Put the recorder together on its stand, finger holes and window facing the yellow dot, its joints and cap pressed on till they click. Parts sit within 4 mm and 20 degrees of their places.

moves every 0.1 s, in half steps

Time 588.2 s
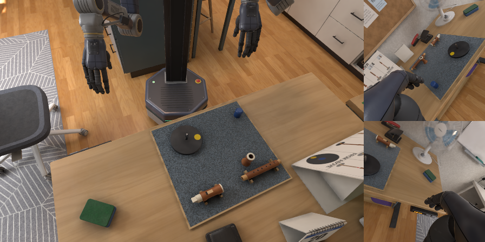C559 R439640376500600500506500400096t515488623i521606624m504606625r487607622l472604602e449640457 L560626412500600500494500600096t515512623i521394624m504394625r487393622l472396602e613617476

R500498502 L500498502
hold
Li501500500r500511501l500502501
R498500502 L498500502i502500500m501500500r500542494l502524507
Lm502500500r502564467l506554496
Li502500500r503552448l507561468
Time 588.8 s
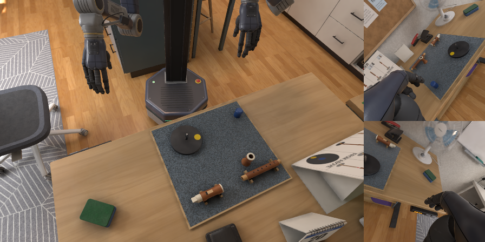C559 R439640376500600500506500400096t515488623i521606624m504606625r487607622l472604602e449640457 L560626412500600500494500600096t515512623i523395624m505394625r488437614l474422609e613617476

Lr502524456l504538454
Ll502512463
Lr500500495l500500483
Lr500499495l501500494
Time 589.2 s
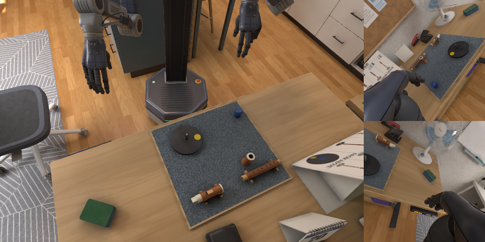C559 R439640376500600500506500400096t515488623i521606624m504606625r487607622l472604602e449640457 L560626412500600500494500600096t515512623i524395624m506394625r490461570l478461563e613617476

Lr500499496 B502498501
B507492505
B513485511
B520478516
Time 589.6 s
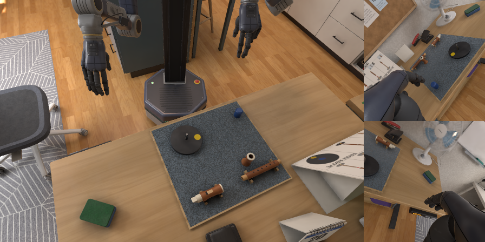C559 R439640372500600500508500400096t515488623i521606624m504606625r487607622l472604602e447640453 L559626411499600500493500600096t515512623i524395624m506394625r490460567l479461559e610617475

B526471520
B531465524
B536460528
B540457531
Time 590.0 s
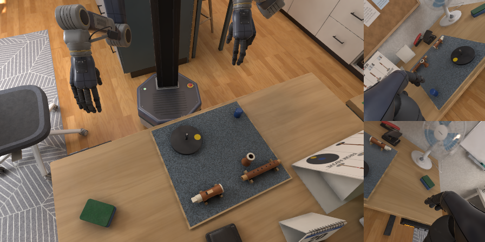C559 R435640356500600500514500401096t515488623i521606624m504606625r487607622l472604602e437640434 L553626401500600500487500599096t515512623i524395624m506394625r490460567l479461559e599617468

B542454533
B544452534
B545451535
B545451534
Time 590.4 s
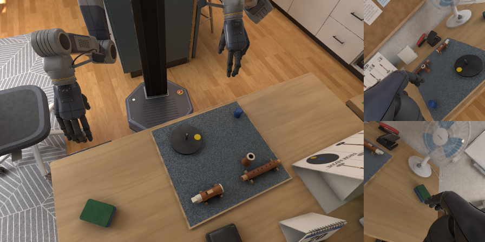C559 R432640326500600500525500403096t515488623i521606624m504606625r487607622l472604602e426640407 L544626384500600500475500597096t515512623i524395624m506394625r490460567l479461559e583617458

B543453533
B541456532
B537459529
B533463525
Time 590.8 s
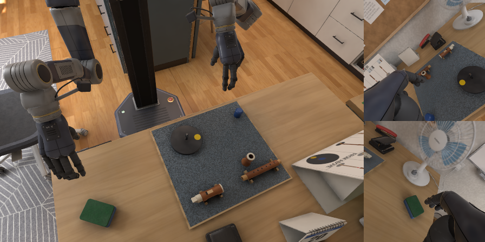C559 R432640299500600500535500406096t515488623i521606624m504606625r487607622l472604602e418640380 L537626369500600500466500594096t515512623i524395624m506394625r490460567l479461559e570617446

B527469522
B522476518
B516483512
B509490507
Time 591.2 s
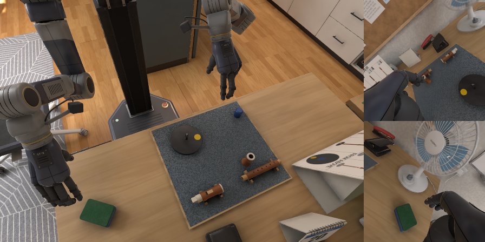C559 R434640285500600500540500408096t515488623i521606624m504606625r487607622l472604602e415640365 L535626360500600500460500592096t515512623i524395624m506394625r490460567l479461559e563617439

hold
hold
hold
hold
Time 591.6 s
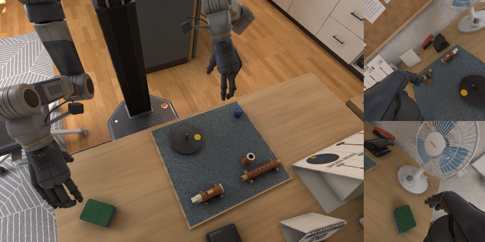C559 R434640285500600500540500408096t515488623i521606624m504606625r487607622l472604602e415640364 L535626361500600500460500592096t515512623i524395624m506394625r490460567l479461559e562617439

hold
hold
hold
hold
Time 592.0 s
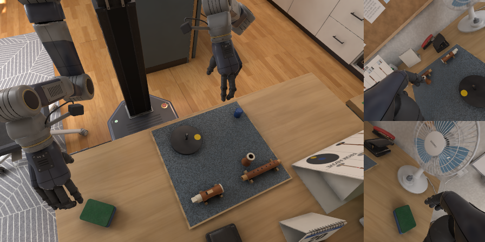C559 R434640284500600500540500408096t515488623i521606624m504606625r487607622l472604602e415640364 L535626360500600500460500592096t515512623i524395624m506394625r490460567l479461559e562617439

hold
hold
L504496495500496500500t500495501i500509501m500506500
L511492485500490500500t500488501i500515501m500512500
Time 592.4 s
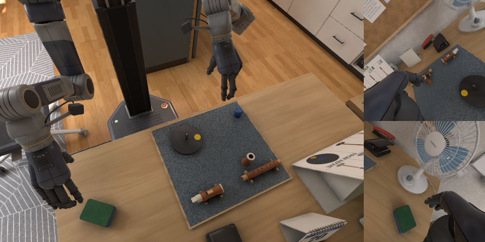C559 R434640284500600500540500408096t515488623i521606624m504606625r487607622l472604602e415640364 L535626360500600500459500591096t515511623i524397625m506395625r490460567l479461559e563617438

L522494472500480500500i500514500m500512500
L531496460500472500500t500487500i500511500m500512500
L538504451500468500500t500487500i500512500m500512500
L541512448498466499500t500486500i500511500m500512500
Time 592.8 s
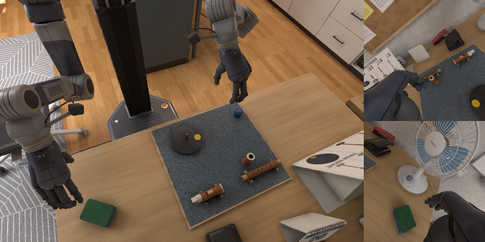C559 R434640284500600500540500408096t515488623i521606624m504606625r487607622l472604602e415640364 L542626351499600501442499582067t515495624i524415625m506411625r490460567l479461559e564615429

L542520451499466497500t500489500i500505500m500511500e500490462
L539526452501466498500t500496500i500503500m500505500e498490461
L539530452498464499500t500497500m500504500e493496459
L537532453498464499500t500496500i500504500r500500499
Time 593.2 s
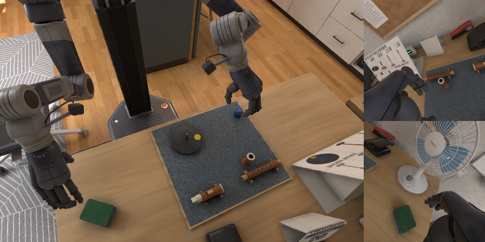C559 R434640284500600500540500408096t515488623i521606624m504606625r487607622l472604602e415640364 L551632340499600500422499563049t515486624i524422625m506421625r490460567l479461559e563613420

L536536455498466499500t500498500i500501500
L536538455499466497500t500493499i500504499m500504499
L534540457501464498500t500501500i500499500m501500500
L533542458500464500500
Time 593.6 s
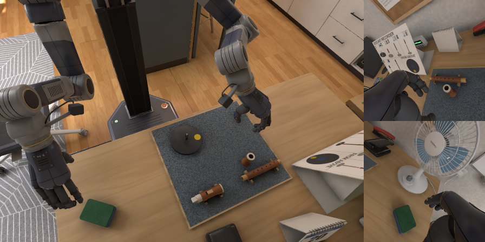C559 R434640284500600500540500408096t515488623i521606624m504606625r487607622l472604602e415640364 L559639330500600501410500543041t515481624i524425625m506424625r490460566l479461559e559613411

L532546462498466499500
L531548464498466499500m500499500e481492458
L529550463498466499500
L526550467499466497500
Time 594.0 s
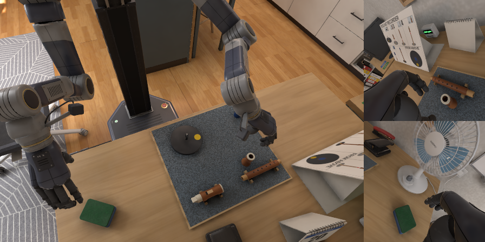C559 R434640284500600500540500408096t515488623i521606624m504606625r487607622l472604602e415640364 L567652320499600500401499514046t515484624i524423625m507422625r490460566l479461559e554612401

L520550473499470497500
L515546480498476499500
L510532491500486500500
L503518497
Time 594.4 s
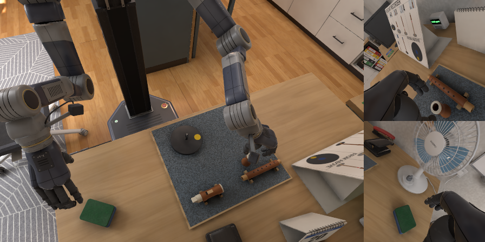C559 R434640284500600500540500408096t515488623i521606624m504606625r487607622l472604602e415640364 L571662315500600501400500496046t515484624i524423625m507422625r490460566l479461559e549612393

hold
L499500502498500499500
hold
hold
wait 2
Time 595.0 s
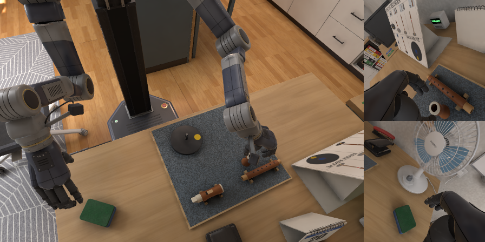C559 R434640284500600500540500408096t515488623i521606624m504606625r487607622l472604602e415640364 L571663315500600500400500495046t515484624i524423625m507422625r490460566l479461559e548612393

L497498503
L496498505
L499498504
hold
hold
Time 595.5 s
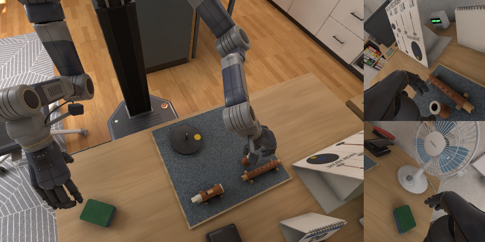C559 R434640284500600500540500408096t515488623i521606624m504606625r487607622l472604602e415640364 L571663315500600500400500495046t515484624i524423625m507422625r490460566l479461559e548612393

hold
L499512502t500495500i500505500m500505500
L497528503
L497542503t500495500i500505500m500505500
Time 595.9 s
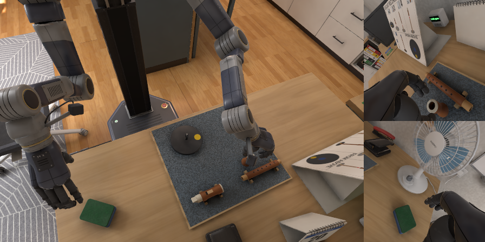C559 R434640284500600500540500408096t515488623i521606624m504606625r487607622l472604602e415640364 L571667315500600500400500496038t515480624i524427625m507426625r490460566l479461559e547613394

L497546501t500496500i500505500m500505500
L497536503t500496500i500505500m500505500
L499522504t500496500i500505500m500505500
L499510502500500500500t500496500i500505500m500505500
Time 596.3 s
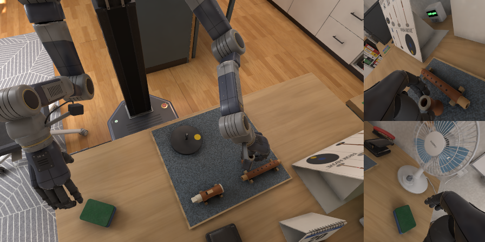C559 R434640284500600500540500408096t515488623i521606624m504606625r487607622l472604602e415640364 L570674316500600500400500495028t515476624i524433625m507432625r490460566l479461559e545616394

L499502502t500496500i500505500m500505500
Lt500496500i500505500m500505500
Lt500501500i500506500m500501500
Lt500494499i499503499m500502499
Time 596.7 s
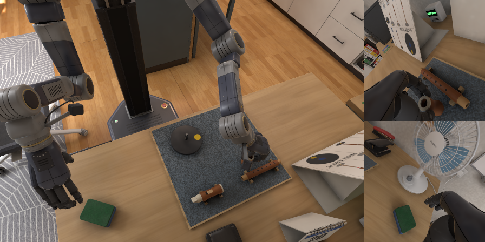C559 R434640284500600500540500408096t515488623i521606624m504606625r487607622l472604602e415640364 L570674316500600500400500495024t515475625i524437626m507435626r490460566l479461559e545616393

L499496502t501484496i499506498m499506497r500500498l500499498
L499486502t502474491i498509496m499511495r500500497l501500497e506490496
L499472502t503474491i498511496m499511495l501500497e510486495
L499454502t503474491i498513495m500513495r500500497l501500498
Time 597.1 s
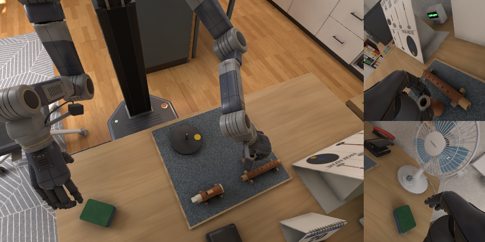C559 R434640284500600500540500408096t515488623i521606624m504606625r487607622l472604602e415640364 L570670315500600500400500495020t515471624i524436625m506436625r490460563l479461556e546614393

L499448504t502476492r500500497l500500498
L499466502l500500498
L499488502i498513496r500500497l500500498
hold
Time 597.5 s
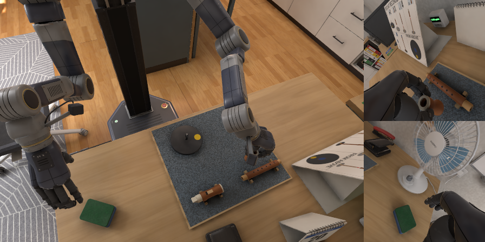C559 R434640284500600500540500408096t515488623i521606624m504606625r487607622l472604602e415640364 L570664316500600500400500495020t515472624i524437625m507436625r490460560l479461554e548613393

L499498502t502475491r500499497l500499498
hold
L497494503500504500500
L492490504500510500500r500499498l500499499
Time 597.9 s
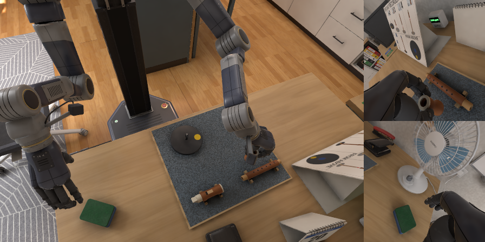C559 R434640284500600500540500408096t515488623i521606624m504606625r487607622l472604602e415640364 L570664316500600500400500497020t515472624i524437625m507436625r490459558l479460552e548613394

L485484508500520500500
L480478510500528500500
L477478511500532500500r499499499l500499499
L475478513500534500500
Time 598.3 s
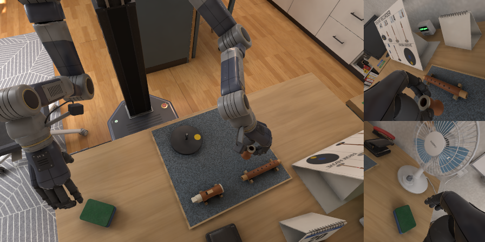C559 R434640284500600500540500408096t515488623i521606624m504606625r487607622l472604602e415640364 L566660317500600500402500519020t515472624i524437625m507436625r490458556l478459551e551615400

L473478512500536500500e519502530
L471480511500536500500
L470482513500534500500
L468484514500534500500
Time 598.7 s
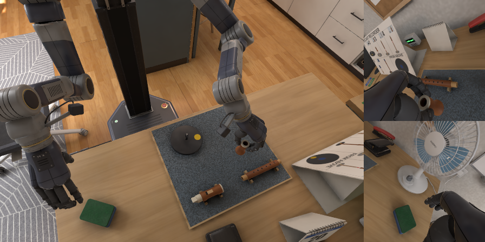C559 R434640284500600500540500408096t515488623i521606624m504606625r487607622l472604602e415640364 L560656320500600500409500542020t515472624i524437625m507436625r489458556l478458551e555616407

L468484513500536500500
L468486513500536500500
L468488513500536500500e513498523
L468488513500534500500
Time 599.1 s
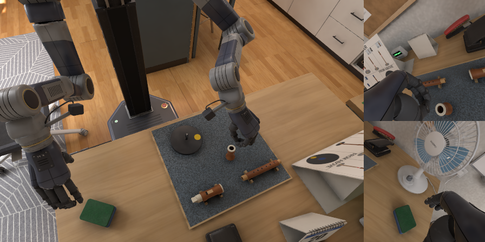C559 R434640284500600500540500408096t515488623i521606624m504606625r487607622l472604602e415640364 L552653322501600500426501568000t516454619i523446623m506447621r489458556l478458551e557617413

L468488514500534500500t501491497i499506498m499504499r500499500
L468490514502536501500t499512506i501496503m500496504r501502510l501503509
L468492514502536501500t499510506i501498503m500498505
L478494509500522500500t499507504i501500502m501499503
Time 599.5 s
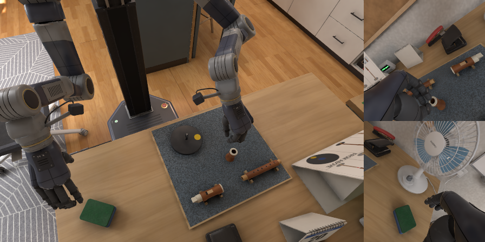C559 R434640284500600500540500408096t515488623i521606624m504606625r487607622l472604602e415640364 L545651325501600501446500584004t515463624i524443626m506444625r490460565l479461559e559617418

Lt500499501i500504500m500503501
Lt500495501i500506500m500505500
L499498502500500500500t500497500i500503500m500502500
L504498499500498500500t500510500i500487500m500488500
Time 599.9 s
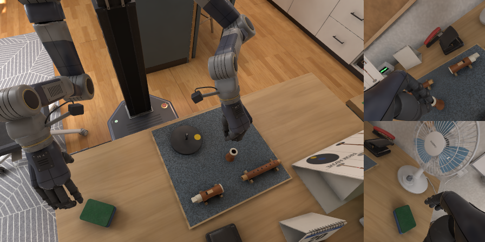C559 R434640284500600500540500408096t515488623i521606624m504606625r487607622l472604602e415640364 L545651325501600501447500585000t515460625i524448626m506448626r490460566l479461560e559618419

L512498496500492500500t500520499i500481500m500483499
L525510489500484500500t500523500i501477500m500478500
L535524482499476502500i500485499m500484500
L535538482497472501500
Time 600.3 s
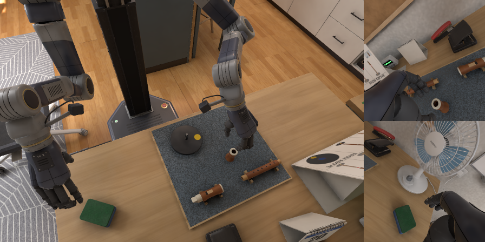C559 R434640284500600500540500408096t515488623i521606624m504606625r487607622l472604602e415640364 L551654322500600501436500577043t515482625i524424625m506424625r490460566l479461560e558618417

L530546487498474499500
L520540492500482500500
L508526496500492500500
L502514501
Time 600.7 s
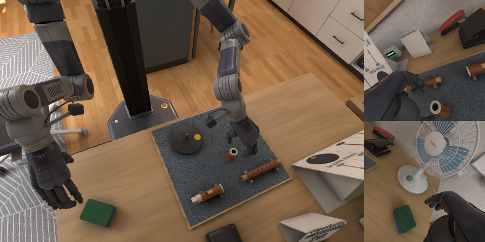C559 R434640284500600500540500408096t515488623i521606624m504606625r487607622l472604602e415640364 L555662320500600501428499569047t515484624i524423625m506422625r490460566l479461560e555620415

hold
hold
hold
L499512502t500494500i500504500m500505500e501500503
L499528504497498501500e497506503
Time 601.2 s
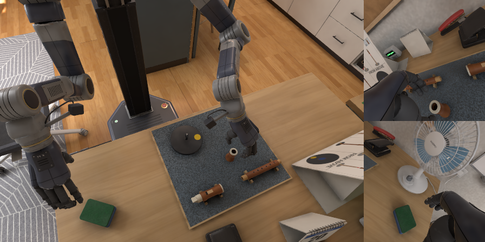C559 R434640284500600500540500408096t515488623i521606624m504606625r487607622l472604602e415640364 L555663320500600500428500569046t515484625i524423625m506422625r490460566l479461560e555621415

L499542504t500494500i500504500m500505500
L497546501t500495500i500504500m500505500
L497536501t500496500i500504500m500505500
L497524501t500496500i500504500m500505500
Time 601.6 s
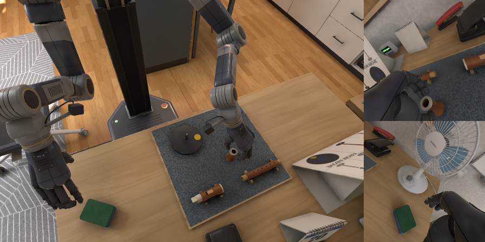C559 R434640284500600500540500408096t515488623i521606624m504606625r487607622l472604602e415640364 L555673320499600500427500568031t515476625i524429625m506430625r490460566l479461560e553624416

L499510502t500495500i500504501m500505500
Li500504501m500505500
Lt500495500i500505500m500505500
Lt500500499i500507500m500500499
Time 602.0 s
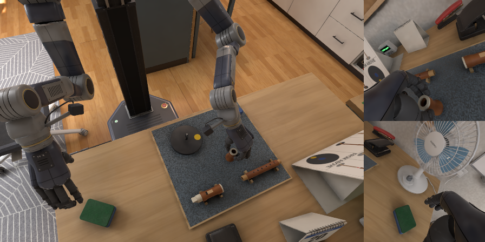C559 R434640284500600500540500408096t515488623i521606624m504606625r487607622l472604602e415640364 L555674320500600500427500568024t515473625i524433626m506434626r490460566l479461560e552624417

Li500507499
L499498502t500493498i499502499m500504498
L499486502t501482496i499505498m500509498r500500498l500499498
L499470502t502481496r500500497l501500497
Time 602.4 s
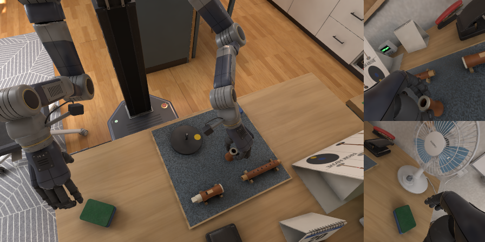C559 R434640284500600500540500408096t515488623i521606624m504606625r487607622l472604602e415640364 L555673320499600500427500568022t515472624i524436625m506435625r490460565l479461559e553624417

L499456502t502481495i499508498m500509497l501500497e513482492
L499448502t502481494i498509497m499511496r500500497l501499497
L499464502r500500497l501500498
Ll500500498
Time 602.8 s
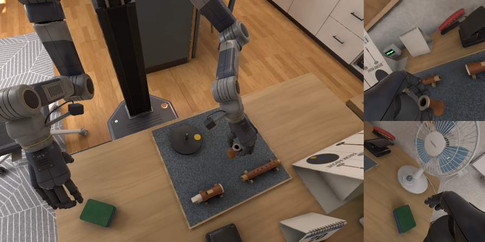C559 R434640284500600500540500408096t515488623i521606624m504606625r487607622l472604602e415640364 L555665320500600499427500568021t516471624i524436626m506435626r491460562l479460556e555621416

Lr499500497l500500498
hold
L499498502500502500500r500499497l500499498
L497494503500504500500
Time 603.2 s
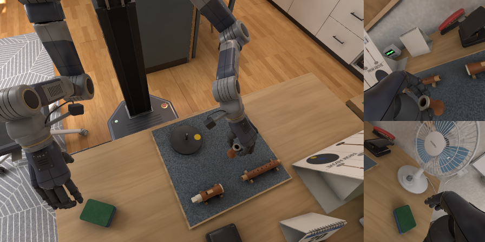C559 R434640284500600500540500408096t515488623i521606624m504606625r487607622l472604602e415640364 L555664320499600500427500569020t516471624i524436625m505435626r490460559l479460553e555621416

L492488504501510498500
L485478508501518498500t500482494r499499499l500499499
L478472509498526499500
L473470512498532499500
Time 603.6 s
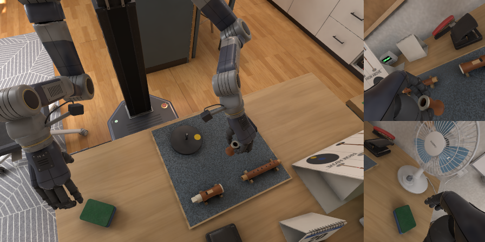C559 R434640284500600500540500408096t515488623i521606624m504606625r487607622l472604602e415640364 L552660321500600499437501578021t515471624i523436625m505435626r490459557l478459552e556620418

L470470515501536498500r500499499l500499499e516488520
L469472517501536498500e517486518
L467474516498534499500e515488518
L463478515498534499500
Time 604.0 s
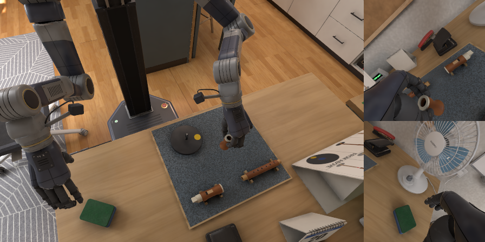C559 R434640284500600500540500408096t515488623i521606624m504606625r487607622l472604602e415640364 L545654325502600499460502592021t515471624i523436625m505435626r490458556l478458551e560618423

L463480515500536500500
L463484517501536498500
L460486518499534497500
L460488518500534500500
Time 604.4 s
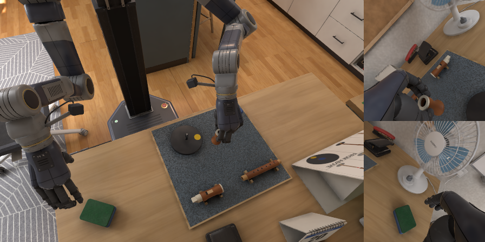C559 R434640284500600500540500408096t515488623i521606624m504606625r487607622l472604602e415640364 L537651328503600498486503599021t515471624i523436625m505435626r490458556l478458551e562617426

L460490518500534500500
L460492518500534500500t501482495m500511495r500499500e510486508
L460496518500536500500e511486506
L460500518499536497500e509490505
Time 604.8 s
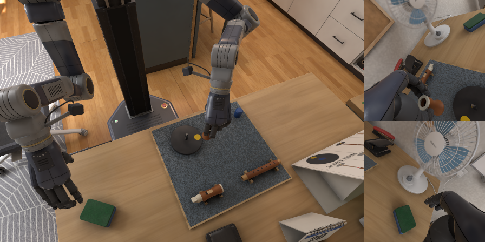C559 R434640284500600500540500408096t515488623i521606624m504606625r487607622l472604602e415640364 L529649331502600497510503599021t515472624i523436625m506436625r490457556l478458551e564614428

L460502518499534497500
L460506518500534500500
L460510518500534500500t501480494i499508498
L463514517501534498500
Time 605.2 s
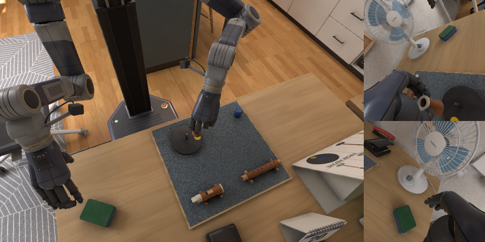C559 R434640284500600500540500408096t515488623i521606624m504606625r487607622l472604602e415640364 L521651335503600496536503593021t515472624i523436625m506436625r490457556l478458551e565613429

L465518516499534497500
L470522513498530499500t501479493i499509497m500512495
L477526511500526500500
L485522508500516500500t501478493e501498496
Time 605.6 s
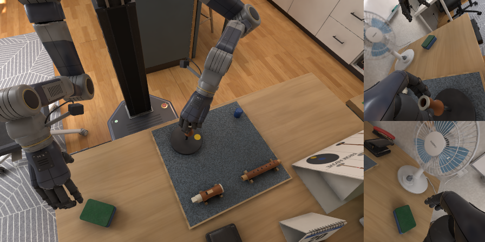C559 R434640284500600500540500408096t515488623i521606624m504606625r487607622l472604602e415640364 L513656338503600494559503580020t515472624i524437625m506436625r490457556l478458551e564614429

L492514506500508500500
hold
L499500502
hold
hold
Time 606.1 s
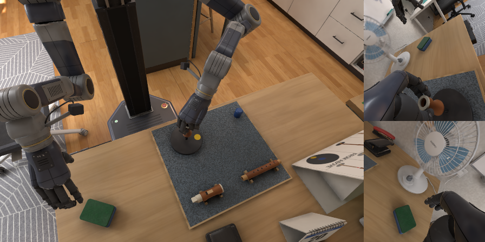C559 R434640284500600500540500408096t515488623i521606624m504606625r487607622l472604602e415640364 L512658338503600494562503578020t515472624i524437625m506436625r490457556l478458551e565613428

L499502502
L499504502502500501500
L499506502
L500510500502500501500
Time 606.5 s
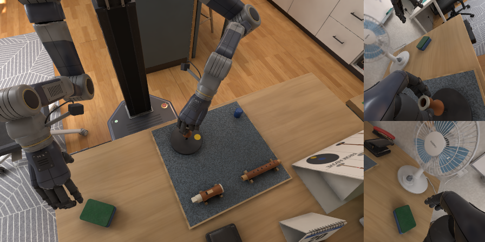C559 R434640284500600500540500408096t515488623i521606624m504606625r487607622l472604602e415640364 L512659338502600495562502578020t515472624i524437625m506436625r490457556l478458551e564614428

L499516502
L499520502
L499526502
L499532502
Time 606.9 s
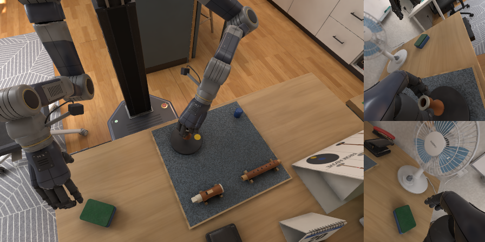C559 R434640284500600500540500408096t515488623i521606624m504606625r487607622l472604602e415640364 L512665338502600496562502578020t515472624i524437625m506436625r490457556l478458551e563616429

L499534502500500500500m500513494
L499530502
L499518502
L499508502
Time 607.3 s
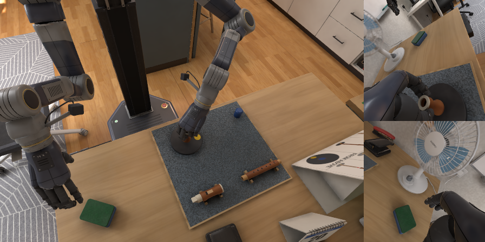C559 R434640284500600500540500408096t515488623i521606624m504606625r487607622l472604602e415640364 L512670338502600496562502578020t515472624i524437625m507436625r490457556l478458551e561618430

Lt501477493
hold
Lt501476492i498509497
Li498510497m499514493
Lt501481495i499507498m499511496
Lt500494499i500503500m500504499
L499498502t500501500i500499500m500499500
L499492502t500502500i500498500m500498500
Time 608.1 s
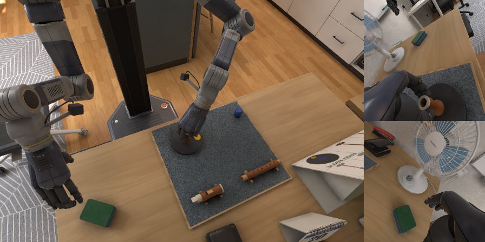C559 R434640284500600500540500408096t515488623i521606624m504606625r487607622l472604602e415640364 L512670338502600496562502578022t515473625i524436626m506435625r490457556l478458551e561618430

L499484502t500503500i500497500m500497500
L504468499500496500500t500504500i500496500m500496500
L511454498500492500500t500508500i500490500m500491500r500502503l501502502
L533452490499484502500r500503504l500501503e516476497
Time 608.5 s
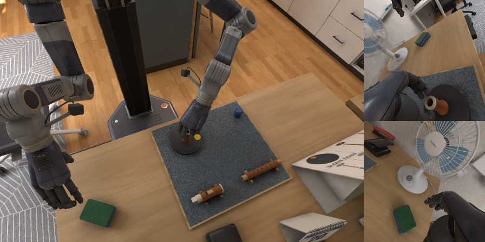C559 R434640284500600500540500408096t515488623i521606624m504606625r487607622l472604602e415640364 L514664338502600496560502580033t515478625i524431626m506430625r490458557l478458551e563616429

L556456479499476502500r500501505l500501504
L572466469502468501500r500501503l500501503
L581476466502464501500r500500502l501503504
L586484466500464500500i499500500r500500502l501502503
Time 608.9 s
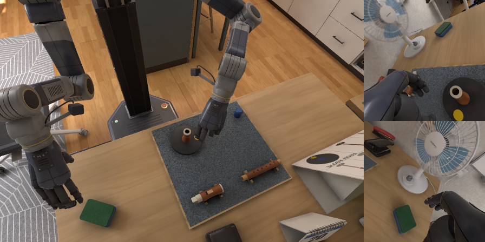C559 R434640284500600500540500408096t515488623i521606624m504606625r487607622l472604602e415640364 L529656332502600498540502592043t515482625i524424625m506424625r490460562l478461556e565612429

L586492466499464502500r500500502l501500504
L586498464499464502500r500500502l500500502e504490487
L588502464500464500500r500500502e505488480
L586506464500464500500r500500502l500500501e501490477
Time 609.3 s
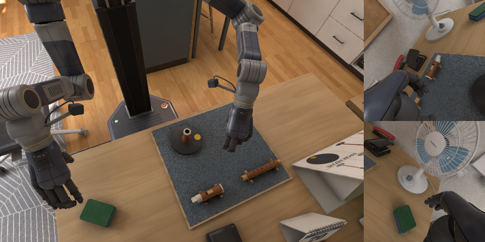C559 R434640284500600500540500408096t515488623i521606624m504606625r487607622l472604602e415640364 L549656323501600498513501599043t515483625i523424625m506424625r490460564l479461559e566610426

L584512465500464500500t500499500r500500502
L584518465500464500500
L584522465498464499500
L581528466498464499500
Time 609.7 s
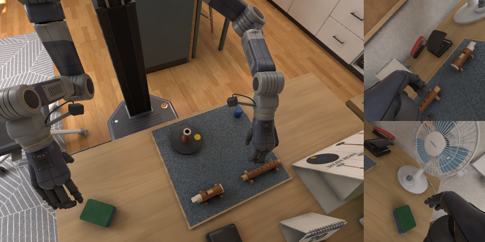C559 R434640284500600500540500408096t515488623i521606624m504606625r487607622l472604602e415640364 L568660315500600499486501599042t515482625i523424625m506424625r490460566l479461560e565609420

L576536469500464500500
L564542473500468500500
L549542479501474498500e486494459
L529532489499484497500
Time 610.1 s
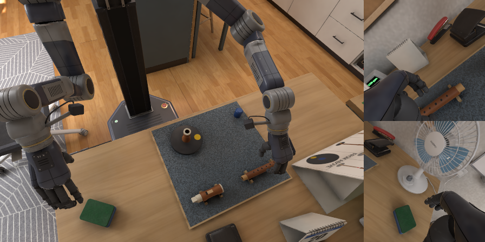C559 R434640284500600500540500408096t515488623i521606624m504606625r487607622l472604602e415640364 L583669309500600500462500593042t515482625i523424625m506424625r490460566l479461560e562609411

L511518498499492497500
L502510501
hold
hold
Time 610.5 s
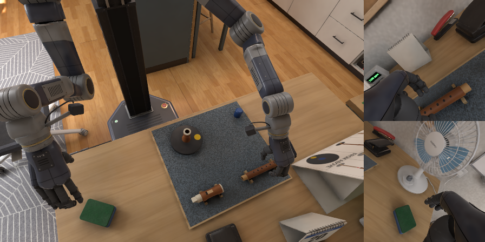C559 R434640284500600500540500408096t515488623i521606624m504606625r487607622l472604602e415640364 L584672308501600499459501591042t515482625i523424625m506424625r490460566l479461560e561609409

hold
hold
L497510503t500495500i500504500m500504500
L495524503500502500500t500494500i500505500m500505500
L495534503t500494500i500505500m500505500
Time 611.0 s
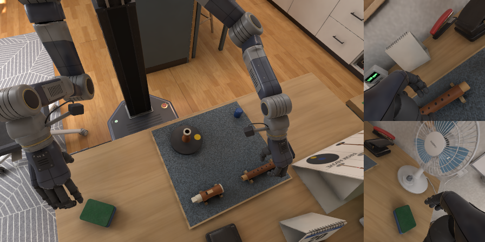C559 R434640284500600500540500408096t515488623i521606624m504606625r487607622l472604602e415640364 L584674308501600499459501591038t515480625i523426625m506426625r490460566l479461560e561610409

L496536501t500495500i500505500m500505500
L497530501t500495500i500505500m500505500
L497520501t500495500i500505500m500505500
L499508502t500494500i500505500m500505500
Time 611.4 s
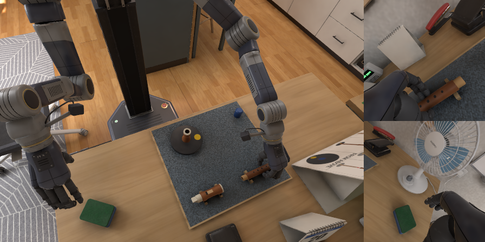C559 R434640284500600500540500408096t515488623i521606624m504606625r487607622l472604602e415640364 L584682308500600500460500592024t515472625i523434626m506433625r490460566l479461560e558612407

Lt500495500i500505500m500505500
Lt500499500i500506500m500505500
Lt500490497i500505498m500504498r500500499l500500499
Lt502480493i499508497m499508496r500500497l501500497
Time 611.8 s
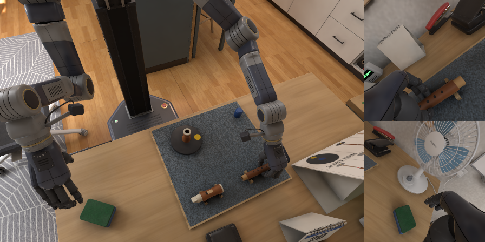C559 R434640284500600500540500408096t515488623i521606624m504606625r487607622l472604602e415640364 L584682308501600499460501592018t515470625i524437626m507436626r490460565l479461560e558613407

L497496503t503472489i498512495m499511494
L497484503t503474490r500500497
L499470502i498514496m500513495r500500497l501500497
L499456502
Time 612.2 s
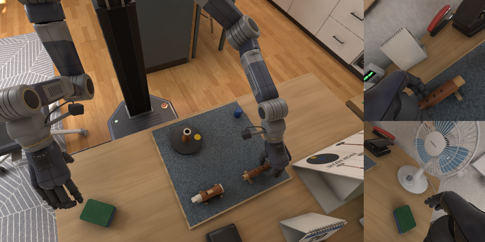C559 R434640284500600500540500408096t515488623i521606624m504606625r487607622l472604602e415640364 L584679308501600499460501592017t516468624i524436625m506436625r490460562l479461557e559612408

L497448501r500500497e516478503
L499464502t502475490r500500497l500500498
hold
L497498501
Lr499499498l500499498
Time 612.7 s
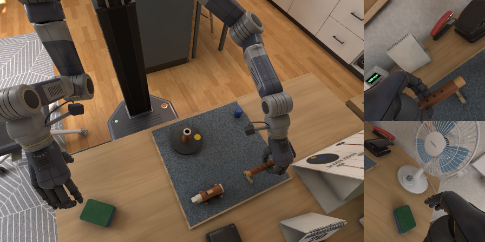C559 R434640284500600500540500408096t515488623i521606624m504606625r487607622l472604602e415640364 L584672308501600500460501592017t515468624i524437626m507436625r491460558l479461553e561609409

hold
hold
L488490504498502506500
L476482509498502512500r500498499l500499499
L461472516497502520500
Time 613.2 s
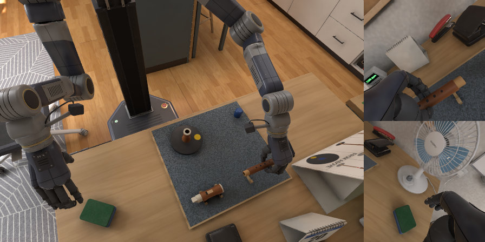C559 R434640284500600500540500408096t515488623i521606624m504606625r487607622l472604602e415640364 L581670308496600499461500592017t515468624i524437626m507436625r490459557l479460552e562609411

L444464521494504530500
L435464522493506533500
L433470524492506535500
L432476526492506537500
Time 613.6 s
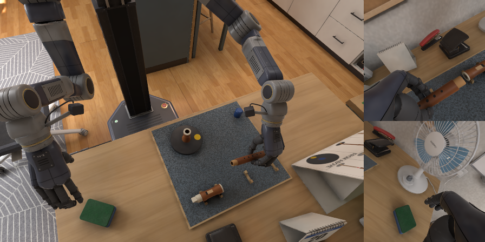C559 R434640284500600500540500408096t515488623i521606624m504606625r487607622l472604602e415640364 L567663313472596494464495593017t515468624i524437626m507436625r490457556l478459551e562613418

L434480526494506538500e492524529
L436482527492506537500e489524526
L439484526492504537500
L440488526492504537500
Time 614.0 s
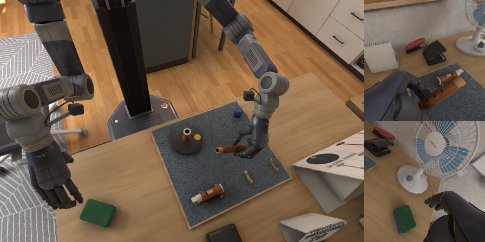C559 R434640284500600500540500408096t515488623i521606624m504606625r487607622l472604602e415640364 L552659318446584490470492595017t515468624i524437626m507436625r490457556l478459551e559620426

L442490527492506537500t504475490i498514495l500499500
L444490528492506537500
L447490526490504535500
L447490526490504535500
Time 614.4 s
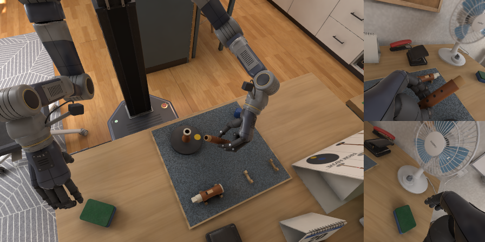C559 R434640284500600500540500408096t515488623i521606624m504606625r487607622l472604602e415640364 L541656323427568487475491596017t516469624i524437626m507437625r490457556l478458551e552628431

L448488529490506537500
L451488528490506537500e467528516
L453488526490506535500e467524516
L453486526490506535500
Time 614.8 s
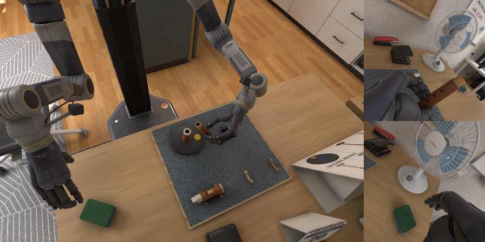C559 R434640284500600500540500408096t515488623i521606624m504606625r487607622l472604602e415640364 L527653330410541486482493598017t516469624i524437626m507437625r490457556l478458551e543635436

L455484527490506537500
L457482528490506537500
L461482527490506535500
L466486525492504531500
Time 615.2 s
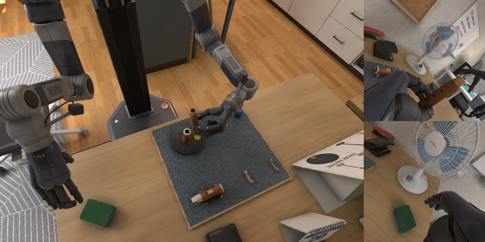C559 R434640284500600500540500408096t515488623i521606624m504606625r487607622l472604602e415640364 L518648335402514488487496599017t516469624i524437626m507437625r490457556l478458551e533641438

L471490522491504527500
L480496514494504517500
L491502508497502508500
L497504503499502504500
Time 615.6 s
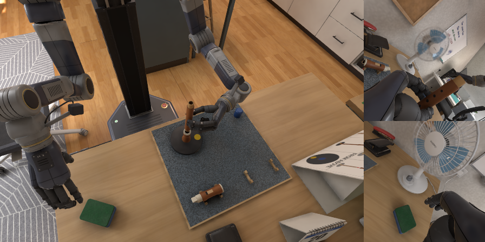C559 R434640284500600500540500408096t515488623i521606624m504606625r487607622l472604602e415640364 L514646338401500489489499599017t516469624i524437626m507437625r490457556l478458551e528643439

hold
hold
hold
L497500501
L497504501499500497500
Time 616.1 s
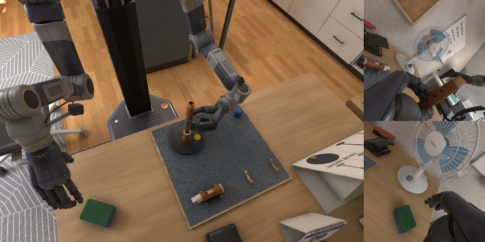C559 R434640284500600500540500408096t515488623i521606624m504606625r487607622l472604602e415640364 L514647338400499490490499600017t516469624i524437626m507437625r490457556l478458551e528643439

L499508502
L499512502
L499512502498500499500
L499508502
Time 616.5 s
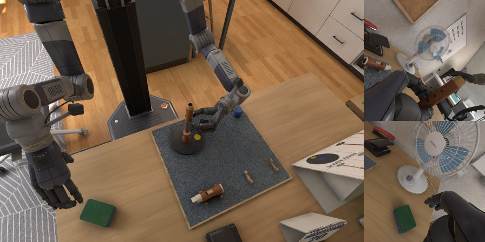C559 R434640284500600500540500408096t515488623i521606624m504606625r487607622l472604602e415640364 L514649338400500490490500600017t516469624i524437626m507437625r490457556l478458551e528643438

hold
hold
L499504502t503472489i497516494m498514493
L499508502t503470487i497517493m498515492
L499514504t503469487
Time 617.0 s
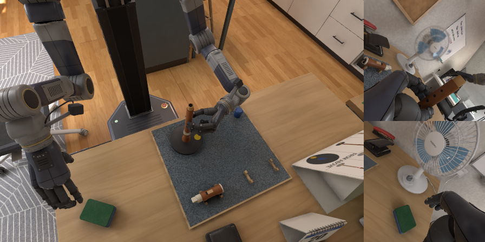C559 R434640284500600500540500408096t515488623i521606624m504606625r487607622l472604602e415640364 L514650338401500490490501599016t516469624i524437625m506437625r490457556l478458551e528643438

L499520504500500500500
L499520502498500499500
L499522502
hold
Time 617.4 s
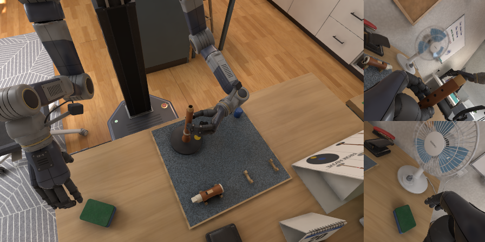C559 R434640284500600500540500408096t515488623i521606624m504606625r487607622l472604602e415640364 L514652338401499490490503599016t518468624i525437625m506437625r490457556l478458551e528643437

L499514502
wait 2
Lt499469487m500515493
hold
L499510502t499476491i497514495m499511495
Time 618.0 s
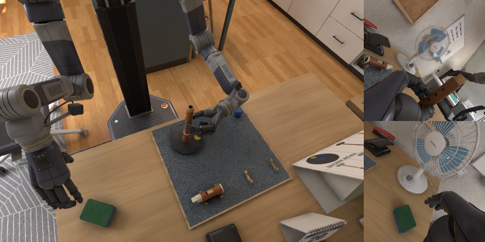C559 R434640284500600500540500408096t515488623i521606624m504606625r487607622l472604602e415640364 L514653338401499490490503599016t519468624i525437625m507437625r490457556l478458551e528643437

L501502503501500498500t499492498i499505499m499504499e508498503
L503496503500500500500t500501500i500499500m499499500
L509496503t500502500i500498500m500498500
L516496503t500503500i500497500m499497500
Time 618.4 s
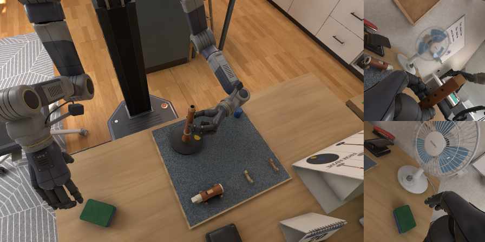C559 R434640284500600500540500408096t515488623i521606624m504606625r487607622l472604602e415640364 L515653338401499490490503599021t519471625i525434626m506435625r490457556l478458551e529642437

L528496505501500498500t500503500i500496500m500496500
L539498505501500496500t498512500i500489500m500488500r500500503l501502502
L535500495502498488500t497512500i499490500m500490500r500501504l500501503
L526500486505496479500m500493500r500503505l501502506
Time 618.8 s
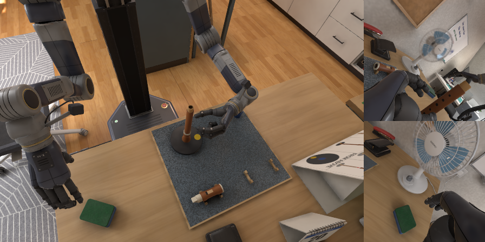C559 R434640284500600500540500408096t515488623i521606624m504606625r487607622l472604602e415640364 L522653338401504489489502599040t517480625i525425626m506425625r490458558l478460553e534640436

L517500480508496471500r500502506l500501504
L510500476511494468500t499501500
L506502470512494466500r500499503l500500502e530484498
L504502470510494465500r500500502e534480494
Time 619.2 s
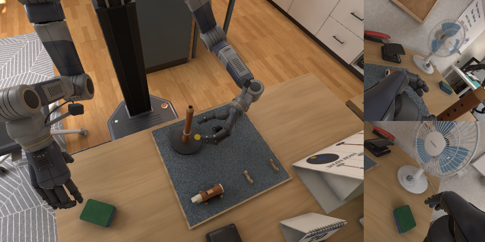C559 R434640284500600500540500408096t515488623i521606624m504606625r487607622l472604602e415640364 L525655331406531487485497599046t516484625i524423626m506423625r490459564l478461557e539638436

L506502470510494465500r500500502l501500502
L504504470510494465500
L505506468510494465500
L503506467510494465500l500500501
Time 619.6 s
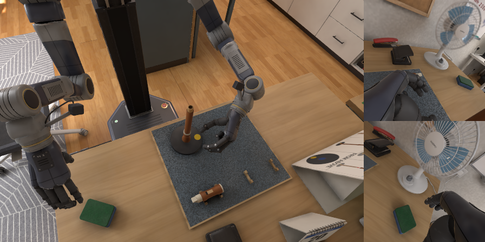C559 R434640284500600500540500408096t515488623i521606624m504606625r487607622l472604602e415640364 L527657324418556487480494598046t516484625i524423626m506423625r490460566l479461559e546633433

L503506467510494465500
L501506465510494465500
L502506463509494467500e534466463
L500508462509494467500
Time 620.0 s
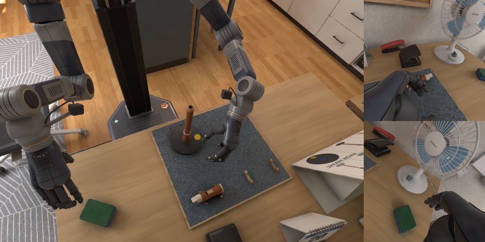C559 R434640284500600500540500408096t515488623i521606624m504606625r487607622l472604602e415640364 L529659316436576489474493596046t516484625i524423626m506423625r490460566l478461560e553627426

L501510460510494465500
L501510460510494465500
L501510458510494465500
L501510454510494465500
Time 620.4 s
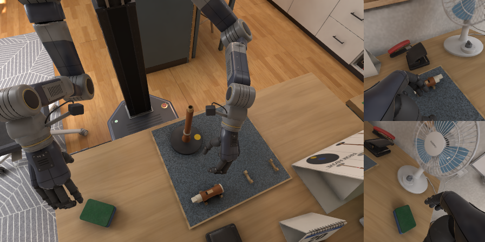C559 R434640284500600500540500408096t515488623i521606624m504606625r487607622l472604602e415640364 L530663306458590493468493595046t516484625i524423626m506423625r490460566l478461560e556619415

L502510450510494465500
L503510448510494465500e488458424
L503510446508494465500e479458419
L507512443508494465500
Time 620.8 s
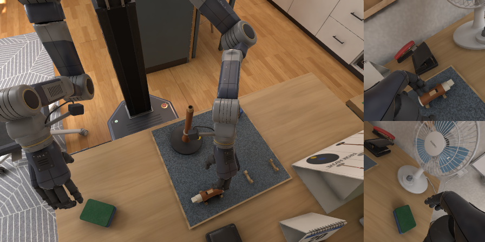C559 R434640284500600500540500408096t515488623i521606624m504606625r487607622l472604602e415640364 L532666294483599499463495593046t516484625i524423626m506423625r490460566l478461560e553611398

L507514448508494471500
L506514458506496477500
L505514474503498484500
L501512490
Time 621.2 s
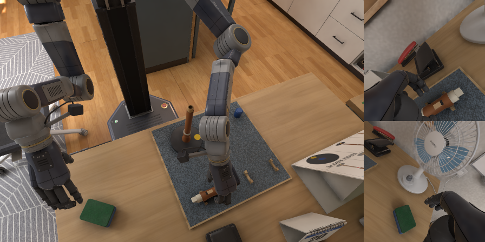C559 R434640284500600500540500408096t515488623i521606624m504606625r487607622l472604602e415640364 L534669286498600503460497591046t516484625i524423626m506423625r490460566l478461560e545606385

L502506501499500497500
hold
L499498502
hold
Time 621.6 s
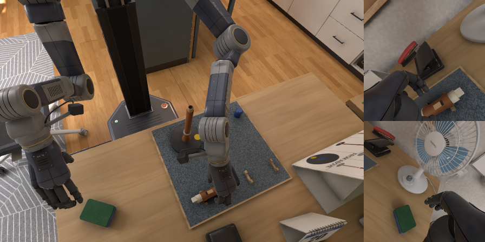C559 R434640284500600500540500408096t515488623i521606624m504606625r487607622l472604602e415640364 L534670286499600502460498592046t516484625i524423626m506423625r490460566l478461560e544606385

L499500502t499495500i500505500m500504500
L499512504t499494500m500505500
L499526504t500494500i500506500m500505500
L497538503t500495500i500506500m500505500
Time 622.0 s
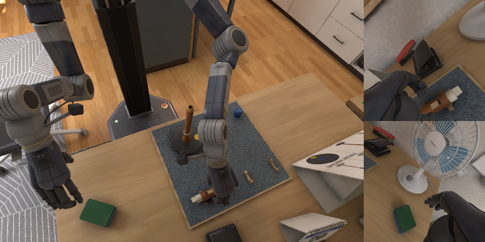C559 R434640284500600500540500408096t515488623i521606624m504606625r487607622l472604602e415640364 L534674286499600502460498592034t515478625i524429626m506428625r490460566l478461560e543607385

L497542503t500495500i500506500m500505500
L497536503t500495500i500506500m500505500
L499522502t500494500i500506500m500505500
L499510502t500494500i500506500m500505500
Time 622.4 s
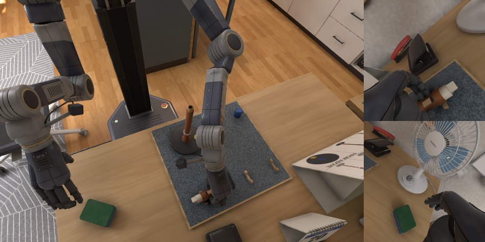C559 R434640284500600500540500408096t515488623i521606624m504606625r487607622l472604602e415640364 L534681286499600502460498592024t515473625i524435626m506434625r490460566l478461560e540610384

Lt500499499i500501499m500505500
Lt501493498i499504499m500502499
Lt502483495i498509497m500506497r500500497l501500498
Lt503473491i498513496m500509495
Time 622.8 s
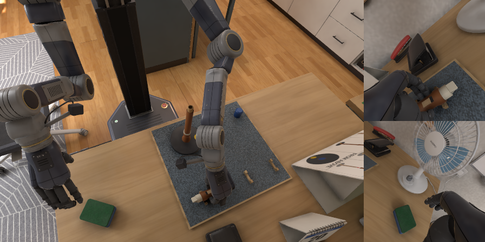C559 R434640284500600500540500408096t515488623i521606624m504606625r487607622l472604602e415640364 L534681286499600502460498592022t515473624i524436626m506436625r490460565l479461559e540610384

L501498504t503472490i498514495m500511495r500500497l501500497
L501486504r500500497
L499470502t502474491r500500497l500500498e510484497
L500454500r500500497l500500498
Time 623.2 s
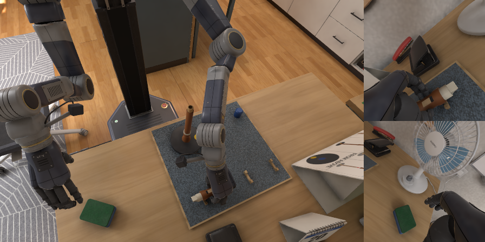C559 R434640284500600500540500408096t515488623i521606624m504606625r487607622l472604602e415640364 L534677286499600502460498592021t515472624i524436625m507436625r490460561l479460556e541609384

L499448502t503474491m499511496r500500497l500500498
L499464504
L499486502r500499497l500499498
hold
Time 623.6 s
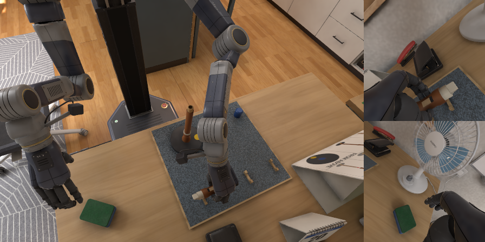C559 R434640284500600500540500408096t515488623i521606624m504606625r487607622l472604602e415640364 L534671286499600502460498592021t515472624i524436625m507435625r490460559l479460554e544606385

L499498502
L499496504499500502500r500499499l500499498
L500490506500500506500
L498480512499500510500
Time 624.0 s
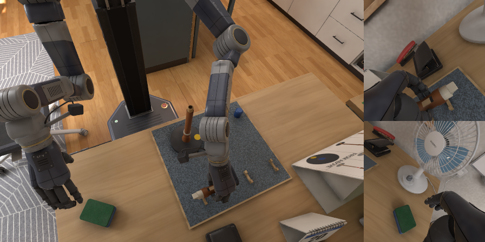C559 R434640284500600500540500408096t515488623i521606624m504606625r487607622l472604602e415640364 L533670286496600502460496592021t515472624i524436625m507435625r490458557l478459551e544606385

L497464520495502520500r499499499l500499499
L495452528492506529500
L495446532491506533500e539508547
L494446536492506535500e535510548
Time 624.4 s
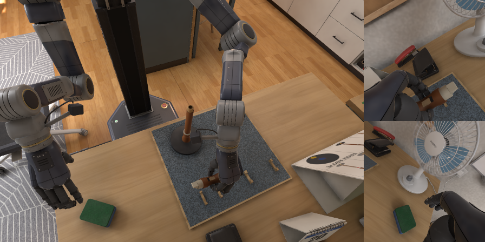C559 R434640284500600500540500408096t515488623i521606624m504606625r487607622l472604602e415640364 L532659292475597497464494593021t515472624i524436625m507435625r490458556l478458551e552608394

L492446537492506537500e526516547
L492446537492506537500e520518547
L491446539492506537500
L488448540492506537500
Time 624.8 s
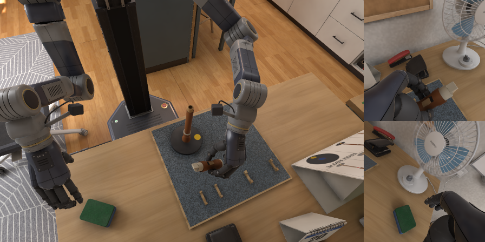C559 R434640284500600500540500408096t515488623i521606624m504606625r487607622l472604602e415640364 L529647300449585492470491595021t515472624i524436625m507435625r490458556l478458551e557612405

L488452540492506535500
L488452542492506535500
L488454542492506537500
L487456544492506537500
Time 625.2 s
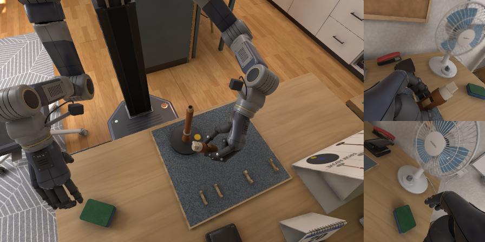C559 R434640284500600500540500408096t515488623i521606624m504606625r487607622l472604602e415640364 L525636309427567490477490597021t515472624i524436625m507435625r490458556l478458551e557619415

L487456546492506535500e490526537
L487458546492506535500e488524534
L485460545492506537500
L484460547492506537500
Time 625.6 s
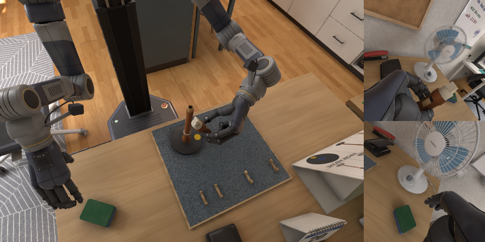C559 R434640284500600500540500408096t515488623i521606624m504606625r487607622l472604602e415640364 L522626319411544489484491598021t515472624i524436625m507435625r490458556l478458551e553626423

L481464549490506535500
L481466551490506535500t505474491i498513496m499512495r500499500
L480470552492506535500
L480474552492506535500
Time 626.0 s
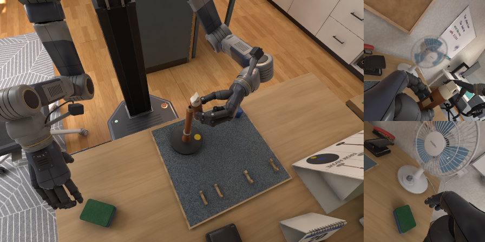C559 R434640284500600500540500408096t515488623i521606624m504606625r487607622l472604602e415640364 L517618330402518491489494599021t516472624i524436626m506436625r490457556l478458551e545634430

L481486551493506533500e456530530
L483496545493506527500
L488504530496504518500
L493506515499502508500
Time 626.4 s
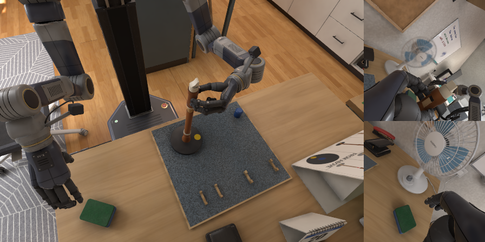C559 R434640284500600500540500408096t515488623i521606624m504606625r487607622l472604602e415640364 L514616338400501493493497600021t516472624i524436626m506436625r490457556l478458551e535640436

L496506505499502502500
hold
L499498502
hold
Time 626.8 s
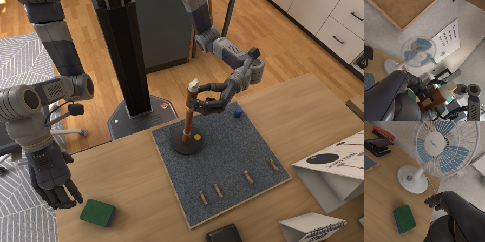C559 R434640284500600500540500408096t515488623i521606624m504606625r487607622l472604602e415640364 L514617338400500494494497600021t516472624i524436626m506436625r490457556l478458551e534640436

Lt502474491
hold
L499500502497500501500
L499502502496500501500
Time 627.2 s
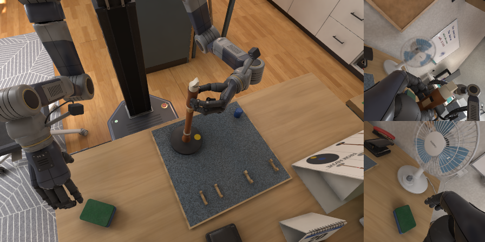C559 R434640284500600500540500408096t515488623i521606624m504606625r487607622l472604602e415640364 L514617338400499494494498600021t515472624i524436626m506436625r490457556l478458551e534640436

L498504499494500500500
L498506499493500502500
L499510502494500500500
L499512502
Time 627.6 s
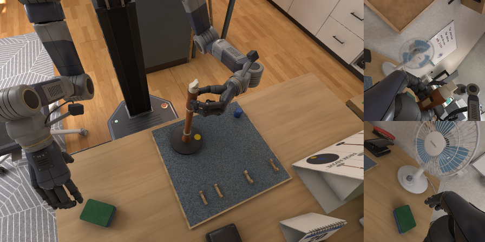C559 R434640284500600500540500408096t515488623i521606624m504606625r487607622l472604602e415640364 L514619338400499494494502600021t515472624i524436626m506436625r490457556l478458551e533641436

L499510502
L499506502
hold
L497500501
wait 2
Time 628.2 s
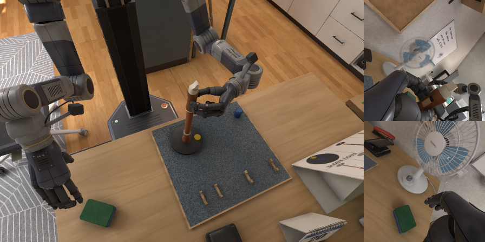C559 R434640284500600500540500408096t515488623i521606624m504606625r487607622l472604602e415640364 L514621338400499494494502600021t515472624i524436626m506436625r490457556l478458551e532641436

hold
L499502504t503469488i498516494m499513494
L499506504t503468487i498517494m499514493
L497510503
L497514503498500499500m499514494
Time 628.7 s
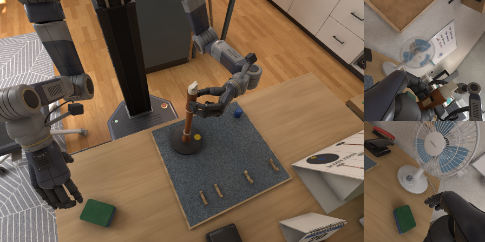C559 R434640284500600500540500408096t515488623i521606624m504606625r487607622l472604602e415640364 L514622338400499494494503600020t516472624i525436625m506436624r490457556l478458551e532641436

L499518502496500499500
L499520502494500498500
L499520502494500498500
L498518499494500498500
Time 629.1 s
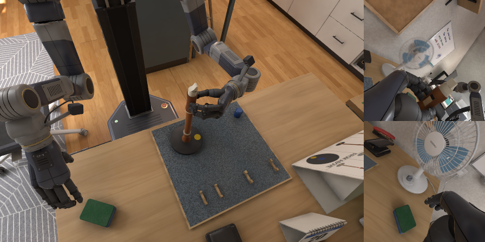C559 R434640285500600500540500408096t515488623i521606624m504606625r487607622l472604602e415640364 L514624338400499494494507600020t519471624i526435626m505436625r490457556l478458551e530642436

L498514499496500499500t498469488
L500512500498500499500
hold
L499512502501500498500t496470488i496519493
hold
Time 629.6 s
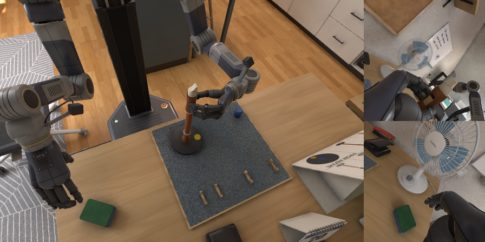C559 R434640284500600500540500408096t515488623i521606624m504606625r487607622l472604602e415640364 L514624338400499494494510599020t520471624i526435626m505436625r490457556l478458551e530642436

hold
L502504501500500500500t497477492i496515496m500510496
L503500503t498492498i499505499m500504499
L509500503t500501500i500499500m500499500
L516500503t500502500i501498500m500498500
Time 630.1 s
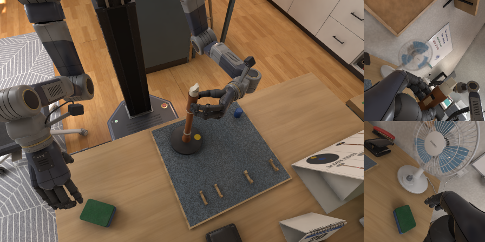C559 R434640284500600500540500408096t515488623i521606624m504606625r487607622l472604602e415640364 L516624338400499494494510599024t520473625i526433626m506435625r490457556l478458551e530642436

L530500506t500503500i500497500m500497500
L544500507499500496500t500503500i500496500m500496500
L551504511498502487500t498511500i499489499m500488500r500502503l501502503e544478496
L552508515497504478500t497511500i498489499r500501503l501503504
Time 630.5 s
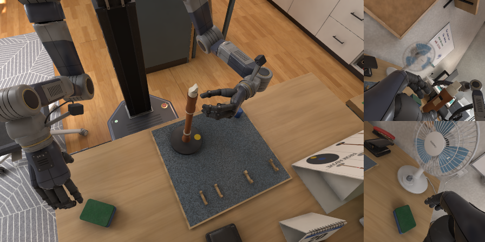C559 R434640284500600500540500408096t515488623i521606624m504606625r487607622l472604602e415640364 L525626340400505495495511599038t519479625i526425626m506427625r490458558l478459552e536639435

L549510519497504472500t496509500i498493499r500502507l500501504
L546512520496504467500m501497500r500500504l500501503
L545514524497506465500r500500504
L542514525498506463500r500500502l500500502
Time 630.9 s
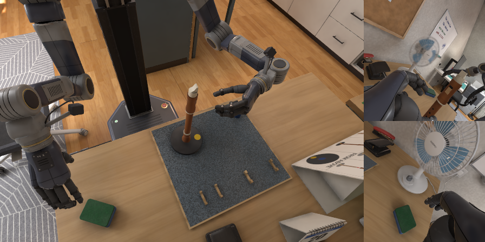C559 R434640284500600500540500408096t515488623i521606624m504606625r487607622l472604602e415640364 L536630345405530498502514599049t516486625i524421625m506422625r490459563l478461556e545634435

L540516526498506463500t499500500r500500502l501500502
L540518526497506465500r500500502e530476512
L537518527497504465500l501500502
L537520529498506463500r500501501
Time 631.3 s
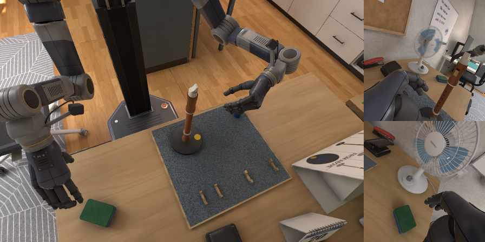C559 R434640284500600500540500408096t515488623i521606624m504606625r487607622l472604602e415640364 L545634350414552500509515599049t515486625i524421625m507421625r490459565l479461558e551630438

L534522531498506463500r500501501
L532522530497506465500l500500501
L530524529497506465500
L530526529496506463500
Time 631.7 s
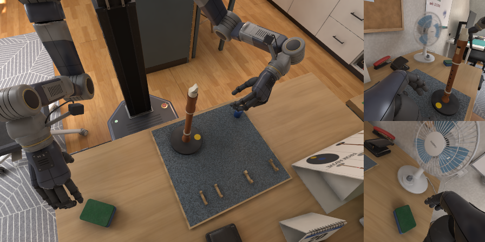C559 R434640284500600500540500408096t515488623i521606624m504606625r487607622l472604602e415640364 L554641357434575502518513597049t515486625i524421625m507421625r490460566l479461559e553627441

L530528531496504463500
L526530530497506465500e500498525
L524532529497506465500e497498527
L525534527498504463500
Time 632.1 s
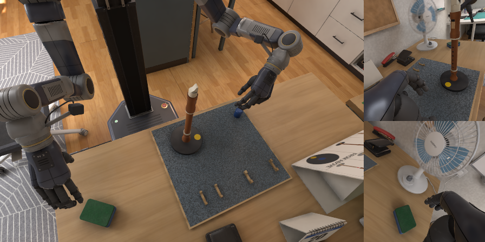C559 R434640284500600500540500408096t515488623i521606624m504606625r487607622l472604602e415640364 L561649363458591502525510596049t515486625i524421625m507421625r490460566l479461559e552627447

L523536527497506465500
L521538526497506465500
L518542523498506463500
L518542521497504465500
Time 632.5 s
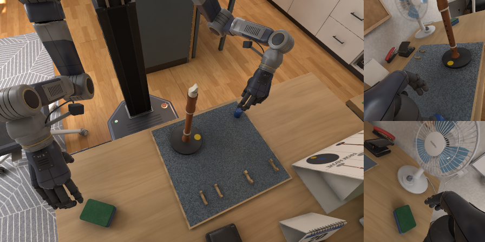C559 R434640284500600500540500408096t515488623i521606624m504606625r487607622l472604602e415640364 L567659368484599501531504595049t515486625i524421625m507421625r490460566l479461559e547630452

L515542518498504470500
L510540514498504474500
L506530508499502485500
L501518504500500494500
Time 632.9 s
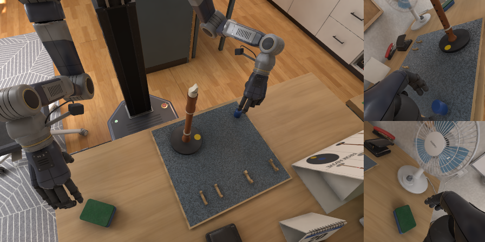C559 R434640284500600500540500408096t515488623i521606624m504606625r487607622l472604602e415640364 L570667371499600500533500594049t515486625i524421625m507421625r490460566l479461559e541634455

hold
hold
L499498502
hold
L499502502t500496500i500504500m500504500
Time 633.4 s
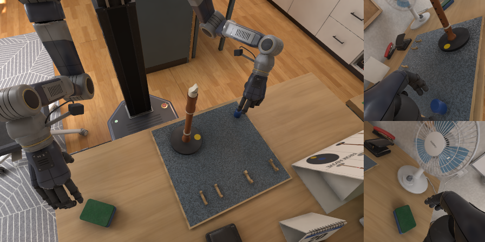C559 R434640284500600500540500408096t515488623i521606624m504606625r487607622l472604602e415640364 L570667371499600500533500594049t515486625i524421625m507421625r490460566l479461559e540634455

L497514501498502499500t500495500i500505500m500505500e499500504
L496528501t500495500
L496540501t500495500i500505500m500505500
L496548499t500495499i500504500m500505500
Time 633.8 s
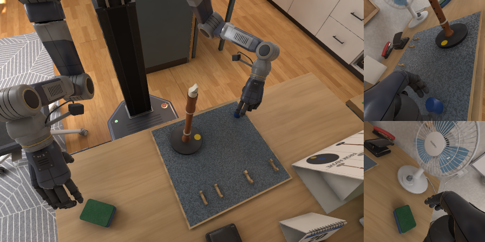C559 R434640284500600500540500408096t515488623i521606624m504606625r487607622l472604602e415640364 L570675371500600500534500594037t515480625i524427625m507428625r490460566l479461559e538636455

L496540501t500496499i500504500
L497524501t500496500i500504500m500505500
L499510502i500504500m500504500
Lt500497500i500504500m500505500
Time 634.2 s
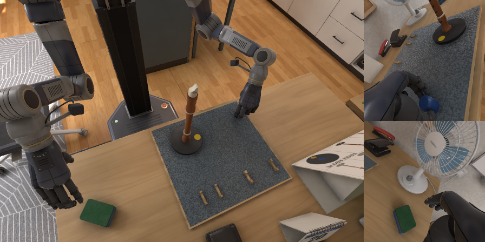C559 R434640284500600500540500408096t515488623i521606624m504606625r487607622l472604602e415640364 L570680371500600500534501594028t515476624i524433625m507433625r490460566l479461559e536637455

Lt500501500i500504500m500499500
Li500504500
Lt500499500i499500500m500501500
L497498501t501489498i499502499m500506499r500500499l500500499
L499486502t501483496i499505498m499509497r500500497l500500497
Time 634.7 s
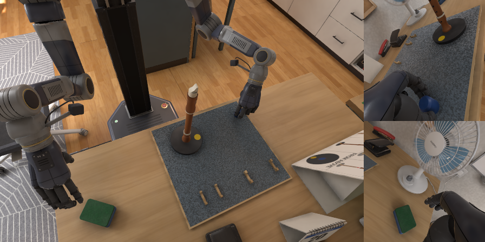C559 R434640284500600500540500408096t515488623i521606624m504606625r487607622l472604602e415640364 L570680371500600500534500594027t515476624i524434625m507433625r490460566l479461559e536637455

L499472502t501486497m499507498l501500497
L497456501t501485496i499507498m499508497r500500497
L497448501t501483496i499508498m500509497r500500497l501499498
L497464501t501483495l501500498
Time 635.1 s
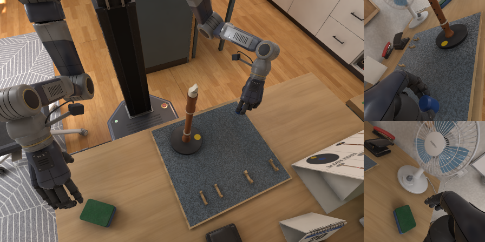C559 R434640284500600500540500408096t515488623i521606624m504606625r487607622l472604602e415640364 L570671371500600500534500594025t516474624i524435625m506434625r490460562l479460556e538636455

Lt501482495i499509498m500510496r500500497l500500498
L500498500t501481495r500500497l500500498
Ll500500498
L497498501t501480494i498509497m500511496r500499497l500499498
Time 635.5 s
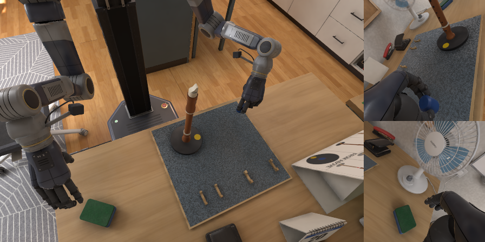C559 R434640284500600500540500408096t515488623i521606624m504606625r487607622l472604602e415640364 L570670370500600500534500594024t516474624i524435625m506434625r490460559l479460553e539635455

L492488499i498510497l500499498e505498504
L483474494t501479494e508496503
L469452485r500499499l500499499e511494498
L456434479499500502500t501478493e518490491
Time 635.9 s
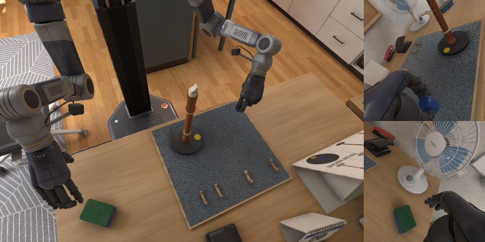C559 R434640284500600500540500408096t515488623i521606624m504606625r487607622l472604602e415640364 L567666369500600500534500594024t515474624i523435625m506434625r490459557l478459551e540634455

L451422475499500504500m499512496r500499499e525486487
L450416473499500504500t501477493i499511497r499499499e534482482
L448416472m500512495r499498499e542478476
L449416470499500502500t501476493e546474469
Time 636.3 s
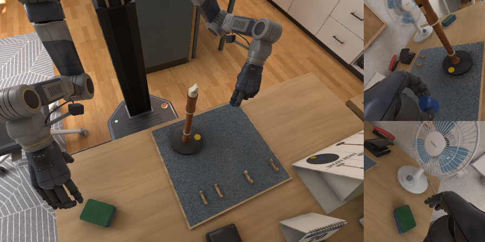C559 R434640284500600500540500408096t515488623i521606624m504606625r487607622l472604602e415640364 L557648363498600499534502594024t515474624i524435625m506434625r490458556l478458551e547631451

L451414471t501476492m500513495e548468464
L449414470499500502500e548462457
L449416470e548456451
L449418470499500502500e546452444
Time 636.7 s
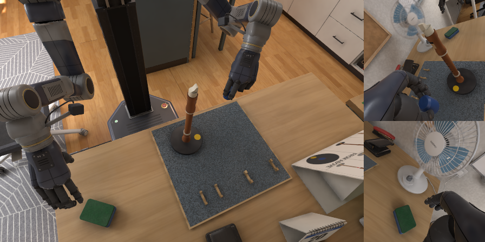C559 R434640284500600500540500408096t515488623i521606624m504606625r487607622l472604602e415640364 L544627356497600499534502594024t515474624i524435625m506434625r490457556l478458551e558622442

L448418468e543448436
L446418467e538444431
L444420466498500499500e533440429
L439424467
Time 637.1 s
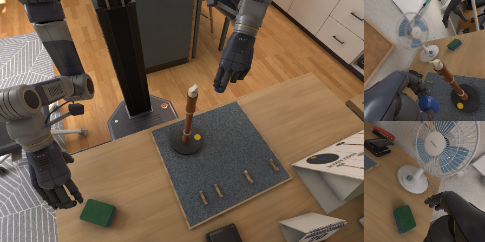C559 R434640284500600500540500408096t515488623i521606624m504606625r487607622l472604602e415640364 L534611349497600498534503594024t515474624i524435625m506434626r490457556l478458551e567609427

L436428466498500499500
L432436464499500497500
L434454469
L443472476
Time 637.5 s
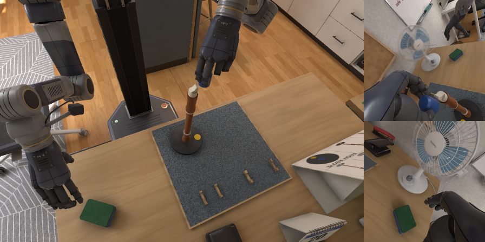C559 R434640284500600500540500408096t515488623i521606624m504606625r487607622l472604602e415640364 L518596340498600498534502594024t515474624i524435625m506434626r490457556l478458551e568596409

L463488485498500499500
L481500494
hold
Lt503476492i498511496m499513494
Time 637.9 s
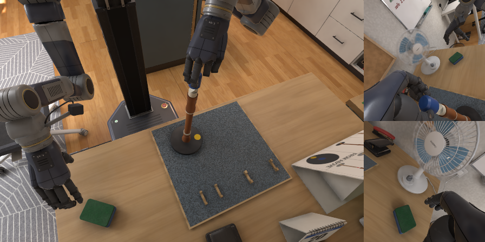C559 R434640284500600500540500408096t515488623i521606624m504606625r487607622l472604602e415640364 L513595338499600498534503594024t515474624i524435625m506434626r490457556l478458551e566594404

L499500502
hold
Lt503472490i498513496m500514494
L499500504t503470489i497514496m500515494
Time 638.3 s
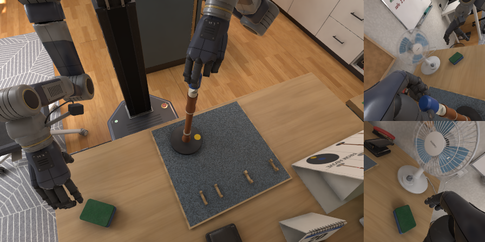C559 R434640284500600500540500408096t515488623i521606624m504606625r487607622l472604602e415640364 L513595338499600497534503594024t515474624i524435625m505435625r490457556l478458551e566594404

L499502504i497515495e501498503
L499508504m500516493e501502504
L497516503e501510509
L497522503t502470488
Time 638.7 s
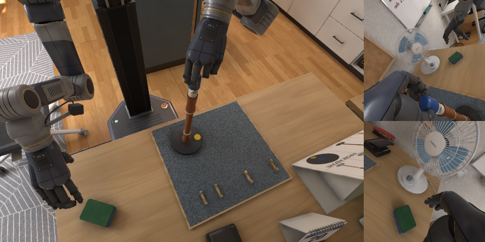C559 R434640284500600500540500408096t515488623i521606624m504606625r487607622l472604602e415640364 L513596338499600498534503594024t515474624i523435625m506434625r490457556l478458551e566595406

L499526504
L499528504
L497526501
L496524501499500497500
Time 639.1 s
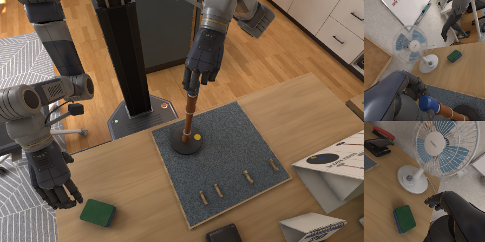C559 R434640284500600500540500408096t515488623i521606624m504606625r487607622l472604602e415640364 L512603338499600497534503594024t515473624i523435625m506434625r490457556l478458551e566599408

L497520501
L499518502
L499520502
L499520502
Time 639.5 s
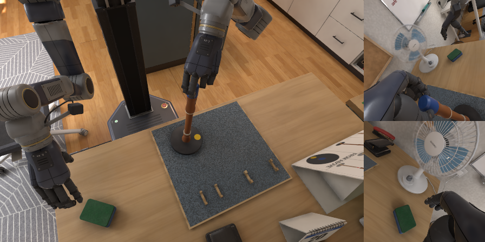C559 R434640285500600500540500408096t515488623i521606624m504606625r487607622l472604602e415640364 L512606338500600496534504594023t515474624i523435625m506435625r490457556l478458551e565602409

L499522502
L502522501
hold
L501522503
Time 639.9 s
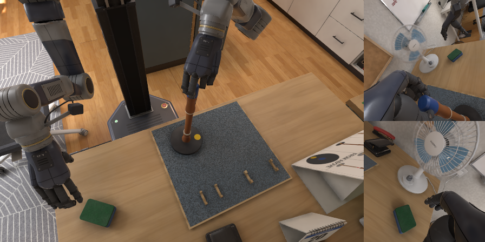C559 R434640285500600500540500408096t515488623i521606624m504606625r487607622l472604602e415640364 L512606338500600496534504594023t515474623i523436625m506435624r490457556l478458551e565602409

hold
L501520503t502476493i499510497m500511496
L499508502t501492498i500504499m500504499
L499498502501500498500t500501500i500499500m500499500
L499492502t500502500i499498500m500498500
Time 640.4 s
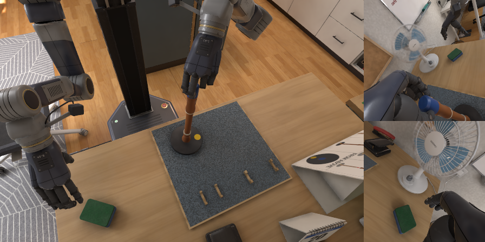C559 R434640284500600500540500408096t515488623i521606624m504606625r487607622l472604602e415640364 L512605338500600496534504594027t515476624i524435625m506434625r490457556l478458551e565601409

L498484506t500503500i499497500m500497500
L501466511t500503500i500496500m500496500
L508450515t500511500i500488500m500488500r500502504l501502502
L524448529t500509500i501488500r500501503l501503503e519470513
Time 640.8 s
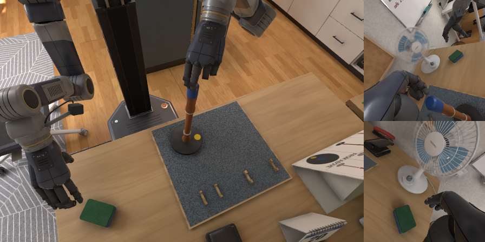C559 R434640284500600500540500408096t515488623i521606624m504606625r487607622l472604602e415640364 L514598340500600496534504594042t515483624i523426625m506425625r490458558l478459552e566597407

L543456546r500502507l500502505e522480535
L561472563r500500504l500501503e521502558
L569488570t500501501i500499501r500500503l500500502e517520573
L569502572r500500502l501500502e516518590
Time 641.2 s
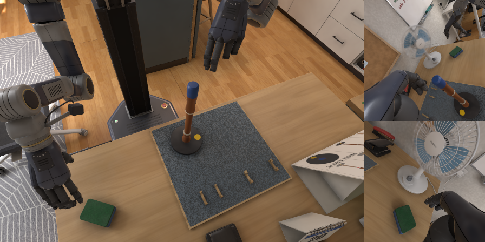C559 R434640284500600500540500408096t515488623i521606624m504606625r487607622l472604602e415640364 L526592351500600495534504594052t515487624i524420625m506420625r490459562l478461556e571597419

L564508566r500500502e512512595
L547508550r500500502e504512569
L526504530r500500502l500500502
L511502512
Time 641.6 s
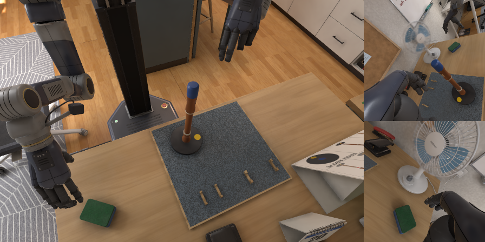C559 R434640285500600500540500408096t515488623i521606624m504606625r487607622l472604602e415640364 L537594363500600495534504594052t515487625i524420626m506420625r490459565l479461558e572600435

L503500503r500501501
Lr500501501
hold
hold
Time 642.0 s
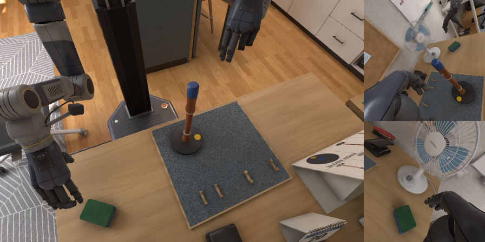C559 R434640284500600500540500408096t515488623i521606624m504606625r487607622l472604602e415640364 L537594363500600496534504594052t515487625i524420626m506420625r490460566l478461559e572600435

hold
hold
hold
hold
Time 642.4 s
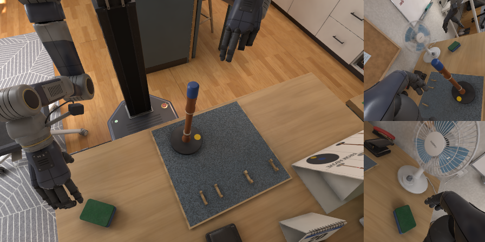C559 R434640284500600500540500408096t515488623i521606624m504606625r487607622l472604602e415640364 L537594363500600496534504594052t515487625i524420626m506420625r490460566l478461559e572600435

done
